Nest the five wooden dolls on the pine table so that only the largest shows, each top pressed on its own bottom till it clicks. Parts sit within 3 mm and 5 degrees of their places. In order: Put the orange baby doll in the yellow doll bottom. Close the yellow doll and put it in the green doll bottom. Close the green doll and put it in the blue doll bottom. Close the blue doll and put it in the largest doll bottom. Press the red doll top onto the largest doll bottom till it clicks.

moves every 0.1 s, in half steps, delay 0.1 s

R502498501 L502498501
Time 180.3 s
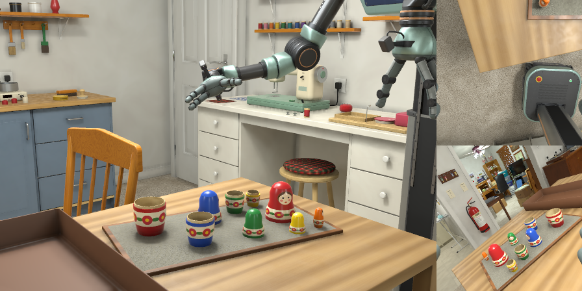C513 R498537579501507400409541502126t500425646i512574647m488574647e572512656 L593532477500600500460500592126t500575645i512426647m488426647e668502484

B503497500
B510489501
B520478501
L494498505 B530468501
B537460502
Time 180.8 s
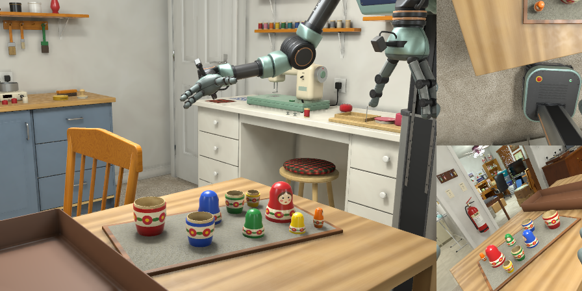C513 R493536581502507400409540502126t500425646i512574647m488574647e567512658 L588532479499600501460499592126t500575645i512426647m488426647e662502487

B542455502
B543455502
B542456502
B536462502
B529469502
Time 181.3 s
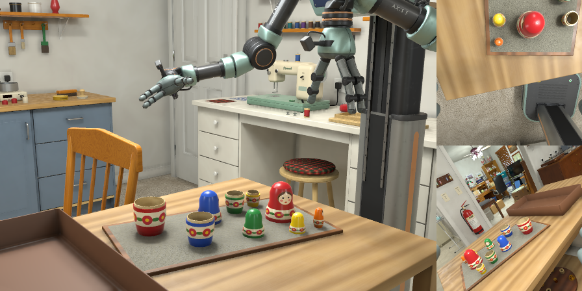C513 R462538593502507400409541501126t500425646i512574647m488574647e538512669 L558532492500600500459500591126t500575645i512426647m488426647e635502499

B520478501
B510489500
hold
hold
hold
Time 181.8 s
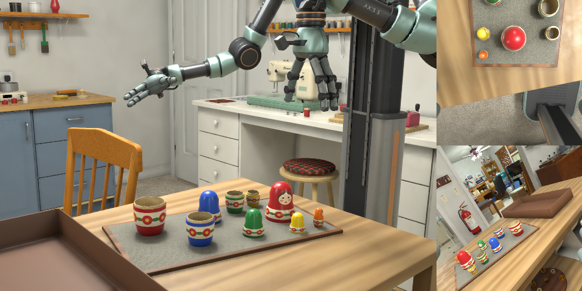C513 R453538597503507400409541500126t500425646i512574647m488574647e526513675 L549532497500600500459500591126t500575645i512426647m488426647e624501503

hold
hold
hold
hold
hold
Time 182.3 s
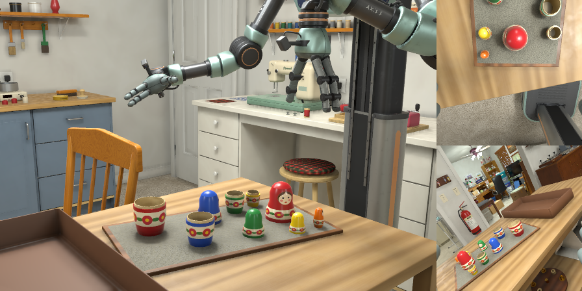C513 R453538596503507400409541501126t500425646i512574647m488574647e526512674 L549532496500600500459500591126t500575645i512426647m488426647e623502504

hold
hold
L505514493499496502500t500494500i500506500m500506500
L505534486499492504500t500488500i500512500m500512500
L511564473499484502500t500489500i500512500m500512500
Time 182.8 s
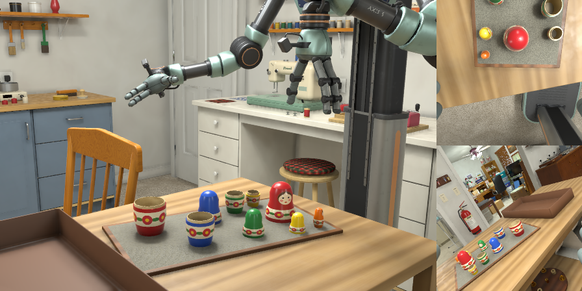C513 R453537596503507400409541501126t500425646i512574647m488574647e526512674 L550534495499600500458500591124t500571646i512430647m488430647e624502504

L513584463500474500500t500491500i500511500m500511500
L517602458500468500500t500493500i500511500m500511500
L514602459498466503500t500494500i500511500m500511500
L513606460496466502500t500494500i500511500m500511500
L512602465496468502500t500493500i500511500m500511500
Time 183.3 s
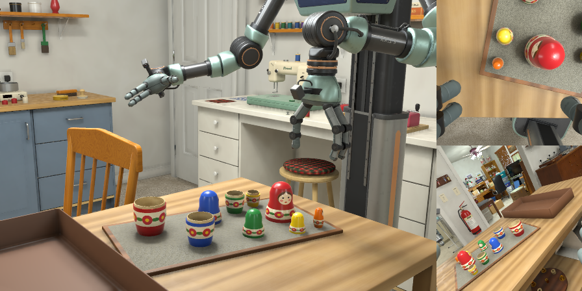C513 R453537596503507400409541501126t500425646i512574647m488574647e526512674 L552557485498600499437499577091t500557646i512449647m488449647e630503508

L509584477496478502500t500493500i500511500m500511500
L505566489499488502500t500492500i500511500m500511500
L501546498499496502500t500491500i500512500m500512500
L502530501t500491500i500512500m500512500
L503512502t500491500i500512500m500512500
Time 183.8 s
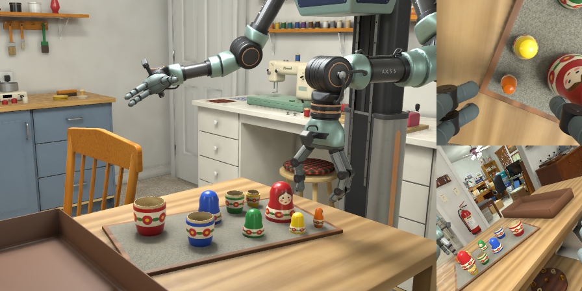C513 R453537596503507400409541501126t500425646i512574647m488574647e526512674 L554576480498600498426500568063t500545646i512465647m488465647e627509515

Lt500490500i500511500m500511500
L502498501t500489500i500506500m500506500
Lt500488500i500504500m500504500
Lt500494499
Lt500492498i500507498m500507498
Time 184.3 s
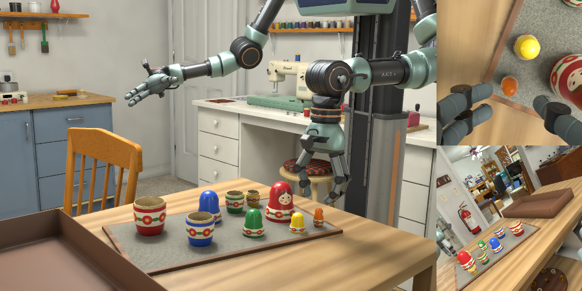C513 R453537596503507400409541501126t500425646i512574647m488574647e526512674 L554578480497600498427500568035t500530646i512477647m488477647e627509515

Lt500495500i500501500m500501500
L501508503t500494499i500504499m500504499
L498520503t500499501i500497501m500497501
L498530503t500499500
L499534502
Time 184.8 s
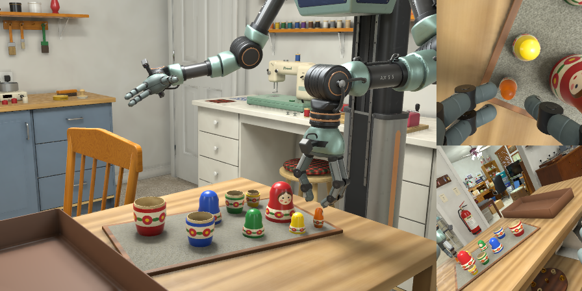C513 R453537596503507400409541501126t500425646i512574647m488574647e526512674 L553580481498600498427500568026t500523645i512480647m488480647e626510517

L502530501i500499500m500499500
L502518501
L502508501
hold
hold
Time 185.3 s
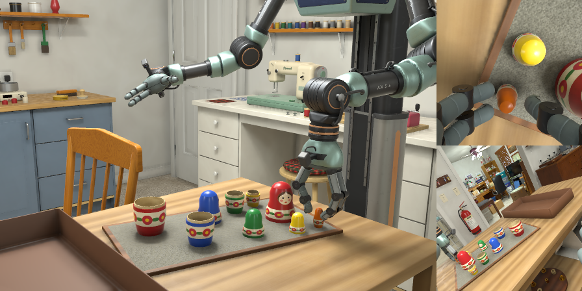C513 R453537596503507400409541501126t500425646i512574647m488574647e526512674 L553586481498600498427500568028t500523645i512478647m488478647e624512519

hold
hold
hold
L502496501
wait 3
Lt500495500i500505500m500505500
hold
Li500505500m500505500
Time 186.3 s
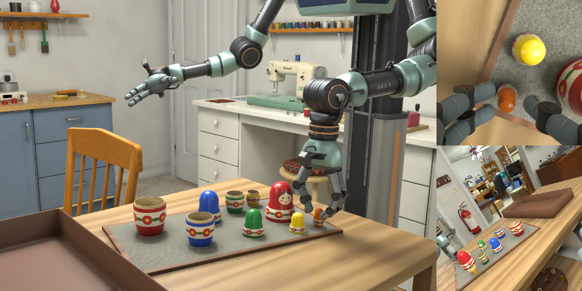C513 R453537596503507400409541501126t500425646i512574647m488574647e526512674 L553586481497600498427500568023t500521645i512480647m488480647e624512519

Lt500496500i500506500m500506500
Lt500496500i500505500m500505500
Lt500496500i500506500m500506500
Lt500496500i500506500m500506500
Lt500496500i500506500m500506500
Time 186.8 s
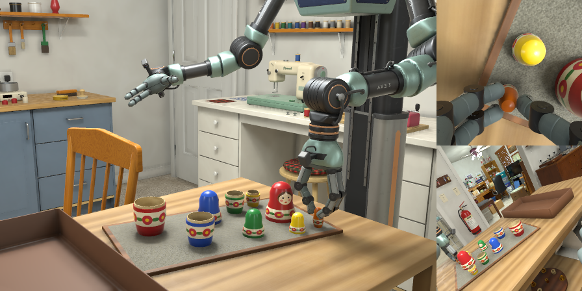C513 R453537596503507400409541501126t500425646i512574647m488574647e526512674 L553586481497600498427500568010t500515645i512488647m488488647e624512519

Lt500501500i500506499m500500499
Lt500498499i500502499m500503499
L502498501t500494498i500503499m500505498
Lt500494498i500501499m500504499
L502490501
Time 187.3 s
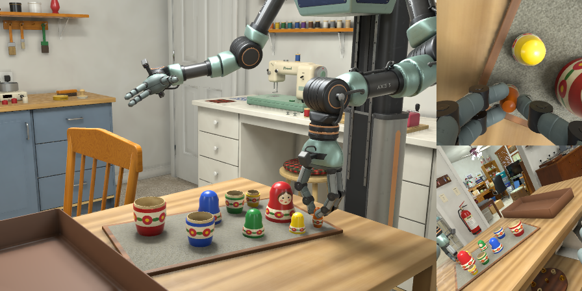C513 R453537596503507400409541501126t500425646i512574647m488574647e526512674 L553586481497600498427500568006t500514646i512491647m488490647e624512519

L502476501t500496499i500502499
L501456503500502500500
L498440506500506500500
L493432510500510500500
L486434517500512500500
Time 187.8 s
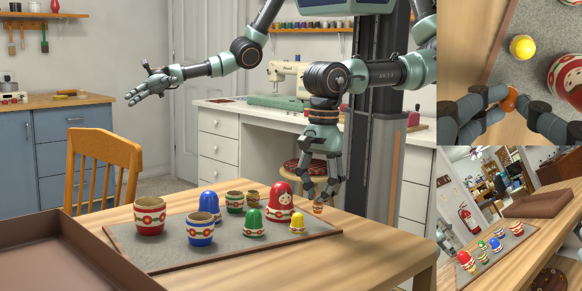C513 R453537596503507400409541501126t500425646i512574647m488574647e526512674 L553577481497600497428500570006t500514646i512491647m488489647e626510516

L478442526500512500500
L470452533501512498500
L464462538501514498500
L457470546500514500500
L451482554500516500500t500496498m500505498
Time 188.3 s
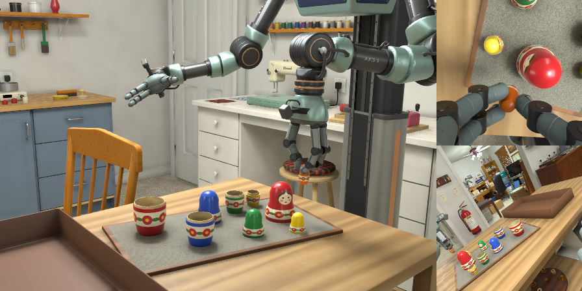C513 R453537596503507400409541501126t500425646i512574647m488574647e526512674 L545564489498600498437500578006t500514646i512491647m488489647e622511517

L444490561500520500500
L438498566500520500500
L437508568500520500500
L442516564500518500500
L451524554500516500500i500503499
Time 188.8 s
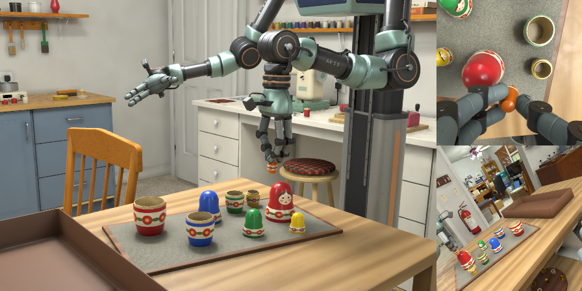C513 R453537597503507400409541501126t500425646i512574647m488574647e526512674 L530564505497600498451500587006t500514645i512491647m488489647e605519534

L462532542500512500500
L475540529500510500500t500495498
L486538517500508500500
L494530508
L499518502
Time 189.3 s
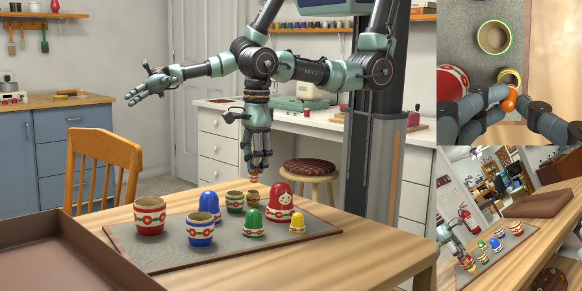C513 R453537597503507400409541501126t500425646i512574647m488574647e526512674 L522573513498600499460500592006t500514645i512491647m488489647e596520546

L502508501
hold
hold
L503512499494502501500
L506526499490502500500
L504534501
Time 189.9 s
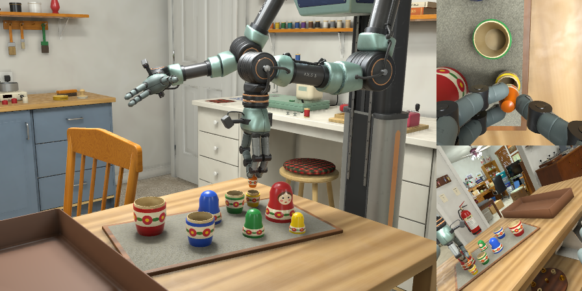C513 R453537597503507400409541501126t500425646i512574647m488574647e526512674 L522575513497600497460502592006t500514645i512491647m488489647e596520548

L503534502
L503526499
L503518499
hold
hold
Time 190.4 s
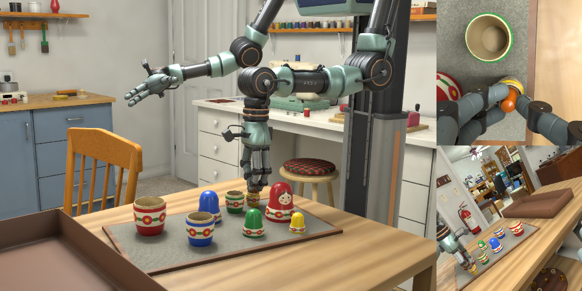C513 R453537597503507400409541501126t500425646i512574647m488574647e526512674 L522583513498600494460504592006t500514645i512491647m488489647e596520549

hold
L502500501t500497499i500502499m500504499
Lt500499500i500501500m500501500
L502498501t500501500i500499500m500499500
L503494499t500502500i500498500m500498500
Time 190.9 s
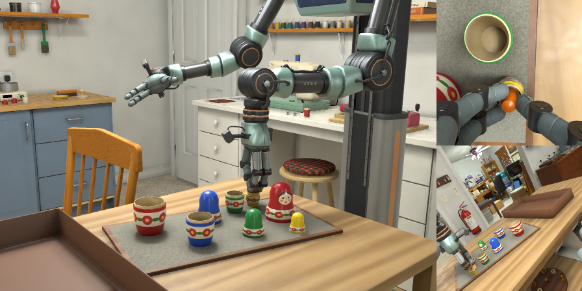C513 R453537597503507400409541501126t500425646i512574647m488574647e526512674 L522583513498600494460504592007t500514646i512491647m488489647e596520549

L503482499t500503500i500496500m500496500
L502466497499498502500t500504500i500495500m500496500
L505454493498492503500t500511500i500486500m500487500
L509450487496484502500i500486500m500488500
L517454475495478504500
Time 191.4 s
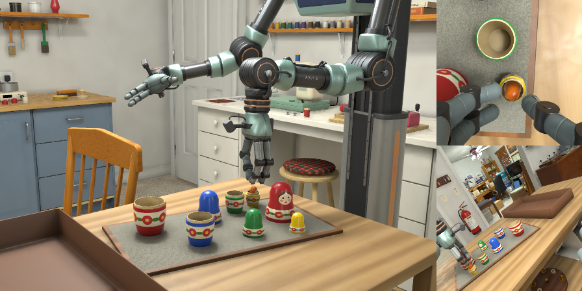C513 R453537597503507400409541500126t500425646i512574647m488574647e526512674 L522576513497600493457505590025t500523646i512482647m488480647e597520549

L522460464495476507500
L527472453494472508500
L530480445494468508500
L531488444493468510500
L530492445493468510500
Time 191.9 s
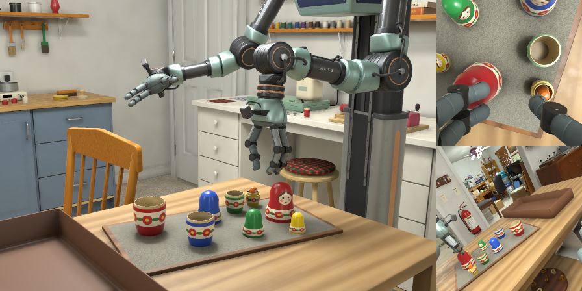C513 R453537597503507400409541500126t500425646i512574647m488574647e526512674 L528569501493599487436506576036t500527646i512474647m488474647e604520542

L531496448493468510500
L531498448492468509500
L532504447493468507500
L531506444494468508500
L530512445494468508500
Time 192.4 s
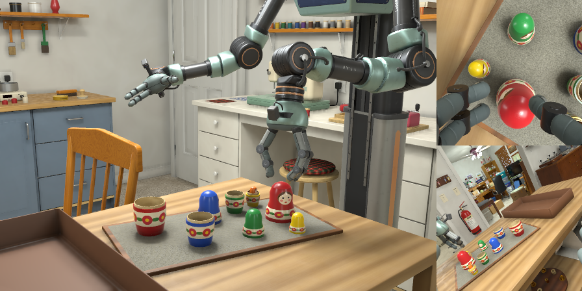C513 R453537597503507400409541501126t500425646i512574647m488574647e526512674 L536569487490597478416504554036t500527646i512474647m488474647e614518531

L531520448494470508500
L525526459493476507500
L518530471494482505500
L510528485498488503500
L506520495499492502500
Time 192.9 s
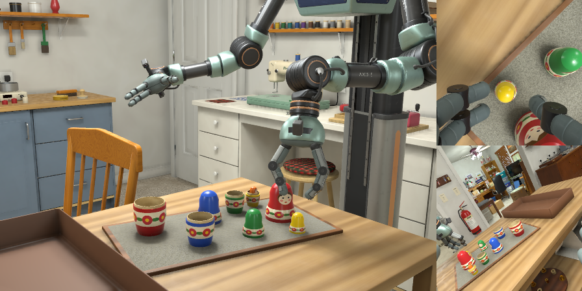C513 R453537596503507400409541501126t500425646i512574647m488574647e526512674 L541575476490595472406500535036t500527646i512474647m488474647e620515525

L503510499
hold
hold
hold
L502512501
L502528501
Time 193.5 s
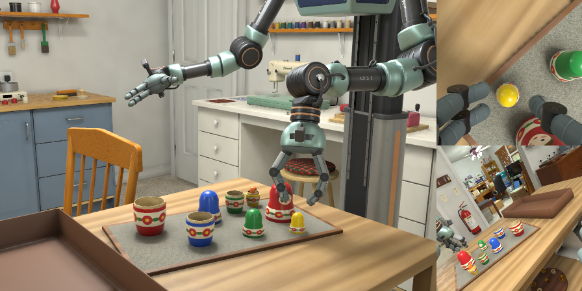C513 R453537596503507400409541501126t500425646i512574647m488574647e526512674 L542577475490595471405500532036t500527646i512474647m488474647e620515525

L502540501
L501542503499500502500
L501534503
L502522501
L502510501
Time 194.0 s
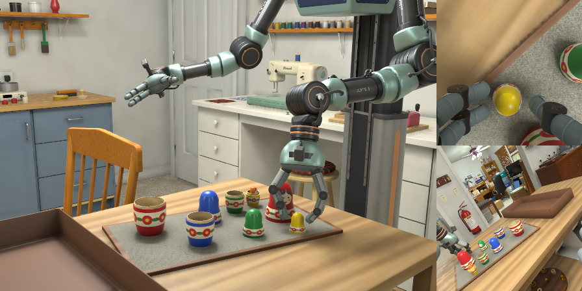C513 R453537596503507400409541501126t500425646i512574647m488574647e526512674 L542587475490595471405500532036t500527646i512474647m488474647e618517528

hold
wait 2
Lt500494500i500506500m500506500
hold
Lt500494500i500506500m500507500
Lt500494500i500506500m500507500
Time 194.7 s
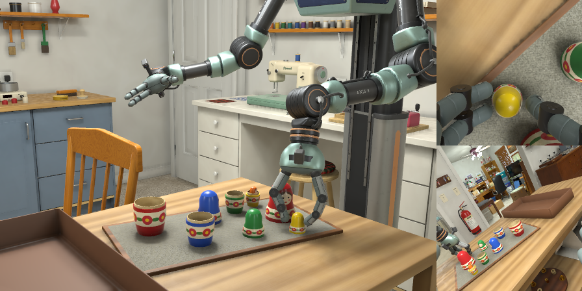C513 R453537597503507400409541501126t500425646i512574647m488574647e526512674 L542588476490595471405500532028t500523646i512478647m488478647e617517529

Lt500494500i500506500m500507500
Lt500494500i500506500m500507500
Lt500498499i500502499m500503499
Lt500493497i500505498m500506497
Lt500488495i500508497m500509496
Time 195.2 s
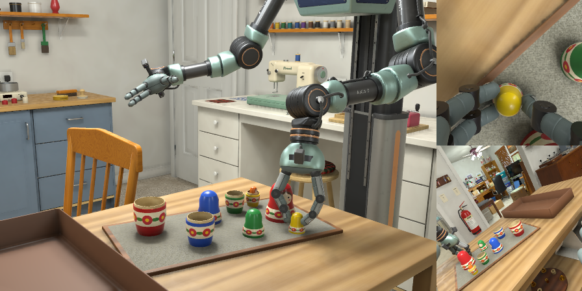C513 R453537597503507400409541501126t500425646i512574647m488574647e526512674 L542588476490595471405500532018t500519647i512483647m488484648e617517529

Lt500485494i500510496m500511495
L500490500m500511496
L500474500500502500500i500511496
L502454501500506500500
L501438506501514498500
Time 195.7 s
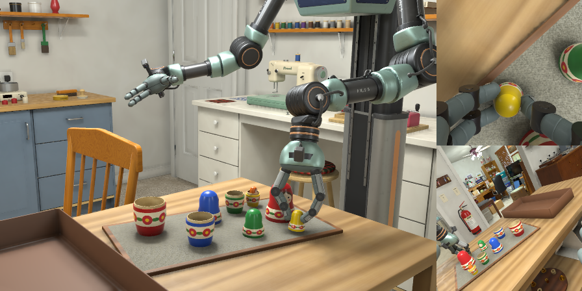C513 R453537597503507400409541501126t500425646i512574647m488574647e526512674 L541586475490595471405500533016t500517645i512484647m488484647e618517528

L498430511501522498500
L493432517501526498500t500491496i500507497m500508497
L489442527501526498500
L484450535503526499500
L480460544503526499500
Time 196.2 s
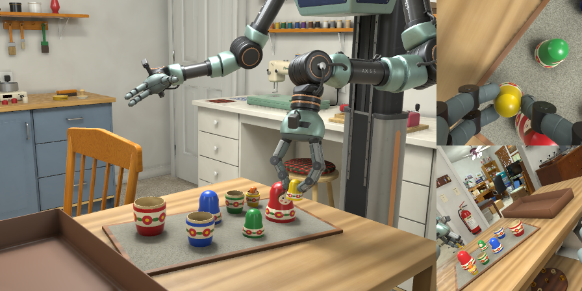C513 R453537596503507400409541501126t500425646i512574647m488574647e526512674 L540570479486595474413501549016t500517645i512484646m488484647e622515524

L477470552501528498500
L473480557501530498500
L470490562503534499500
L467498567504536498500
L466504571502536497500
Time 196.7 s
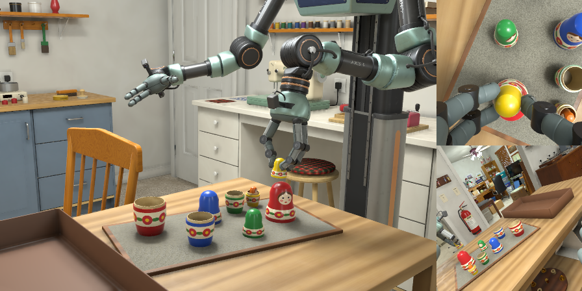C513 R453537597503507400409541501126t500425646i512574647m488574647e526512674 L533564492481596480429500570016t500517645i512483646m488484647e619518531

L466510571501534498500
L466520571503534499500
L472528558503528499500
L480532544501522498500
L488532528500516500500
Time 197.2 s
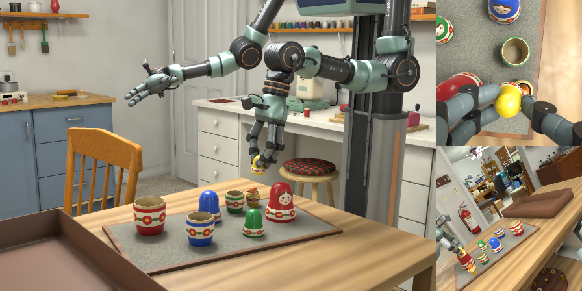C513 R453537597503507400409541501126t500425646i512574647m488574647e526512674 L524568510478597488453500588016t500517645i512483646m488484647e610521548

L495528514500510500500
L501518506
L502506501
hold
hold
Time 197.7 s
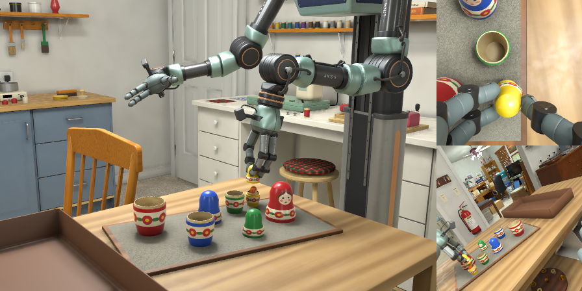C513 R453537597503507400409541501126t500425646i512574647m488574647e526512674 L522574514477597490460500592016t500517645i512484646m488484647e608521552

L506506502494500508500
L511514502487500515500
L511520505486500517500t500490497i500508498m500509497
L508516503488500514500
L503514502493500507500
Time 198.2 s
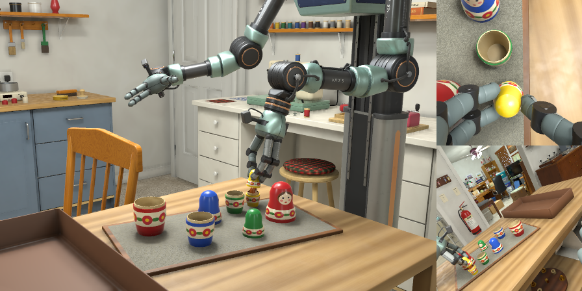C513 R453537597503507400409541500126t500425646i512574647m488574647e526512674 L523577514468593483460503592016t500517645i512483646m488484647e614521556

L503512502
L503510499
L503508499
L501504498
L500500500
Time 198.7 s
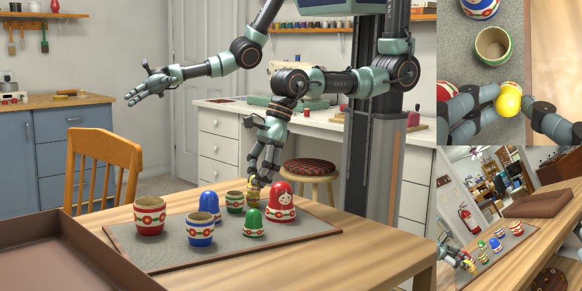C513 R453537597503507400409541501126t500425646i512574647m488574647e526512674 L523580514467592481460505591016t500517645i512484647m488484647e616521558

L498498499
L497500498
L495500497503500492500
L495500497507500486500
L495500497509500480500
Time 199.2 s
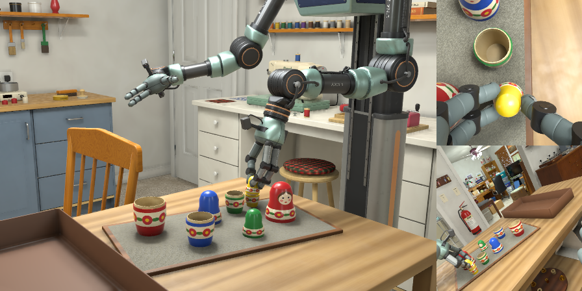C513 R453537597503507400409541501126t500425646i512574647m488574647e526512674 L522580514470594482460505591016t500517645i512484647m488484647e614521557

L497502498510500478500
L498504499506500485500
L502508501
L503510502501500498500
L503512502t500488495i500510496m500510496
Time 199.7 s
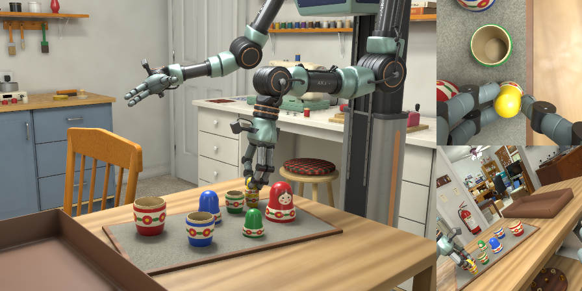C513 R453537597503507400409541501126t500425646i512574647m488574647e526512674 L522581513482597487460505592016t500517645i512484647m488484647e605521554

L504510501t500487495i500511496m500511496
hold
hold
hold
L503490502
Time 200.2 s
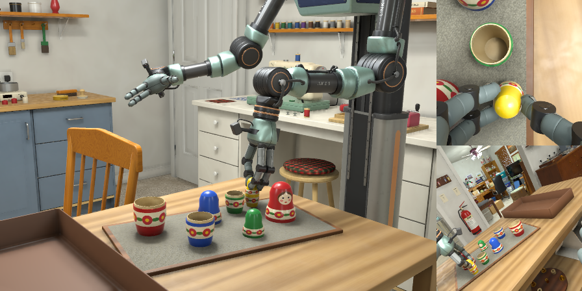C513 R453537597503507400409541501126t500425646i512574647m488574647e526512674 L522582513482597487460505592016t500517645i512484646m488484647e605521553

L503470502
L498444496502496501500t500489496i500509497m500510497
L492428490500492500500t500491497i500507498m500508498
L480432479499490502500
L470450470500490500500
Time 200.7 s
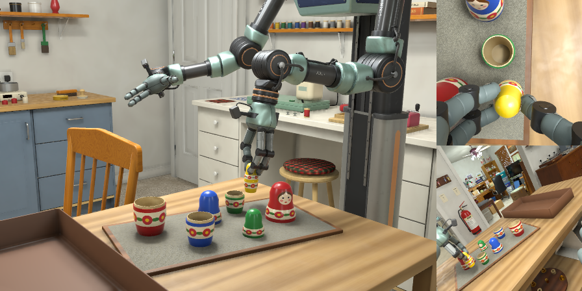C513 R453537597503507400409541501126t500425646i512574647m488574647e526512674 L521570512483598487457505590016t500517645i512484647m488485647e604521553

L461474461500492500500i500508497
L459494460500492500500
L471506468
L487512484
L496508495
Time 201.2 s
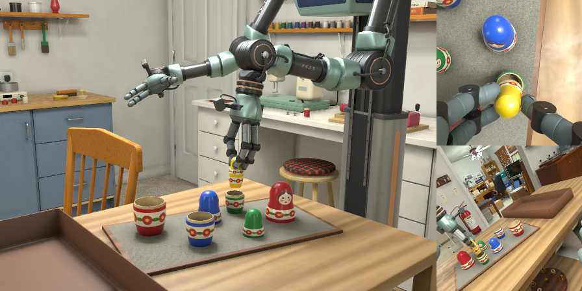C513 R453538596503507400409541501126t500425646i512574647m488574647e526512674 L512567503484598486452505587016t500517646i512484646m488485647e594519545

hold
L502498501
hold
L502500501500498500500
hold
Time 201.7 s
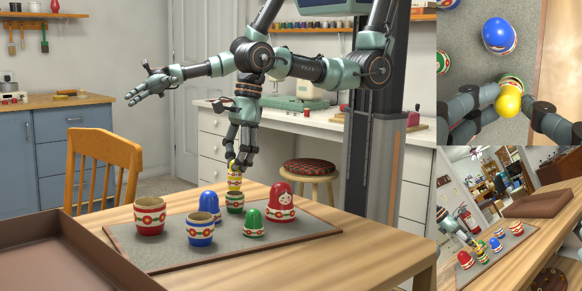C513 R453537597503507400409541501126t500425646i512574647m488574647e526512674 L511568503483598486452505587016t500517646i512484646m488485647e593519544

hold
hold
L504510501
L504524501501500498500
L503536499502500497500
L500540500501500496500
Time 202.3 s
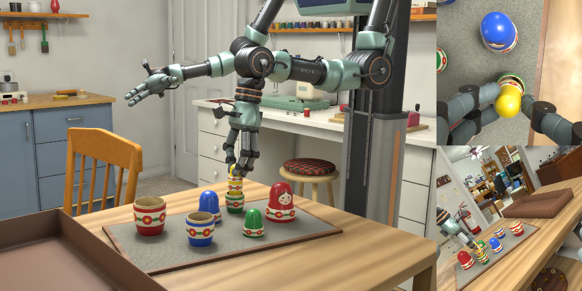C513 R453537597503507400409541501126t500425646i512574647m488574647e526512674 L511572503484598486451505587016t500517646i512484646m488485647e594519544

L502538501501500496500
L502530501
L503520499501500498500
L503512499
L501504498
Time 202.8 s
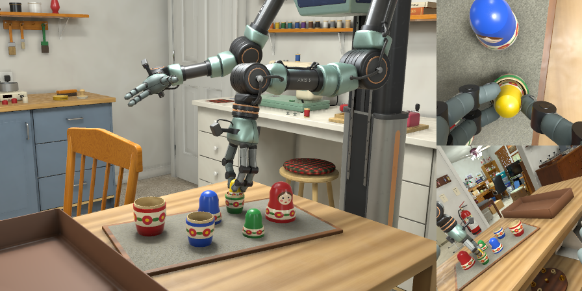C513 R453537597503507400409541501126t500425646i512574647m488574647e526512674 L511580503487598487451505587016t500517646i512484646m488485647e592519544

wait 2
L502500501
Lt500492497i500505498m500506498
Lt500497499i500502499m500502499
Lt500501500i500499500m500499500
L502498501t500502500i500498500m500498500
L502492501t500503500i500497500m500497500
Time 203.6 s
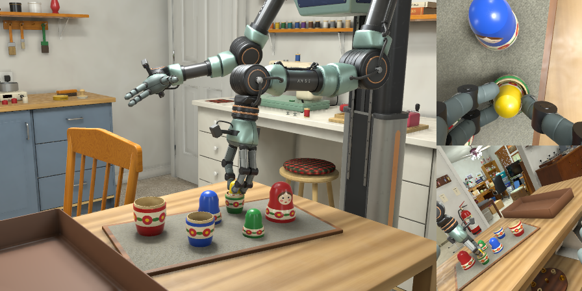C513 R453537597503507400409541501126t500425646i512574647m488574647e526512674 L511580503487598487451505587019t500519646i512482647m488483647e591518544

L503478499t500504500i500496500m500496500
L503464499t500511500i500489500m500487500
L505460493499498502500t500510500
L507464486497496505500m500492499
L513476463494494513500
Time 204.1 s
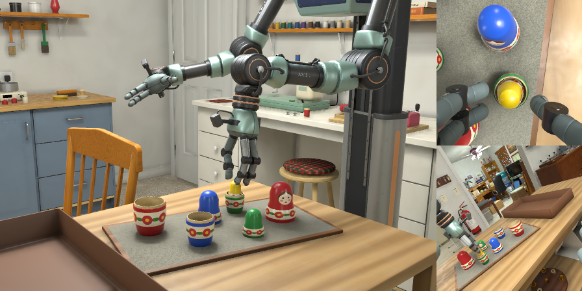C513 R453537597503507400409541501126t500425646i512574647m488574647e526512674 L512574503487598486450505587040t500529646i512472647m488472647e592519544

L519490443488492521500
L524502429485488526500
L526506430484486530500
L525506432484486530500
L523506434482486529500
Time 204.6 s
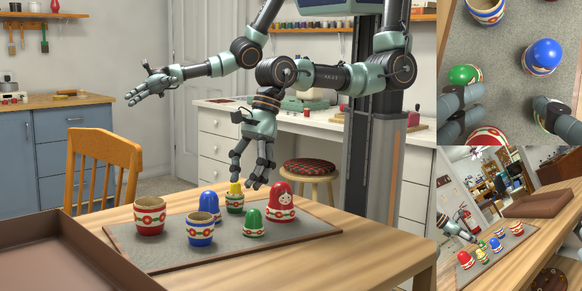C513 R453537597503507400409541501126t500425646i512574647m488574647e526512674 L516573487469591474441504581044t500531646i512470647m488470646e605519537

L521508437484488528500
L518508445487490523500
L515506457492494516500
L510504471494496508500
L505500486498498503500
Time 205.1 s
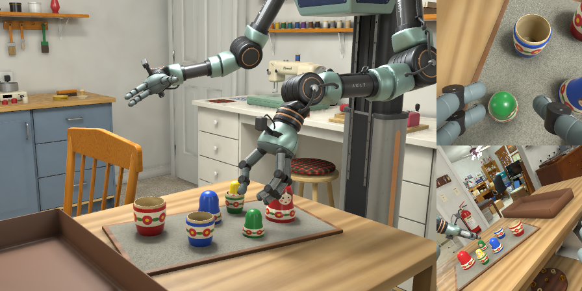C513 R453537597503507400409541501126t500425646i512574647m488574647e526512674 L520575473455581461434500575044t500531646i512470647m488470646e617517530

L502498497
hold
hold
hold
L502514501
L501530503
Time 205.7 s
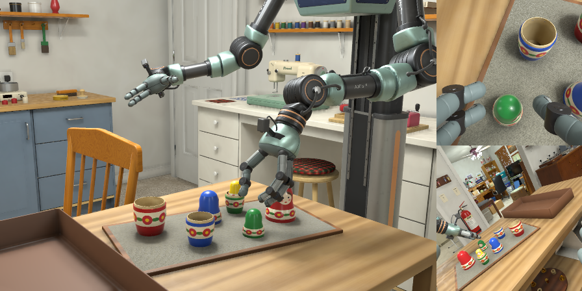C513 R453537597503507400409541501126t500425646i512574647m488574647e526512674 L520575471455580460434500575044t500531646i512470647m488470646e618517529

L501544503
L499546502
L502540501
L503526499
L503512499
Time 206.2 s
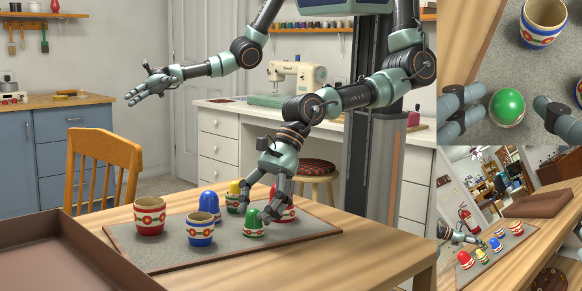C513 R453537597503507400409541501126t500425646i512574647m488574647e526512674 L520585472455580460434500575044t500531646i512470647m488470646e614518531

L502502501
hold
hold
Lt500495500i500504500m500504500
Li500505500m500505500
Lt500494500i500505500
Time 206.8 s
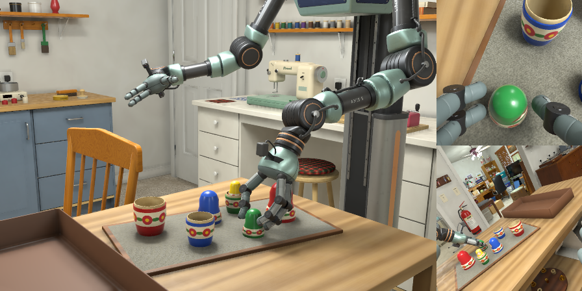C513 R453537597503507400409541501126t500425646i512574647m488574647e526512674 L520587472455580460434500575040t500529646i512472647m488472646e614518532

Lt500494500i500505500m500505500
Lt500495500i500505500m500505500
Lt500494500i500505500
Lt500499500i500502500m500499500
Lt500494498i500503499m500503499
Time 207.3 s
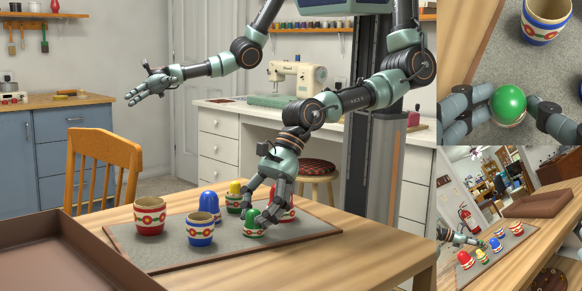C513 R453537597503507400409541501126t500425646i512574647m488574647e526512674 L520587472455580460434500575028t500523646i512478647m488477647e614518532

Lt500489496i500507498m500508498
Lt500486495i500510497m500511497
L502496501
L502484501t500487495i500511496m500511497
L502468501
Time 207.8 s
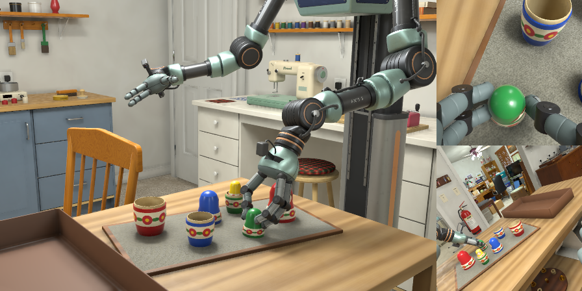C513 R453537597503507400409541501126t500425646i512574647m488574647e526512674 L520586472455580460434500575026t500521645i512478647m488477646e614518532

L500454510500504500500
L498446518501506498500
L495446533502508497500
L487448547502510497500
L484454566503514495500
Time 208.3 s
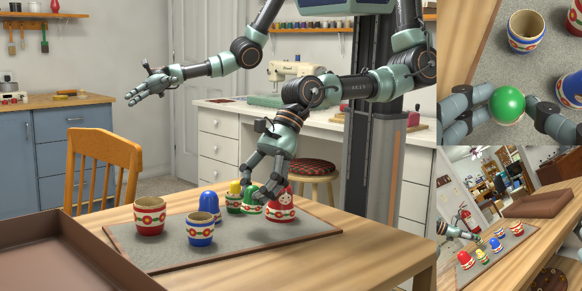C513 R453537596503507400409541501126t500425646i512574647m488574647e526512674 L519574476454581463437500578026t500521645i512478646m488477646e617518531

L481458577503516495500
L480464583503516495500
L478472582503514495500
L481480570503510495500
L486488556504508498500
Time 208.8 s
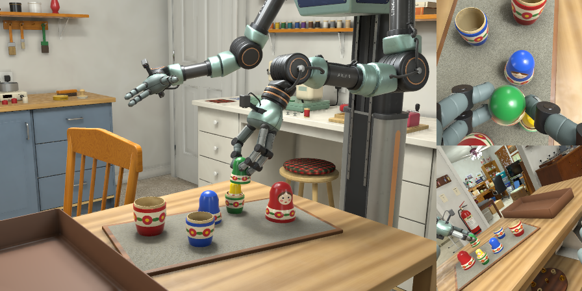C513 R453537597503507400409541501126t500425646i512574647m488574647e526512674 L513565498454584472448501586026t500521645i512478646m488477646e613521546

L492498536503506499500
L498506521
L499504509
hold
hold
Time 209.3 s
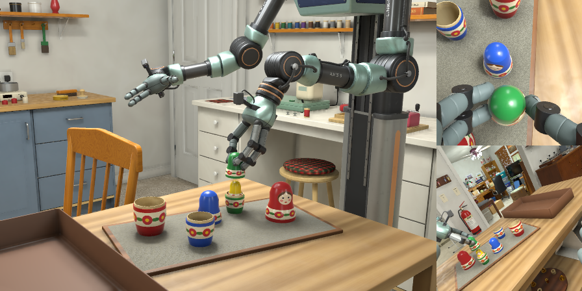C513 R453537597503507400409541501126t500425646i512574647m488574647e526512674 L511566503454585474451500587026t500521645i512478646m488477646e611521550

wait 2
L508508503495500507500
L510516507490500515500
L510526507488500518500
L507528505489500517500
L505528503
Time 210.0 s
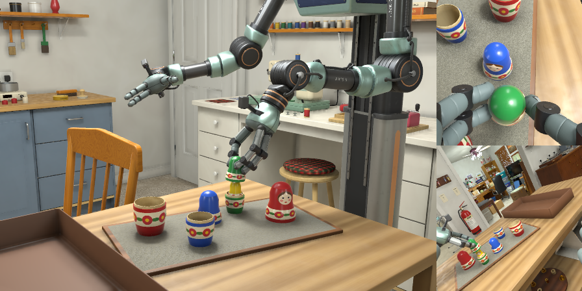C513 R453537597503507400409541501126t500425646i512574647m488574647e526512674 L512569504447579469451501587026t500521645i512478646m488477646e616521554

L502524501
L500520500
L503514499
L504508501
L504506501
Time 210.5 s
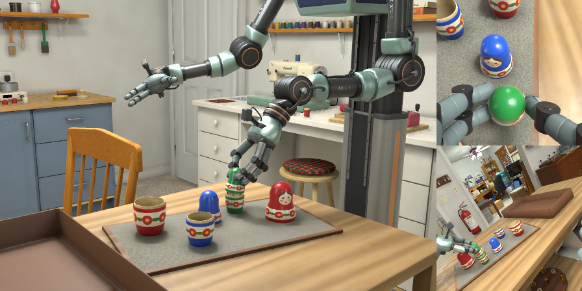C513 R453538597503507400409541501126t500425646i512574647m488574647e526512674 L512575504445577467451501587026t500521645i512478646m488477646e617521556

L502504501
L498500499
L497498498
L498500496
L498500496502500494500
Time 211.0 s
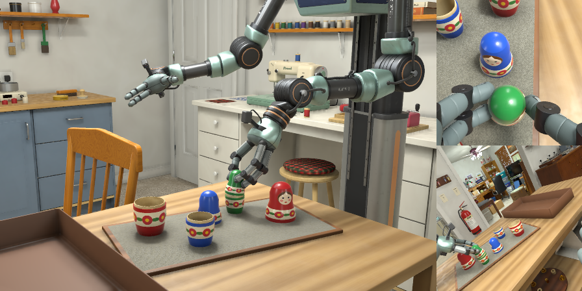C513 R453537597503507400409541501126t500425646i512574647m488574647e526512674 L512576504445577467451501587026t500521645i512478646m488477646e617521555

L495498497505500489500
L494498498508500484500
L497502498511500483500
L501506498508500488500
L503508499
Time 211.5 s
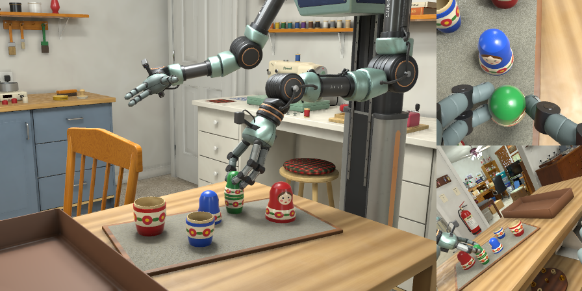C513 R453537597503507400409541501126t500425646i512574647m488574647e526512674 L511577503452583472451501587026t500521645i512478646m488477646e611522552

L503510502
L503512502
hold
L503510499
hold
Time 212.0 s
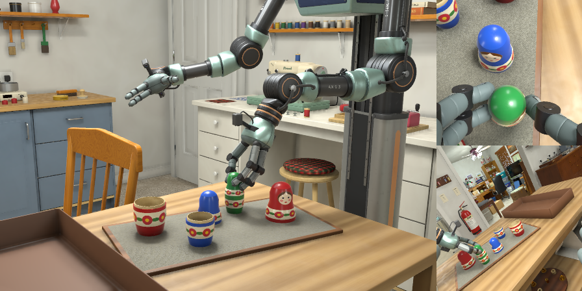C513 R453537597503507400409541501126t500425646i512574647m488574647e526512674 L511577503454584472451502587026t500521645i512479646m488477646e610521552

hold
L504494501
L503476499
L499452497500498500500
L497436493499496502500
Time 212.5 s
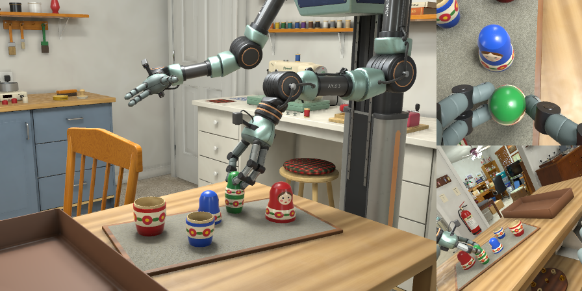C513 R453538597503507400409541501126t500425646i512574647m488574647e526512674 L511576503455585473451501587026t500521645i512479646m488477646e611522552

L496434485499494502500
L493442476500494500500
L487452462500494500500
L482462452500494500500
L476472443500492500500
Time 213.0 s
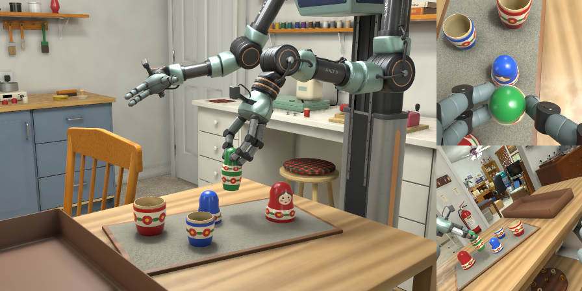C513 R453537597503507400409541501126t500425646i512574647m488574647e526512674 L509561498455584470447502585026t500521645i512479646m488477646e608521547

L473478433500490500500
L470490424500488500500
L465498413500488500500
L464502410500488500500
L464504410499490502500
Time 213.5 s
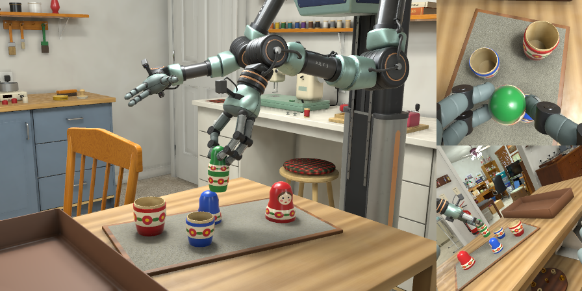C513 R453537597503507400409541501126t500425646i512574647m488574647e526512674 L501558480459585467440502580026t500521645i512479646m488477646e597517532

L472508428499492502500
L478508444499494502500
L488508465
L494508481500498500500
L499506494t500488496i500510497m500512496
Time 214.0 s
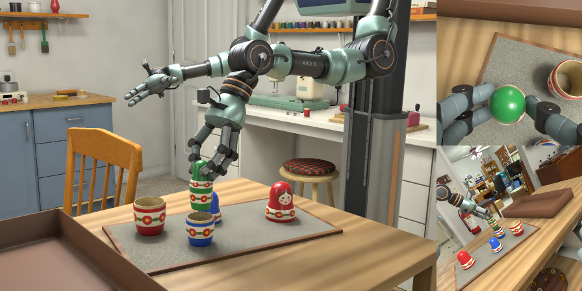C513 R453537596503507400409541501126t500425646i512574647m488574647e526512674 L494560462460584464434501575026t500521645i512479646m488477646e587511522

hold
hold
L503498502
hold
hold
hold
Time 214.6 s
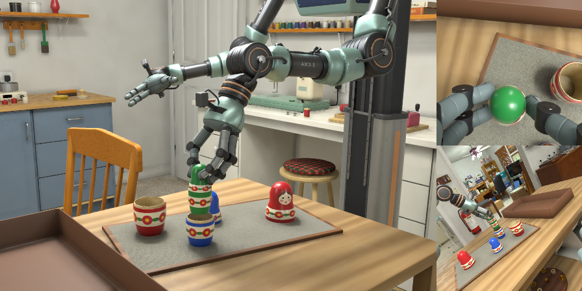C513 R453537597503507400409541501126t500425646i512574647m488574647e526512674 L493561461461585464434501575026t500521645i512479646m488478646e586510522

L500512500
L498530499
L500544500501500498500
L502550501
L502544501503500499500
L502536501503500499500
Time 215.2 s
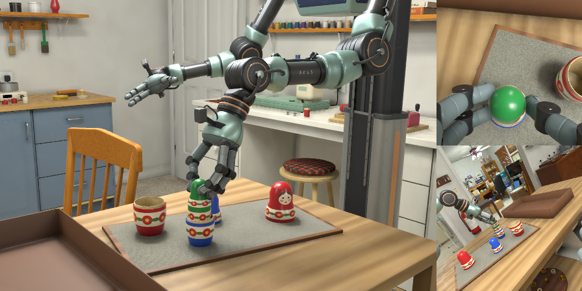C513 R453537596503507400409541501126t500425646i512574647m488574647e526512674 L493571461462585465434501575026t500521645i512479646m488478646e583510523

L502524501
L503516502
hold
L502500501
hold
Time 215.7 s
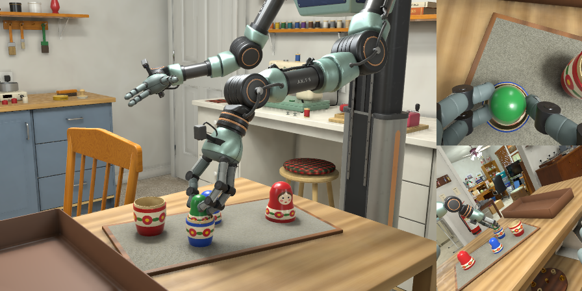C513 R453537597503507400409541501126t500425646i512574647m488574647e526512674 L493576461462586466434501575026t500521645i512479646m488478646e582509523

hold
L503500499t500490497i500507498m500508498
Lt500497499i500502499m500503499
L503498499t500501500i500499500m500499500
L502494501t500502500i500498500m500498500
L502482501t500503500i500497500m500497500
L502468501t500504500i500496500m500496500
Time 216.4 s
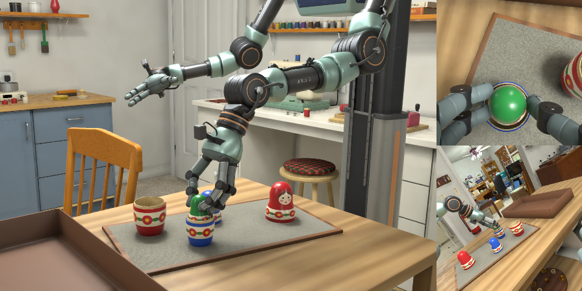C513 R453537597503507400409541501126t500425646i512574647m488574647e526512674 L493576461462586466434501575030t500524645i512477646m488476646e582509523

L503454499t500511500i500490500m500490500
L505450503t500510500m500492500
L506460516499502502500i500493500
L508480534497506505500
L510498560493512510500m500499500
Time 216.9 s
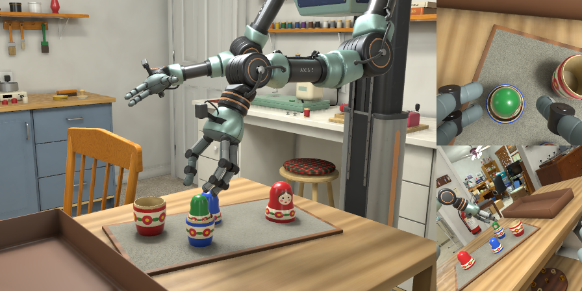C513 R453537596503507400409541501126t500425646i512574647m488574647e526512674 L493566463461585466435501576050t500535646i512467646m488467646e585510523

L515510578490518515500
L517516585489520517500
L518518580489518517500
L513516569493516514500
L511512551495512511500
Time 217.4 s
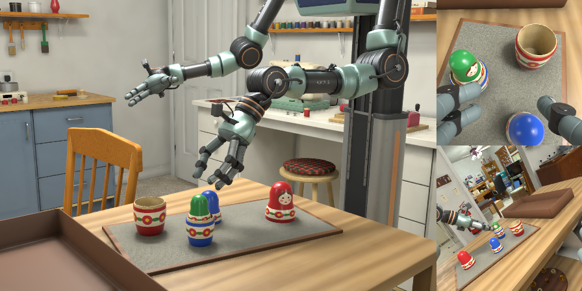C513 R453537597503507400409541500126t500425646i512574647m488574647e526512674 L497569483445576465447500585052t500535646i512466646m488466646e599518536

L506508533495506507500
L506508523498504503500
hold
L502500504
L502498501
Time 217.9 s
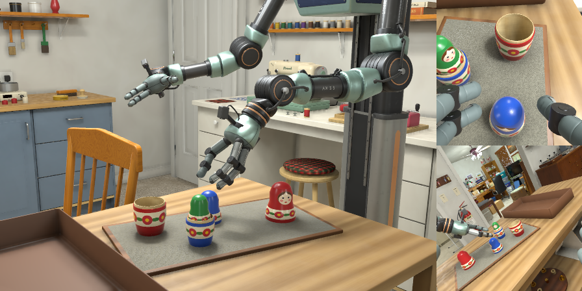C513 R453537597503507400409541501126t500425646i512574647m488574647e526512674 L497571489441573467451500587052t500535646i512466646m488466646e604520542

hold
L503502499
L503516499
L503534499
L502548501
L502554501
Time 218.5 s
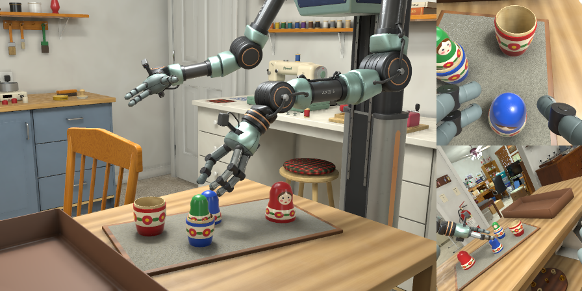C513 R453537597503507400409541501126t500425646i512574647m488574647e526512674 L498576489441573467451500587052t500535646i512466646m488466646e604520542

L502544501
L502530501
L502512501
hold
hold
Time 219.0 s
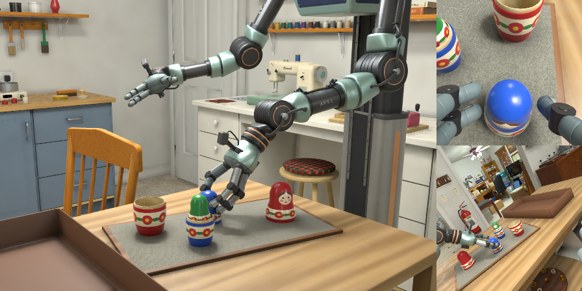C513 R453537597503507400409541501126t500425646i512574647m488574647e526512674 L498585489441573467451500587052t500535646i512466646m488466646e601520543

hold
Lt500495500i500504500m500504500
hold
Lt500495500i500504500m500504500
Lt500495500i500504500m500504500
Lt500495500i500504500m500504500
Lt500495500i500504500m500504500
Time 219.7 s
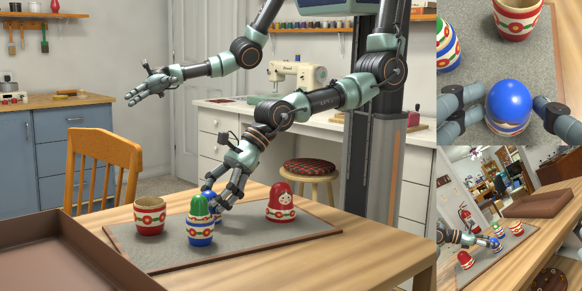C513 R453537597503507400409541501126t500425646i512574647m488574647e526512674 L498585489441573467451500587041t500529646i512470646m488471646e601520543

Lt500499500i500504500m500499500
Lt500499499i500500501m500500501
Lt500493498i500503499m500504499
Lt500487496i500508498m500509498
Lt500485496i500511497m500512497
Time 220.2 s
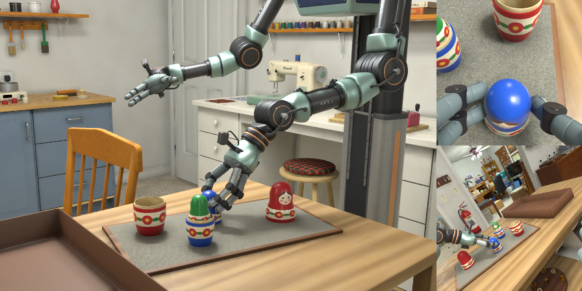C513 R453537597503507400409541501126t500425646i512574647m488574647e526512674 L498585489441573467451500587036t500526645i512473647m488472647e601520543

hold
L503490499i500512497
L503476499
L501456496500498500500
L500440490500494500500
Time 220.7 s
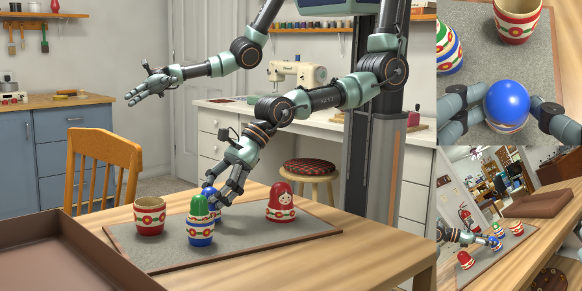C513 R453537597503507400409541501126t500425646i512574647m488574647e526512674 L498582489441573467451500587034t500525645i512473646m488473646e602520543

L497430479501490498500
L496428463501488498500
L493432449501488498500
L492438437501486498500
L491444428502486497500
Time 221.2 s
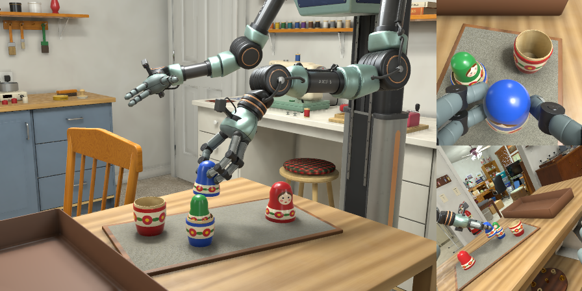C513 R453537597503507400409541501126t500425646i512574647m488574647e526512674 L496563479446574461442500581034t500525645i512473646m488473646e600519536

L491450424502486497500
L494462431501488498500
L495480443501490498500
L497494459500494500500
L499508480500496500500
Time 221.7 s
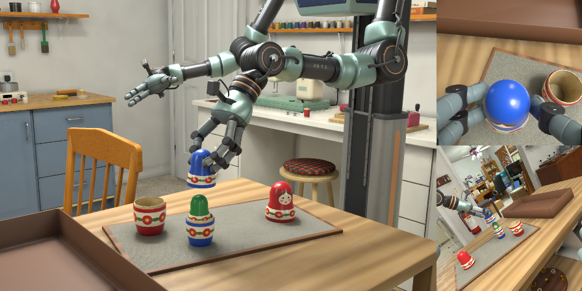C513 R453537596503507400409541501126t500425646i512574647m488574647e526512674 L494556463451576458435500576034t500525645i512473646m488473646e594514525

L502510494
hold
L502498501
hold
L502500501
hold
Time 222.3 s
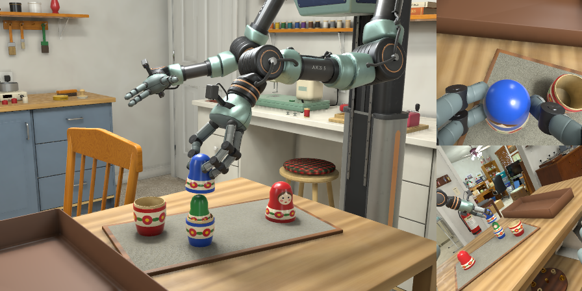C513 R453537597503507400409541501126t500425646i512574647m488574647e526512674 L494558461451576457434500575034t500525645i512473646m488473646e593513524

L502504504496500502500
L506516509490500508500
L508532510486500510500
L507542507490500508500
L502544504495500504500
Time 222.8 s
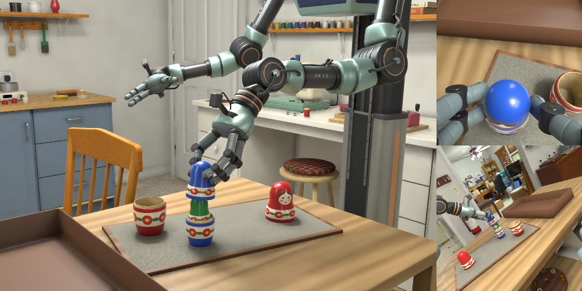C513 R453537597503507400409541501126t500425646i512574647m488574647e526512674 L494562462448571452434502575034t500525645i512473646m488473646e595515527

L502536501
L502526501
L503516502
L503510502
L503506502
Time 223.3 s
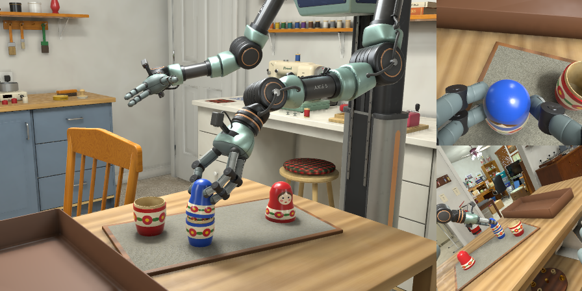C513 R453537596503507400409541501126t500425646i512574647m488574647e526512674 L495571463447570452434502575034t500525645i512473646m488473646e594516529

L503504499
L501502498
L498498496
L497498498
L498498496502500497500
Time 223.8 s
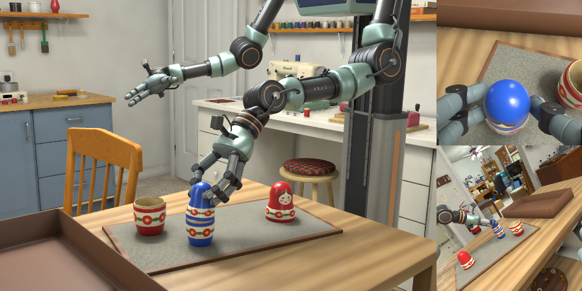C513 R453537597503507400409541501126t500425646i512574647m488574647e526512674 L494572462447570452434502575034t500525645i512473646m488473646e594515529

L498498496505500493500
L498500496510500490500
L497502498512500486500
L499502497510500490500
L500506500
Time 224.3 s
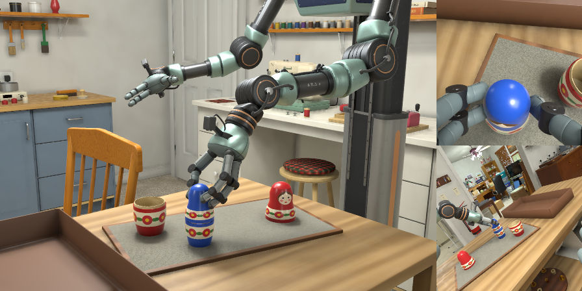C513 R453537597503507400409541501126t500425646i512574647m488574647e526512674 L493572461453577456434503575034t500525645i512473646m488473646e589513527

L503510502
L503512502501500498500
L503512502
hold
hold
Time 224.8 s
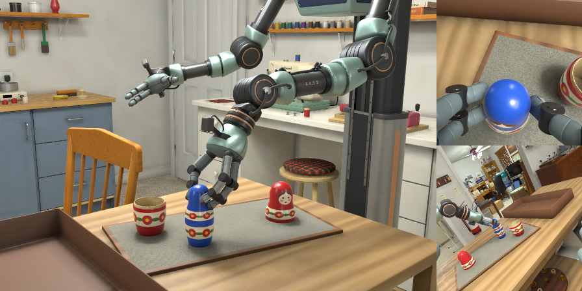C513 R453537597503507400409541501126t500425646i512574647m488574647e526512674 L493573461454578457434503575034t500525645i512473646m488473646e587512526

L504494501
L503474502
L498448503500504500500
L491428506499508502500
L485428511499510502500
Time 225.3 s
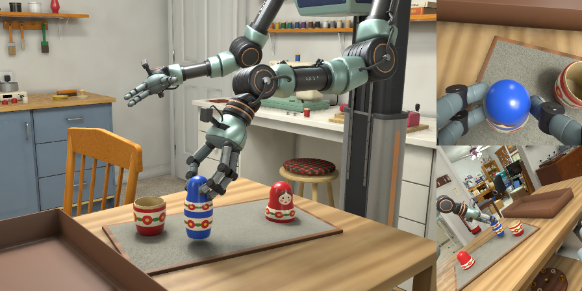C513 R453538596503507400409541501126t500425646i512574647m488574647e526512674 L493566462454578458435503576034t500525645i512473646m488473646e589513526

L474438516500510500500
L461452522500512500500
L448464527500512500500
L437476535500514500500
L430480539500514500500
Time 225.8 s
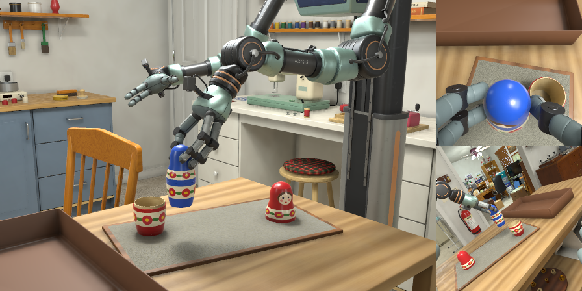C513 R453537596503507400409541501126t500425646i512574647m488574647e526512674 L483554467450578463443503582034t500525645i512473646m488473646e584511526

L435490538500512500500
L445496530501510503500
L465504522
L482508512500504500500
L494506505
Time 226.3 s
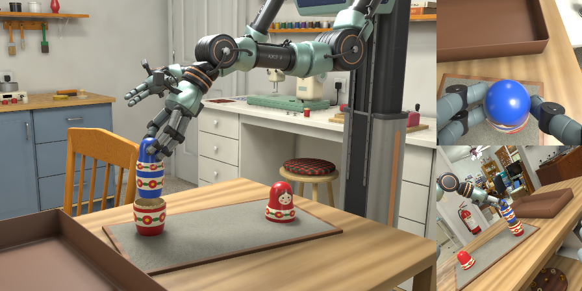C513 R453537597503507400409541501126t500425646i512574647m488574647e526512674 L468554475447578468451502587034t500525645i512473646m488473646e571507530

hold
hold
hold
L504516501t500487496i500512496
L503534499
L503552499501500498500
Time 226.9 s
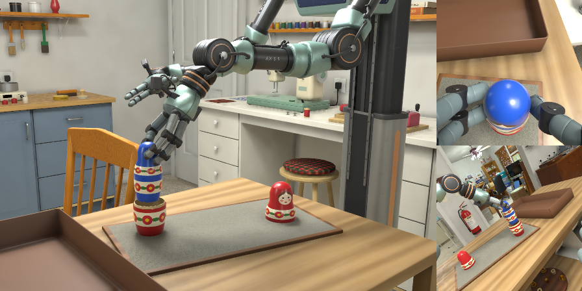C513 R453537597503507400409541501126t500425646i512574647m488574647e526512674 L468556475447578468451502587034t500525645i512474646m488473646e571506530

L503556499
L503554502501500498500
L503542502501500498500
L502526501
L504518501
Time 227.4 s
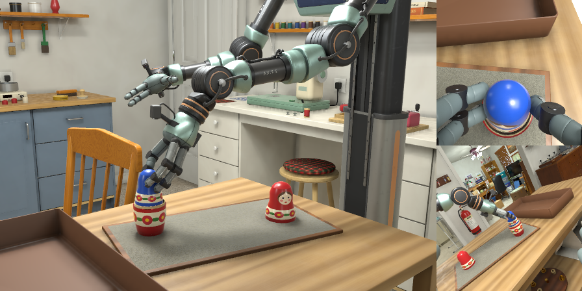C513 R453537597503507400409541501126t500425646i512574647m488574647e526512674 L468570475448579469451502587034t500525645i512474646m488473646e568504529

hold
L502500501
hold
hold
L504498501
L504496501
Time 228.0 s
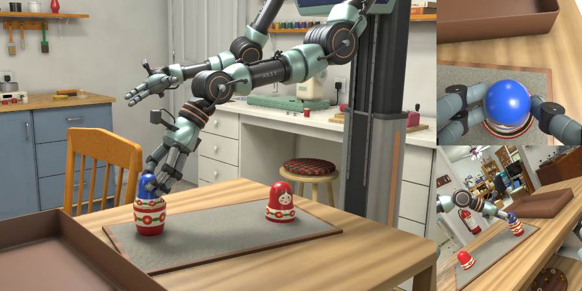C513 R453537597503507400409541501126t500425646i512574647m488574647e526512674 L468571475448579469451502587034t500525645i512474646m488473646e567503529

L503496499503498499500
L502496501506498499500
L502498501
L503502499
hold
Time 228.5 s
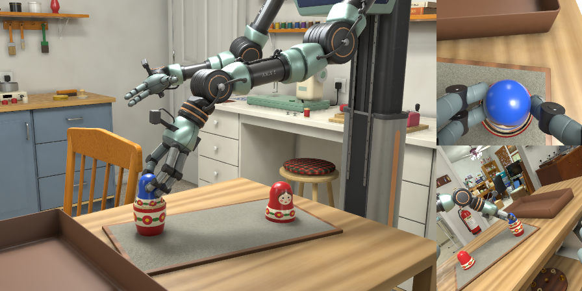C513 R453537597503507400409541501126t500425646i512574647m488574647e526512674 L468571475449580470451500587034t500525645i512474646m488473646e566503528

hold
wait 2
Lt500494498i500506498m500505499
L504502501t500500501i500501500m500501500
L504500501t500501500i500499500m500498500
L503494502t500502500i500497500m500497500
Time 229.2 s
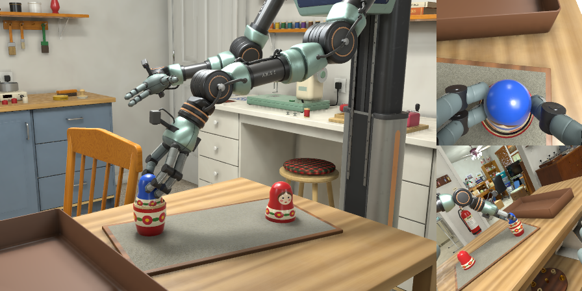C513 R453537597503507400409541501126t500425646i512574647m488574647e526512674 L468572475448580470451501587036t500526645i512473646m488473646e566503528

L502480501t500503499i500496500m500496500
L502462501t500509499i500492500m500492500
L503446499t500511500i500491500m500491500
L506438502
L523454506
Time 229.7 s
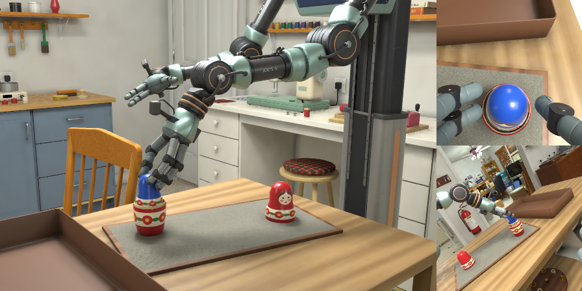C513 R453537596503507400409541501126t500425646i512574647m488574647e526512674 L468565475449580470450500587052t500535645i512466646m488465646e568504529

L544476513499498502500
L575494522499494502500i500499501
L595502528499492502500
L609510531499490502500
L611514532498490503500
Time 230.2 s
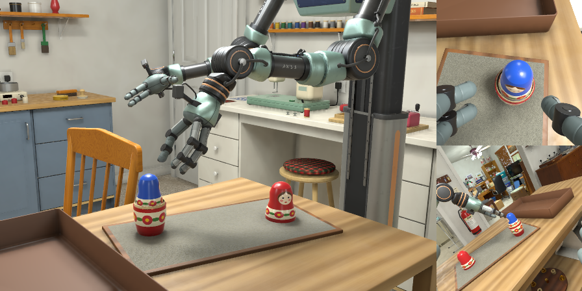C513 R453538597503507400409541500126t500425646i512574647m488574647e526512674 L481560479449580468448501585060t500539645i512462647m488462646e583514533

L609516531498490503500
L608516530498490503500
L608514530499490502500
L608516533499488502500
L605514531499490502500
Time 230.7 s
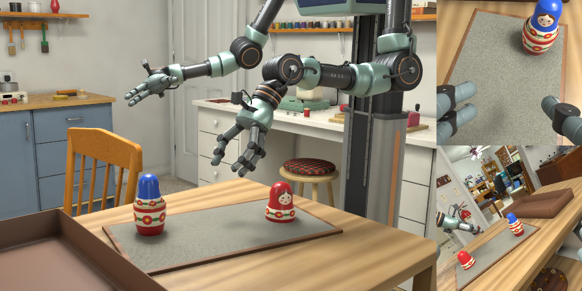C513 R453537597503507400409541500126t500425646i512574647m488574647e526512674 L510564487450578462440501580060t500539645i512462647m488462646e612520540

L599514529498492503500
L584512523499494502500
L564508520499494502500
L544504513
L529504508
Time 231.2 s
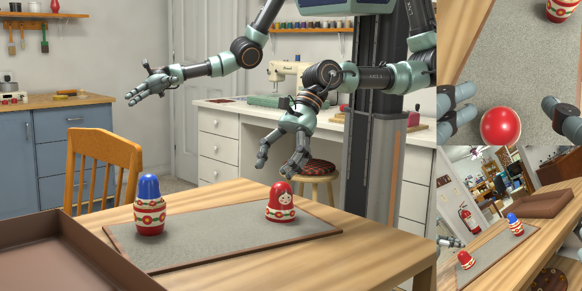C513 R453537597503507400409541500126t500425646i512574647m488574647e526512674 L533567493452577458434500576060t500539645i512462647m488462646e636517546

L514502505
L506500502
hold
hold
L502510501
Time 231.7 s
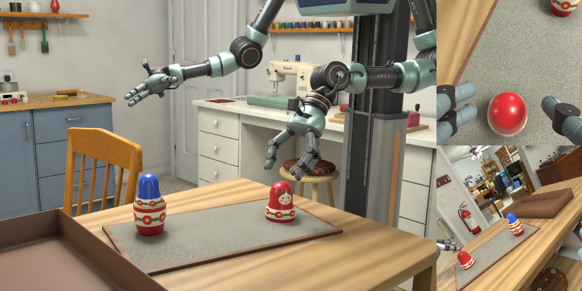C513 R453537597503507400409541501126t500425646i512574647m488574647e526512674 L537568494452576457434500575060t500539645i512462647m488462646e639516546

L502524501502500501500
L502540501
L500548500
L500550500
L502542501
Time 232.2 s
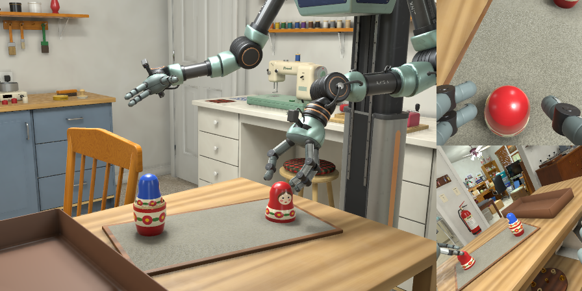C513 R453537597503507400409541501126t500425646i512574647m488574647e526512674 L536575494452577458434500575060t500539645i512462647m488462646e638516548

L503530502
L502518501
L502508501
hold
hold
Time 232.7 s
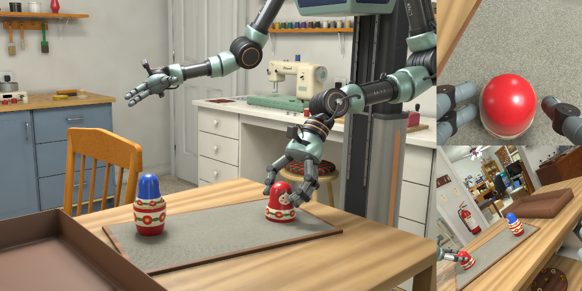C513 R453537597503507400409541501126t500425646i512574647m488574647e526512674 L536583494452577458434500575060t500539645i512462647m488462646e636517549

hold
Lt500495500i500505500m500505500
hold
Lt500495500i500505500
Lt500495500i500505500m500505500
Lt500495500i500505500m500505500
Lt500495500i500505500
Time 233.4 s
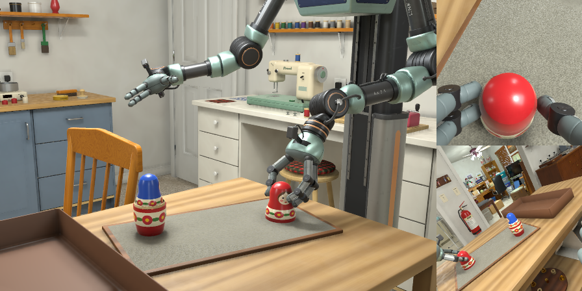C513 R453537597503507400409541501126t500425646i512574647m488574647e526512674 L536583495452577458434500575049t500533646i512467647m488467646e636517549

Lt500499500i500501500m500500501
Lt500494499i500505499m500504500
Lt500488497i500509498m500509498
Lt500484495i500513497m500512497
L503490499
L501474498t500484496i500513497m500513497
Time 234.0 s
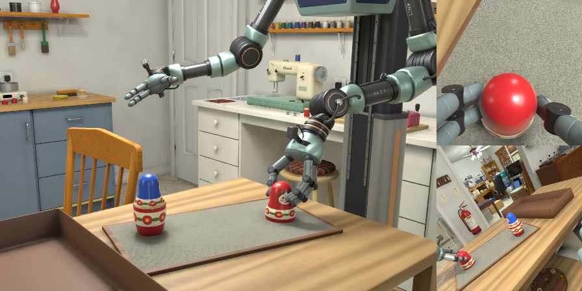C513 R453537597503507400409541501126t500425646i512574647m488574647e526512674 L536583495452577458434500575043t500530645i512470647m488469647e636517549

L498454499
L494440498500502500500
L486434495501504498500
L476438493501504498500
L462442488500504500500
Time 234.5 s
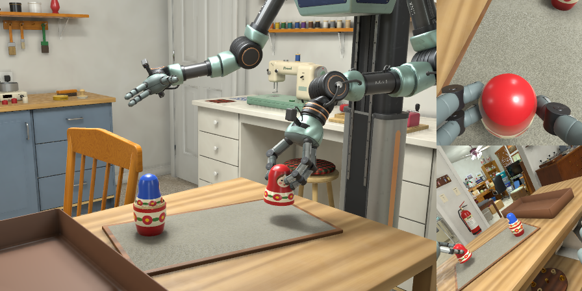C513 R453537597503507400409541501126t500425646i512574647m488574647e526512674 L535571494451577459435499576043t500530645i512470647m488469647e637516546

L452450484500504500500
L442454482500506500500
L433462481500506500500
L423468479500508500500
L413474475501508498500
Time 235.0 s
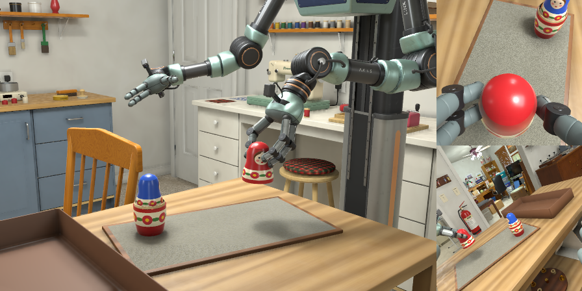C513 R453537596503507400409541501126t500425646i512574647m488574647e526512674 L521559490450577461438500579043t500530645i512470647m488469647e625519541

L404474471501508498500
L398474469500510500500
L399476470500510500500
L399476470500508500500
L401476471500508500500
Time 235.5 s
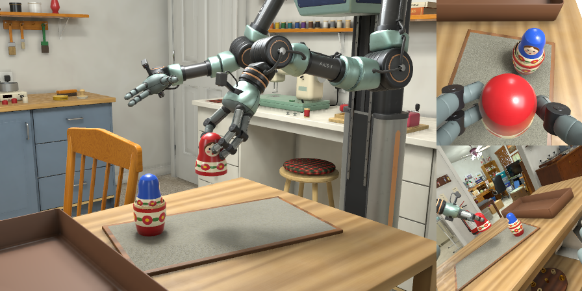C513 R453538596503507400409541501126t500425646i512574647m488574647e526512674 L496553483448578466445500584043t500530645i512470647m488469647e599518535

L405478472500508500500
L416482474500506500500
L433488481502504501500
L453496487
L474502492500502500500
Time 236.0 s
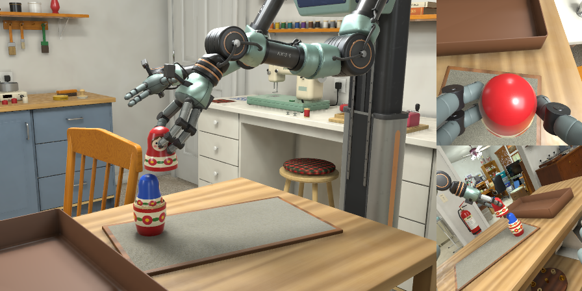C513 R453538597503507400409541501126t500425646i512574647m488574647e526512674 L472549476446579469450499587043t500530645i512470647m488469647e575509529

L488504497
hold
hold
hold
L503498499
L504504501497500505500
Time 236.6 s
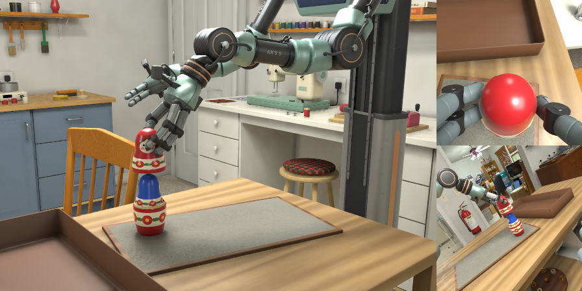C513 R453537597503507400409541501126t500425646i512574647m488574647e526512674 L468550475446579470451500587043t500530645i512470647m488469647e571506528

L508512503492500512500
L510524507491500513500
L508536506492500512500
L507546505494500508500
L503548502497500505500
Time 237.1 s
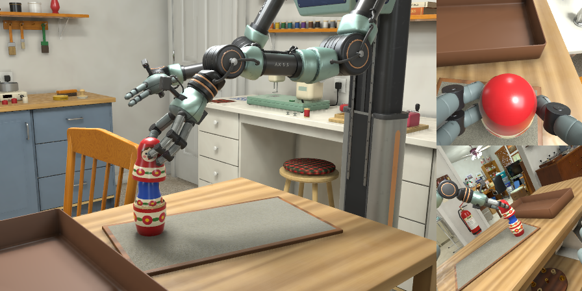C513 R453537597503507400409541501126t500425646i512574647m488574647e526512674 L469556475440572465451500587043t500530645i512470647m488469647e576510531

L502542501
L503530499
L504522501
L504514501
L503510502
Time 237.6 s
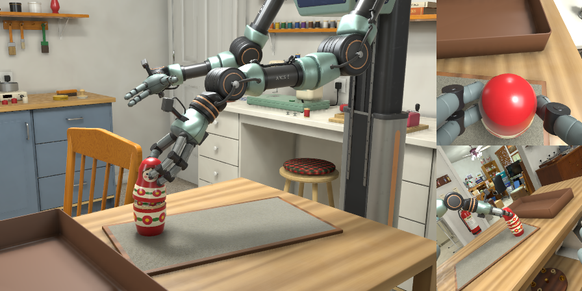C513 R453537597503507400409541501126t500425646i512574647m488574647e526512674 L469565475439571465451501587043t500530645i512470647m488469647e576510532

L502506501
L503504499
L501500498
L499498497
L498498499
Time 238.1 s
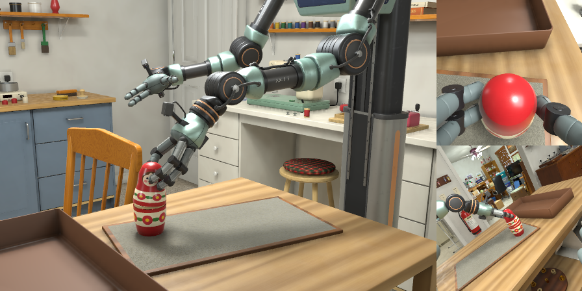C513 R453537597503507400409541501126t500425646i512574647m488574647e526512674 L469567475439571465451501587043t500530645i512470647m488469646e575509532

L497498498501500498500
L497500498505500493500
L498500496507500490500
L498500496506500487500
L498502499505500489500
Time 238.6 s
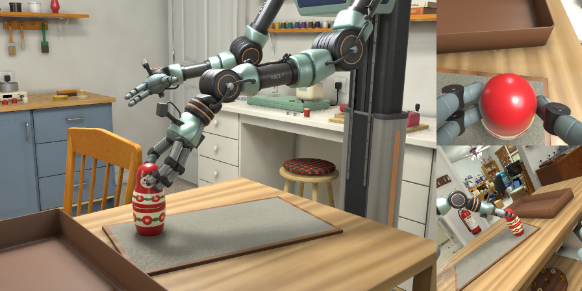C513 R453537597503507400409541501126t500425646i512574647m488574647e526512674 L468568474442575467451500587043t500530645i512470647m488470646e572507530

L500506500
L504510501
L504512501
L504512501
L503510499
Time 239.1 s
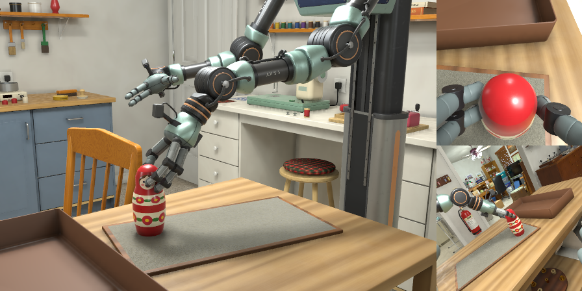C513 R453537597503507400409541501126t500425646i512574647m488574647e526512674 L468568474445577468451501587043t500530645i512470647m488470646e569505529

L503508499
L504502501
L504502501
hold
hold
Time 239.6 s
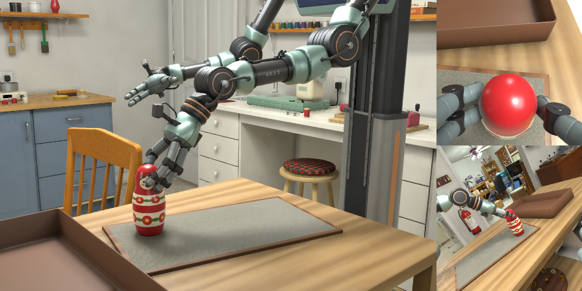C513 R453537597503507400409541500126t500425646i512574647m488574647e526512674 L468568474445577468451501587043t500530645i512470647m488470646e569505529

L504502501
hold
Lt500492499i500506499m500507499
L503500499t500499500i500501500m500501500
L503496499t500501500i500498500m500498500
L502494501t500502500i500497500m500497500
L502486501t500503500i500496500m500496500
L502474501t500508500i500493500m500493500
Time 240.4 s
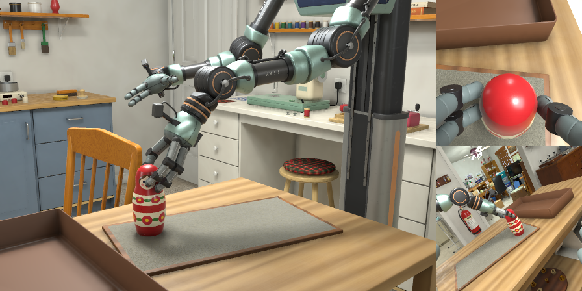C513 R453537597503507400409541501126t500425646i512574647m488574647e526512674 L468568474445578469451501587047t500532646i512468647m488468646e569505529

L509464504t500513500i500488500m500489500
L516456508
L529458515t500506500i500494500
L540456523
L553460529
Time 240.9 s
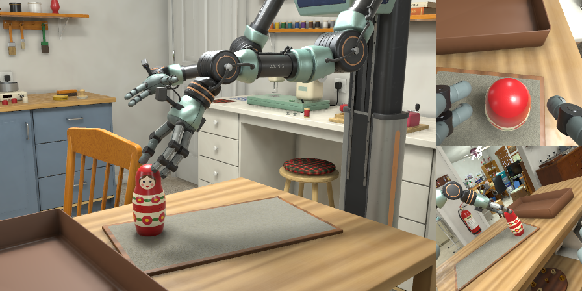C513 R453537597503507400409541501126t500425646i512574647m488574647e526512674 L471559476445578468451501587071t500545646i512456647m488457647e574508530

L560464533
L558470532
L551478528
L537484520
L524490514
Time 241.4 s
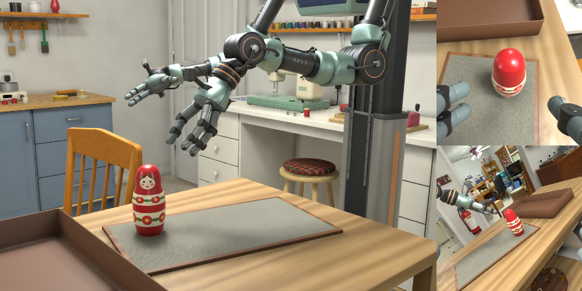C513 R453537597503507400409541500126t500425646i512574647m488574647e526512674 L484551484445577468451501587072t500545646i512456647m488456646e588516535

L514494507
hold
hold
hold
hold
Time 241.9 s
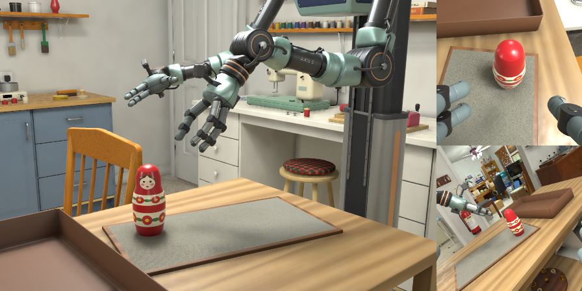C513 R453537597503507400409541501126t500425646i512574647m488574647e526512674 L487550485445578468451501587072t500545646i512456647m488456646e591517537

hold
hold
hold
hold
hold
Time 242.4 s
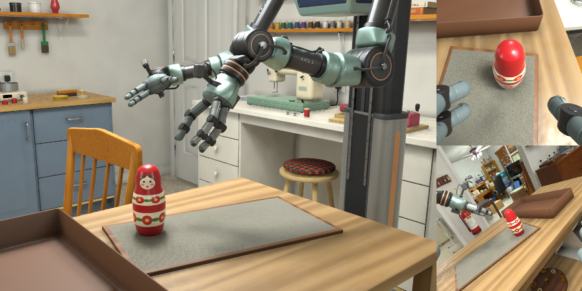C513 R453537597503507400409541501126t500425646i512574647m488574647e526512674 L487550485445578468451501587072t500545646i512456647m488456646e591517536

done
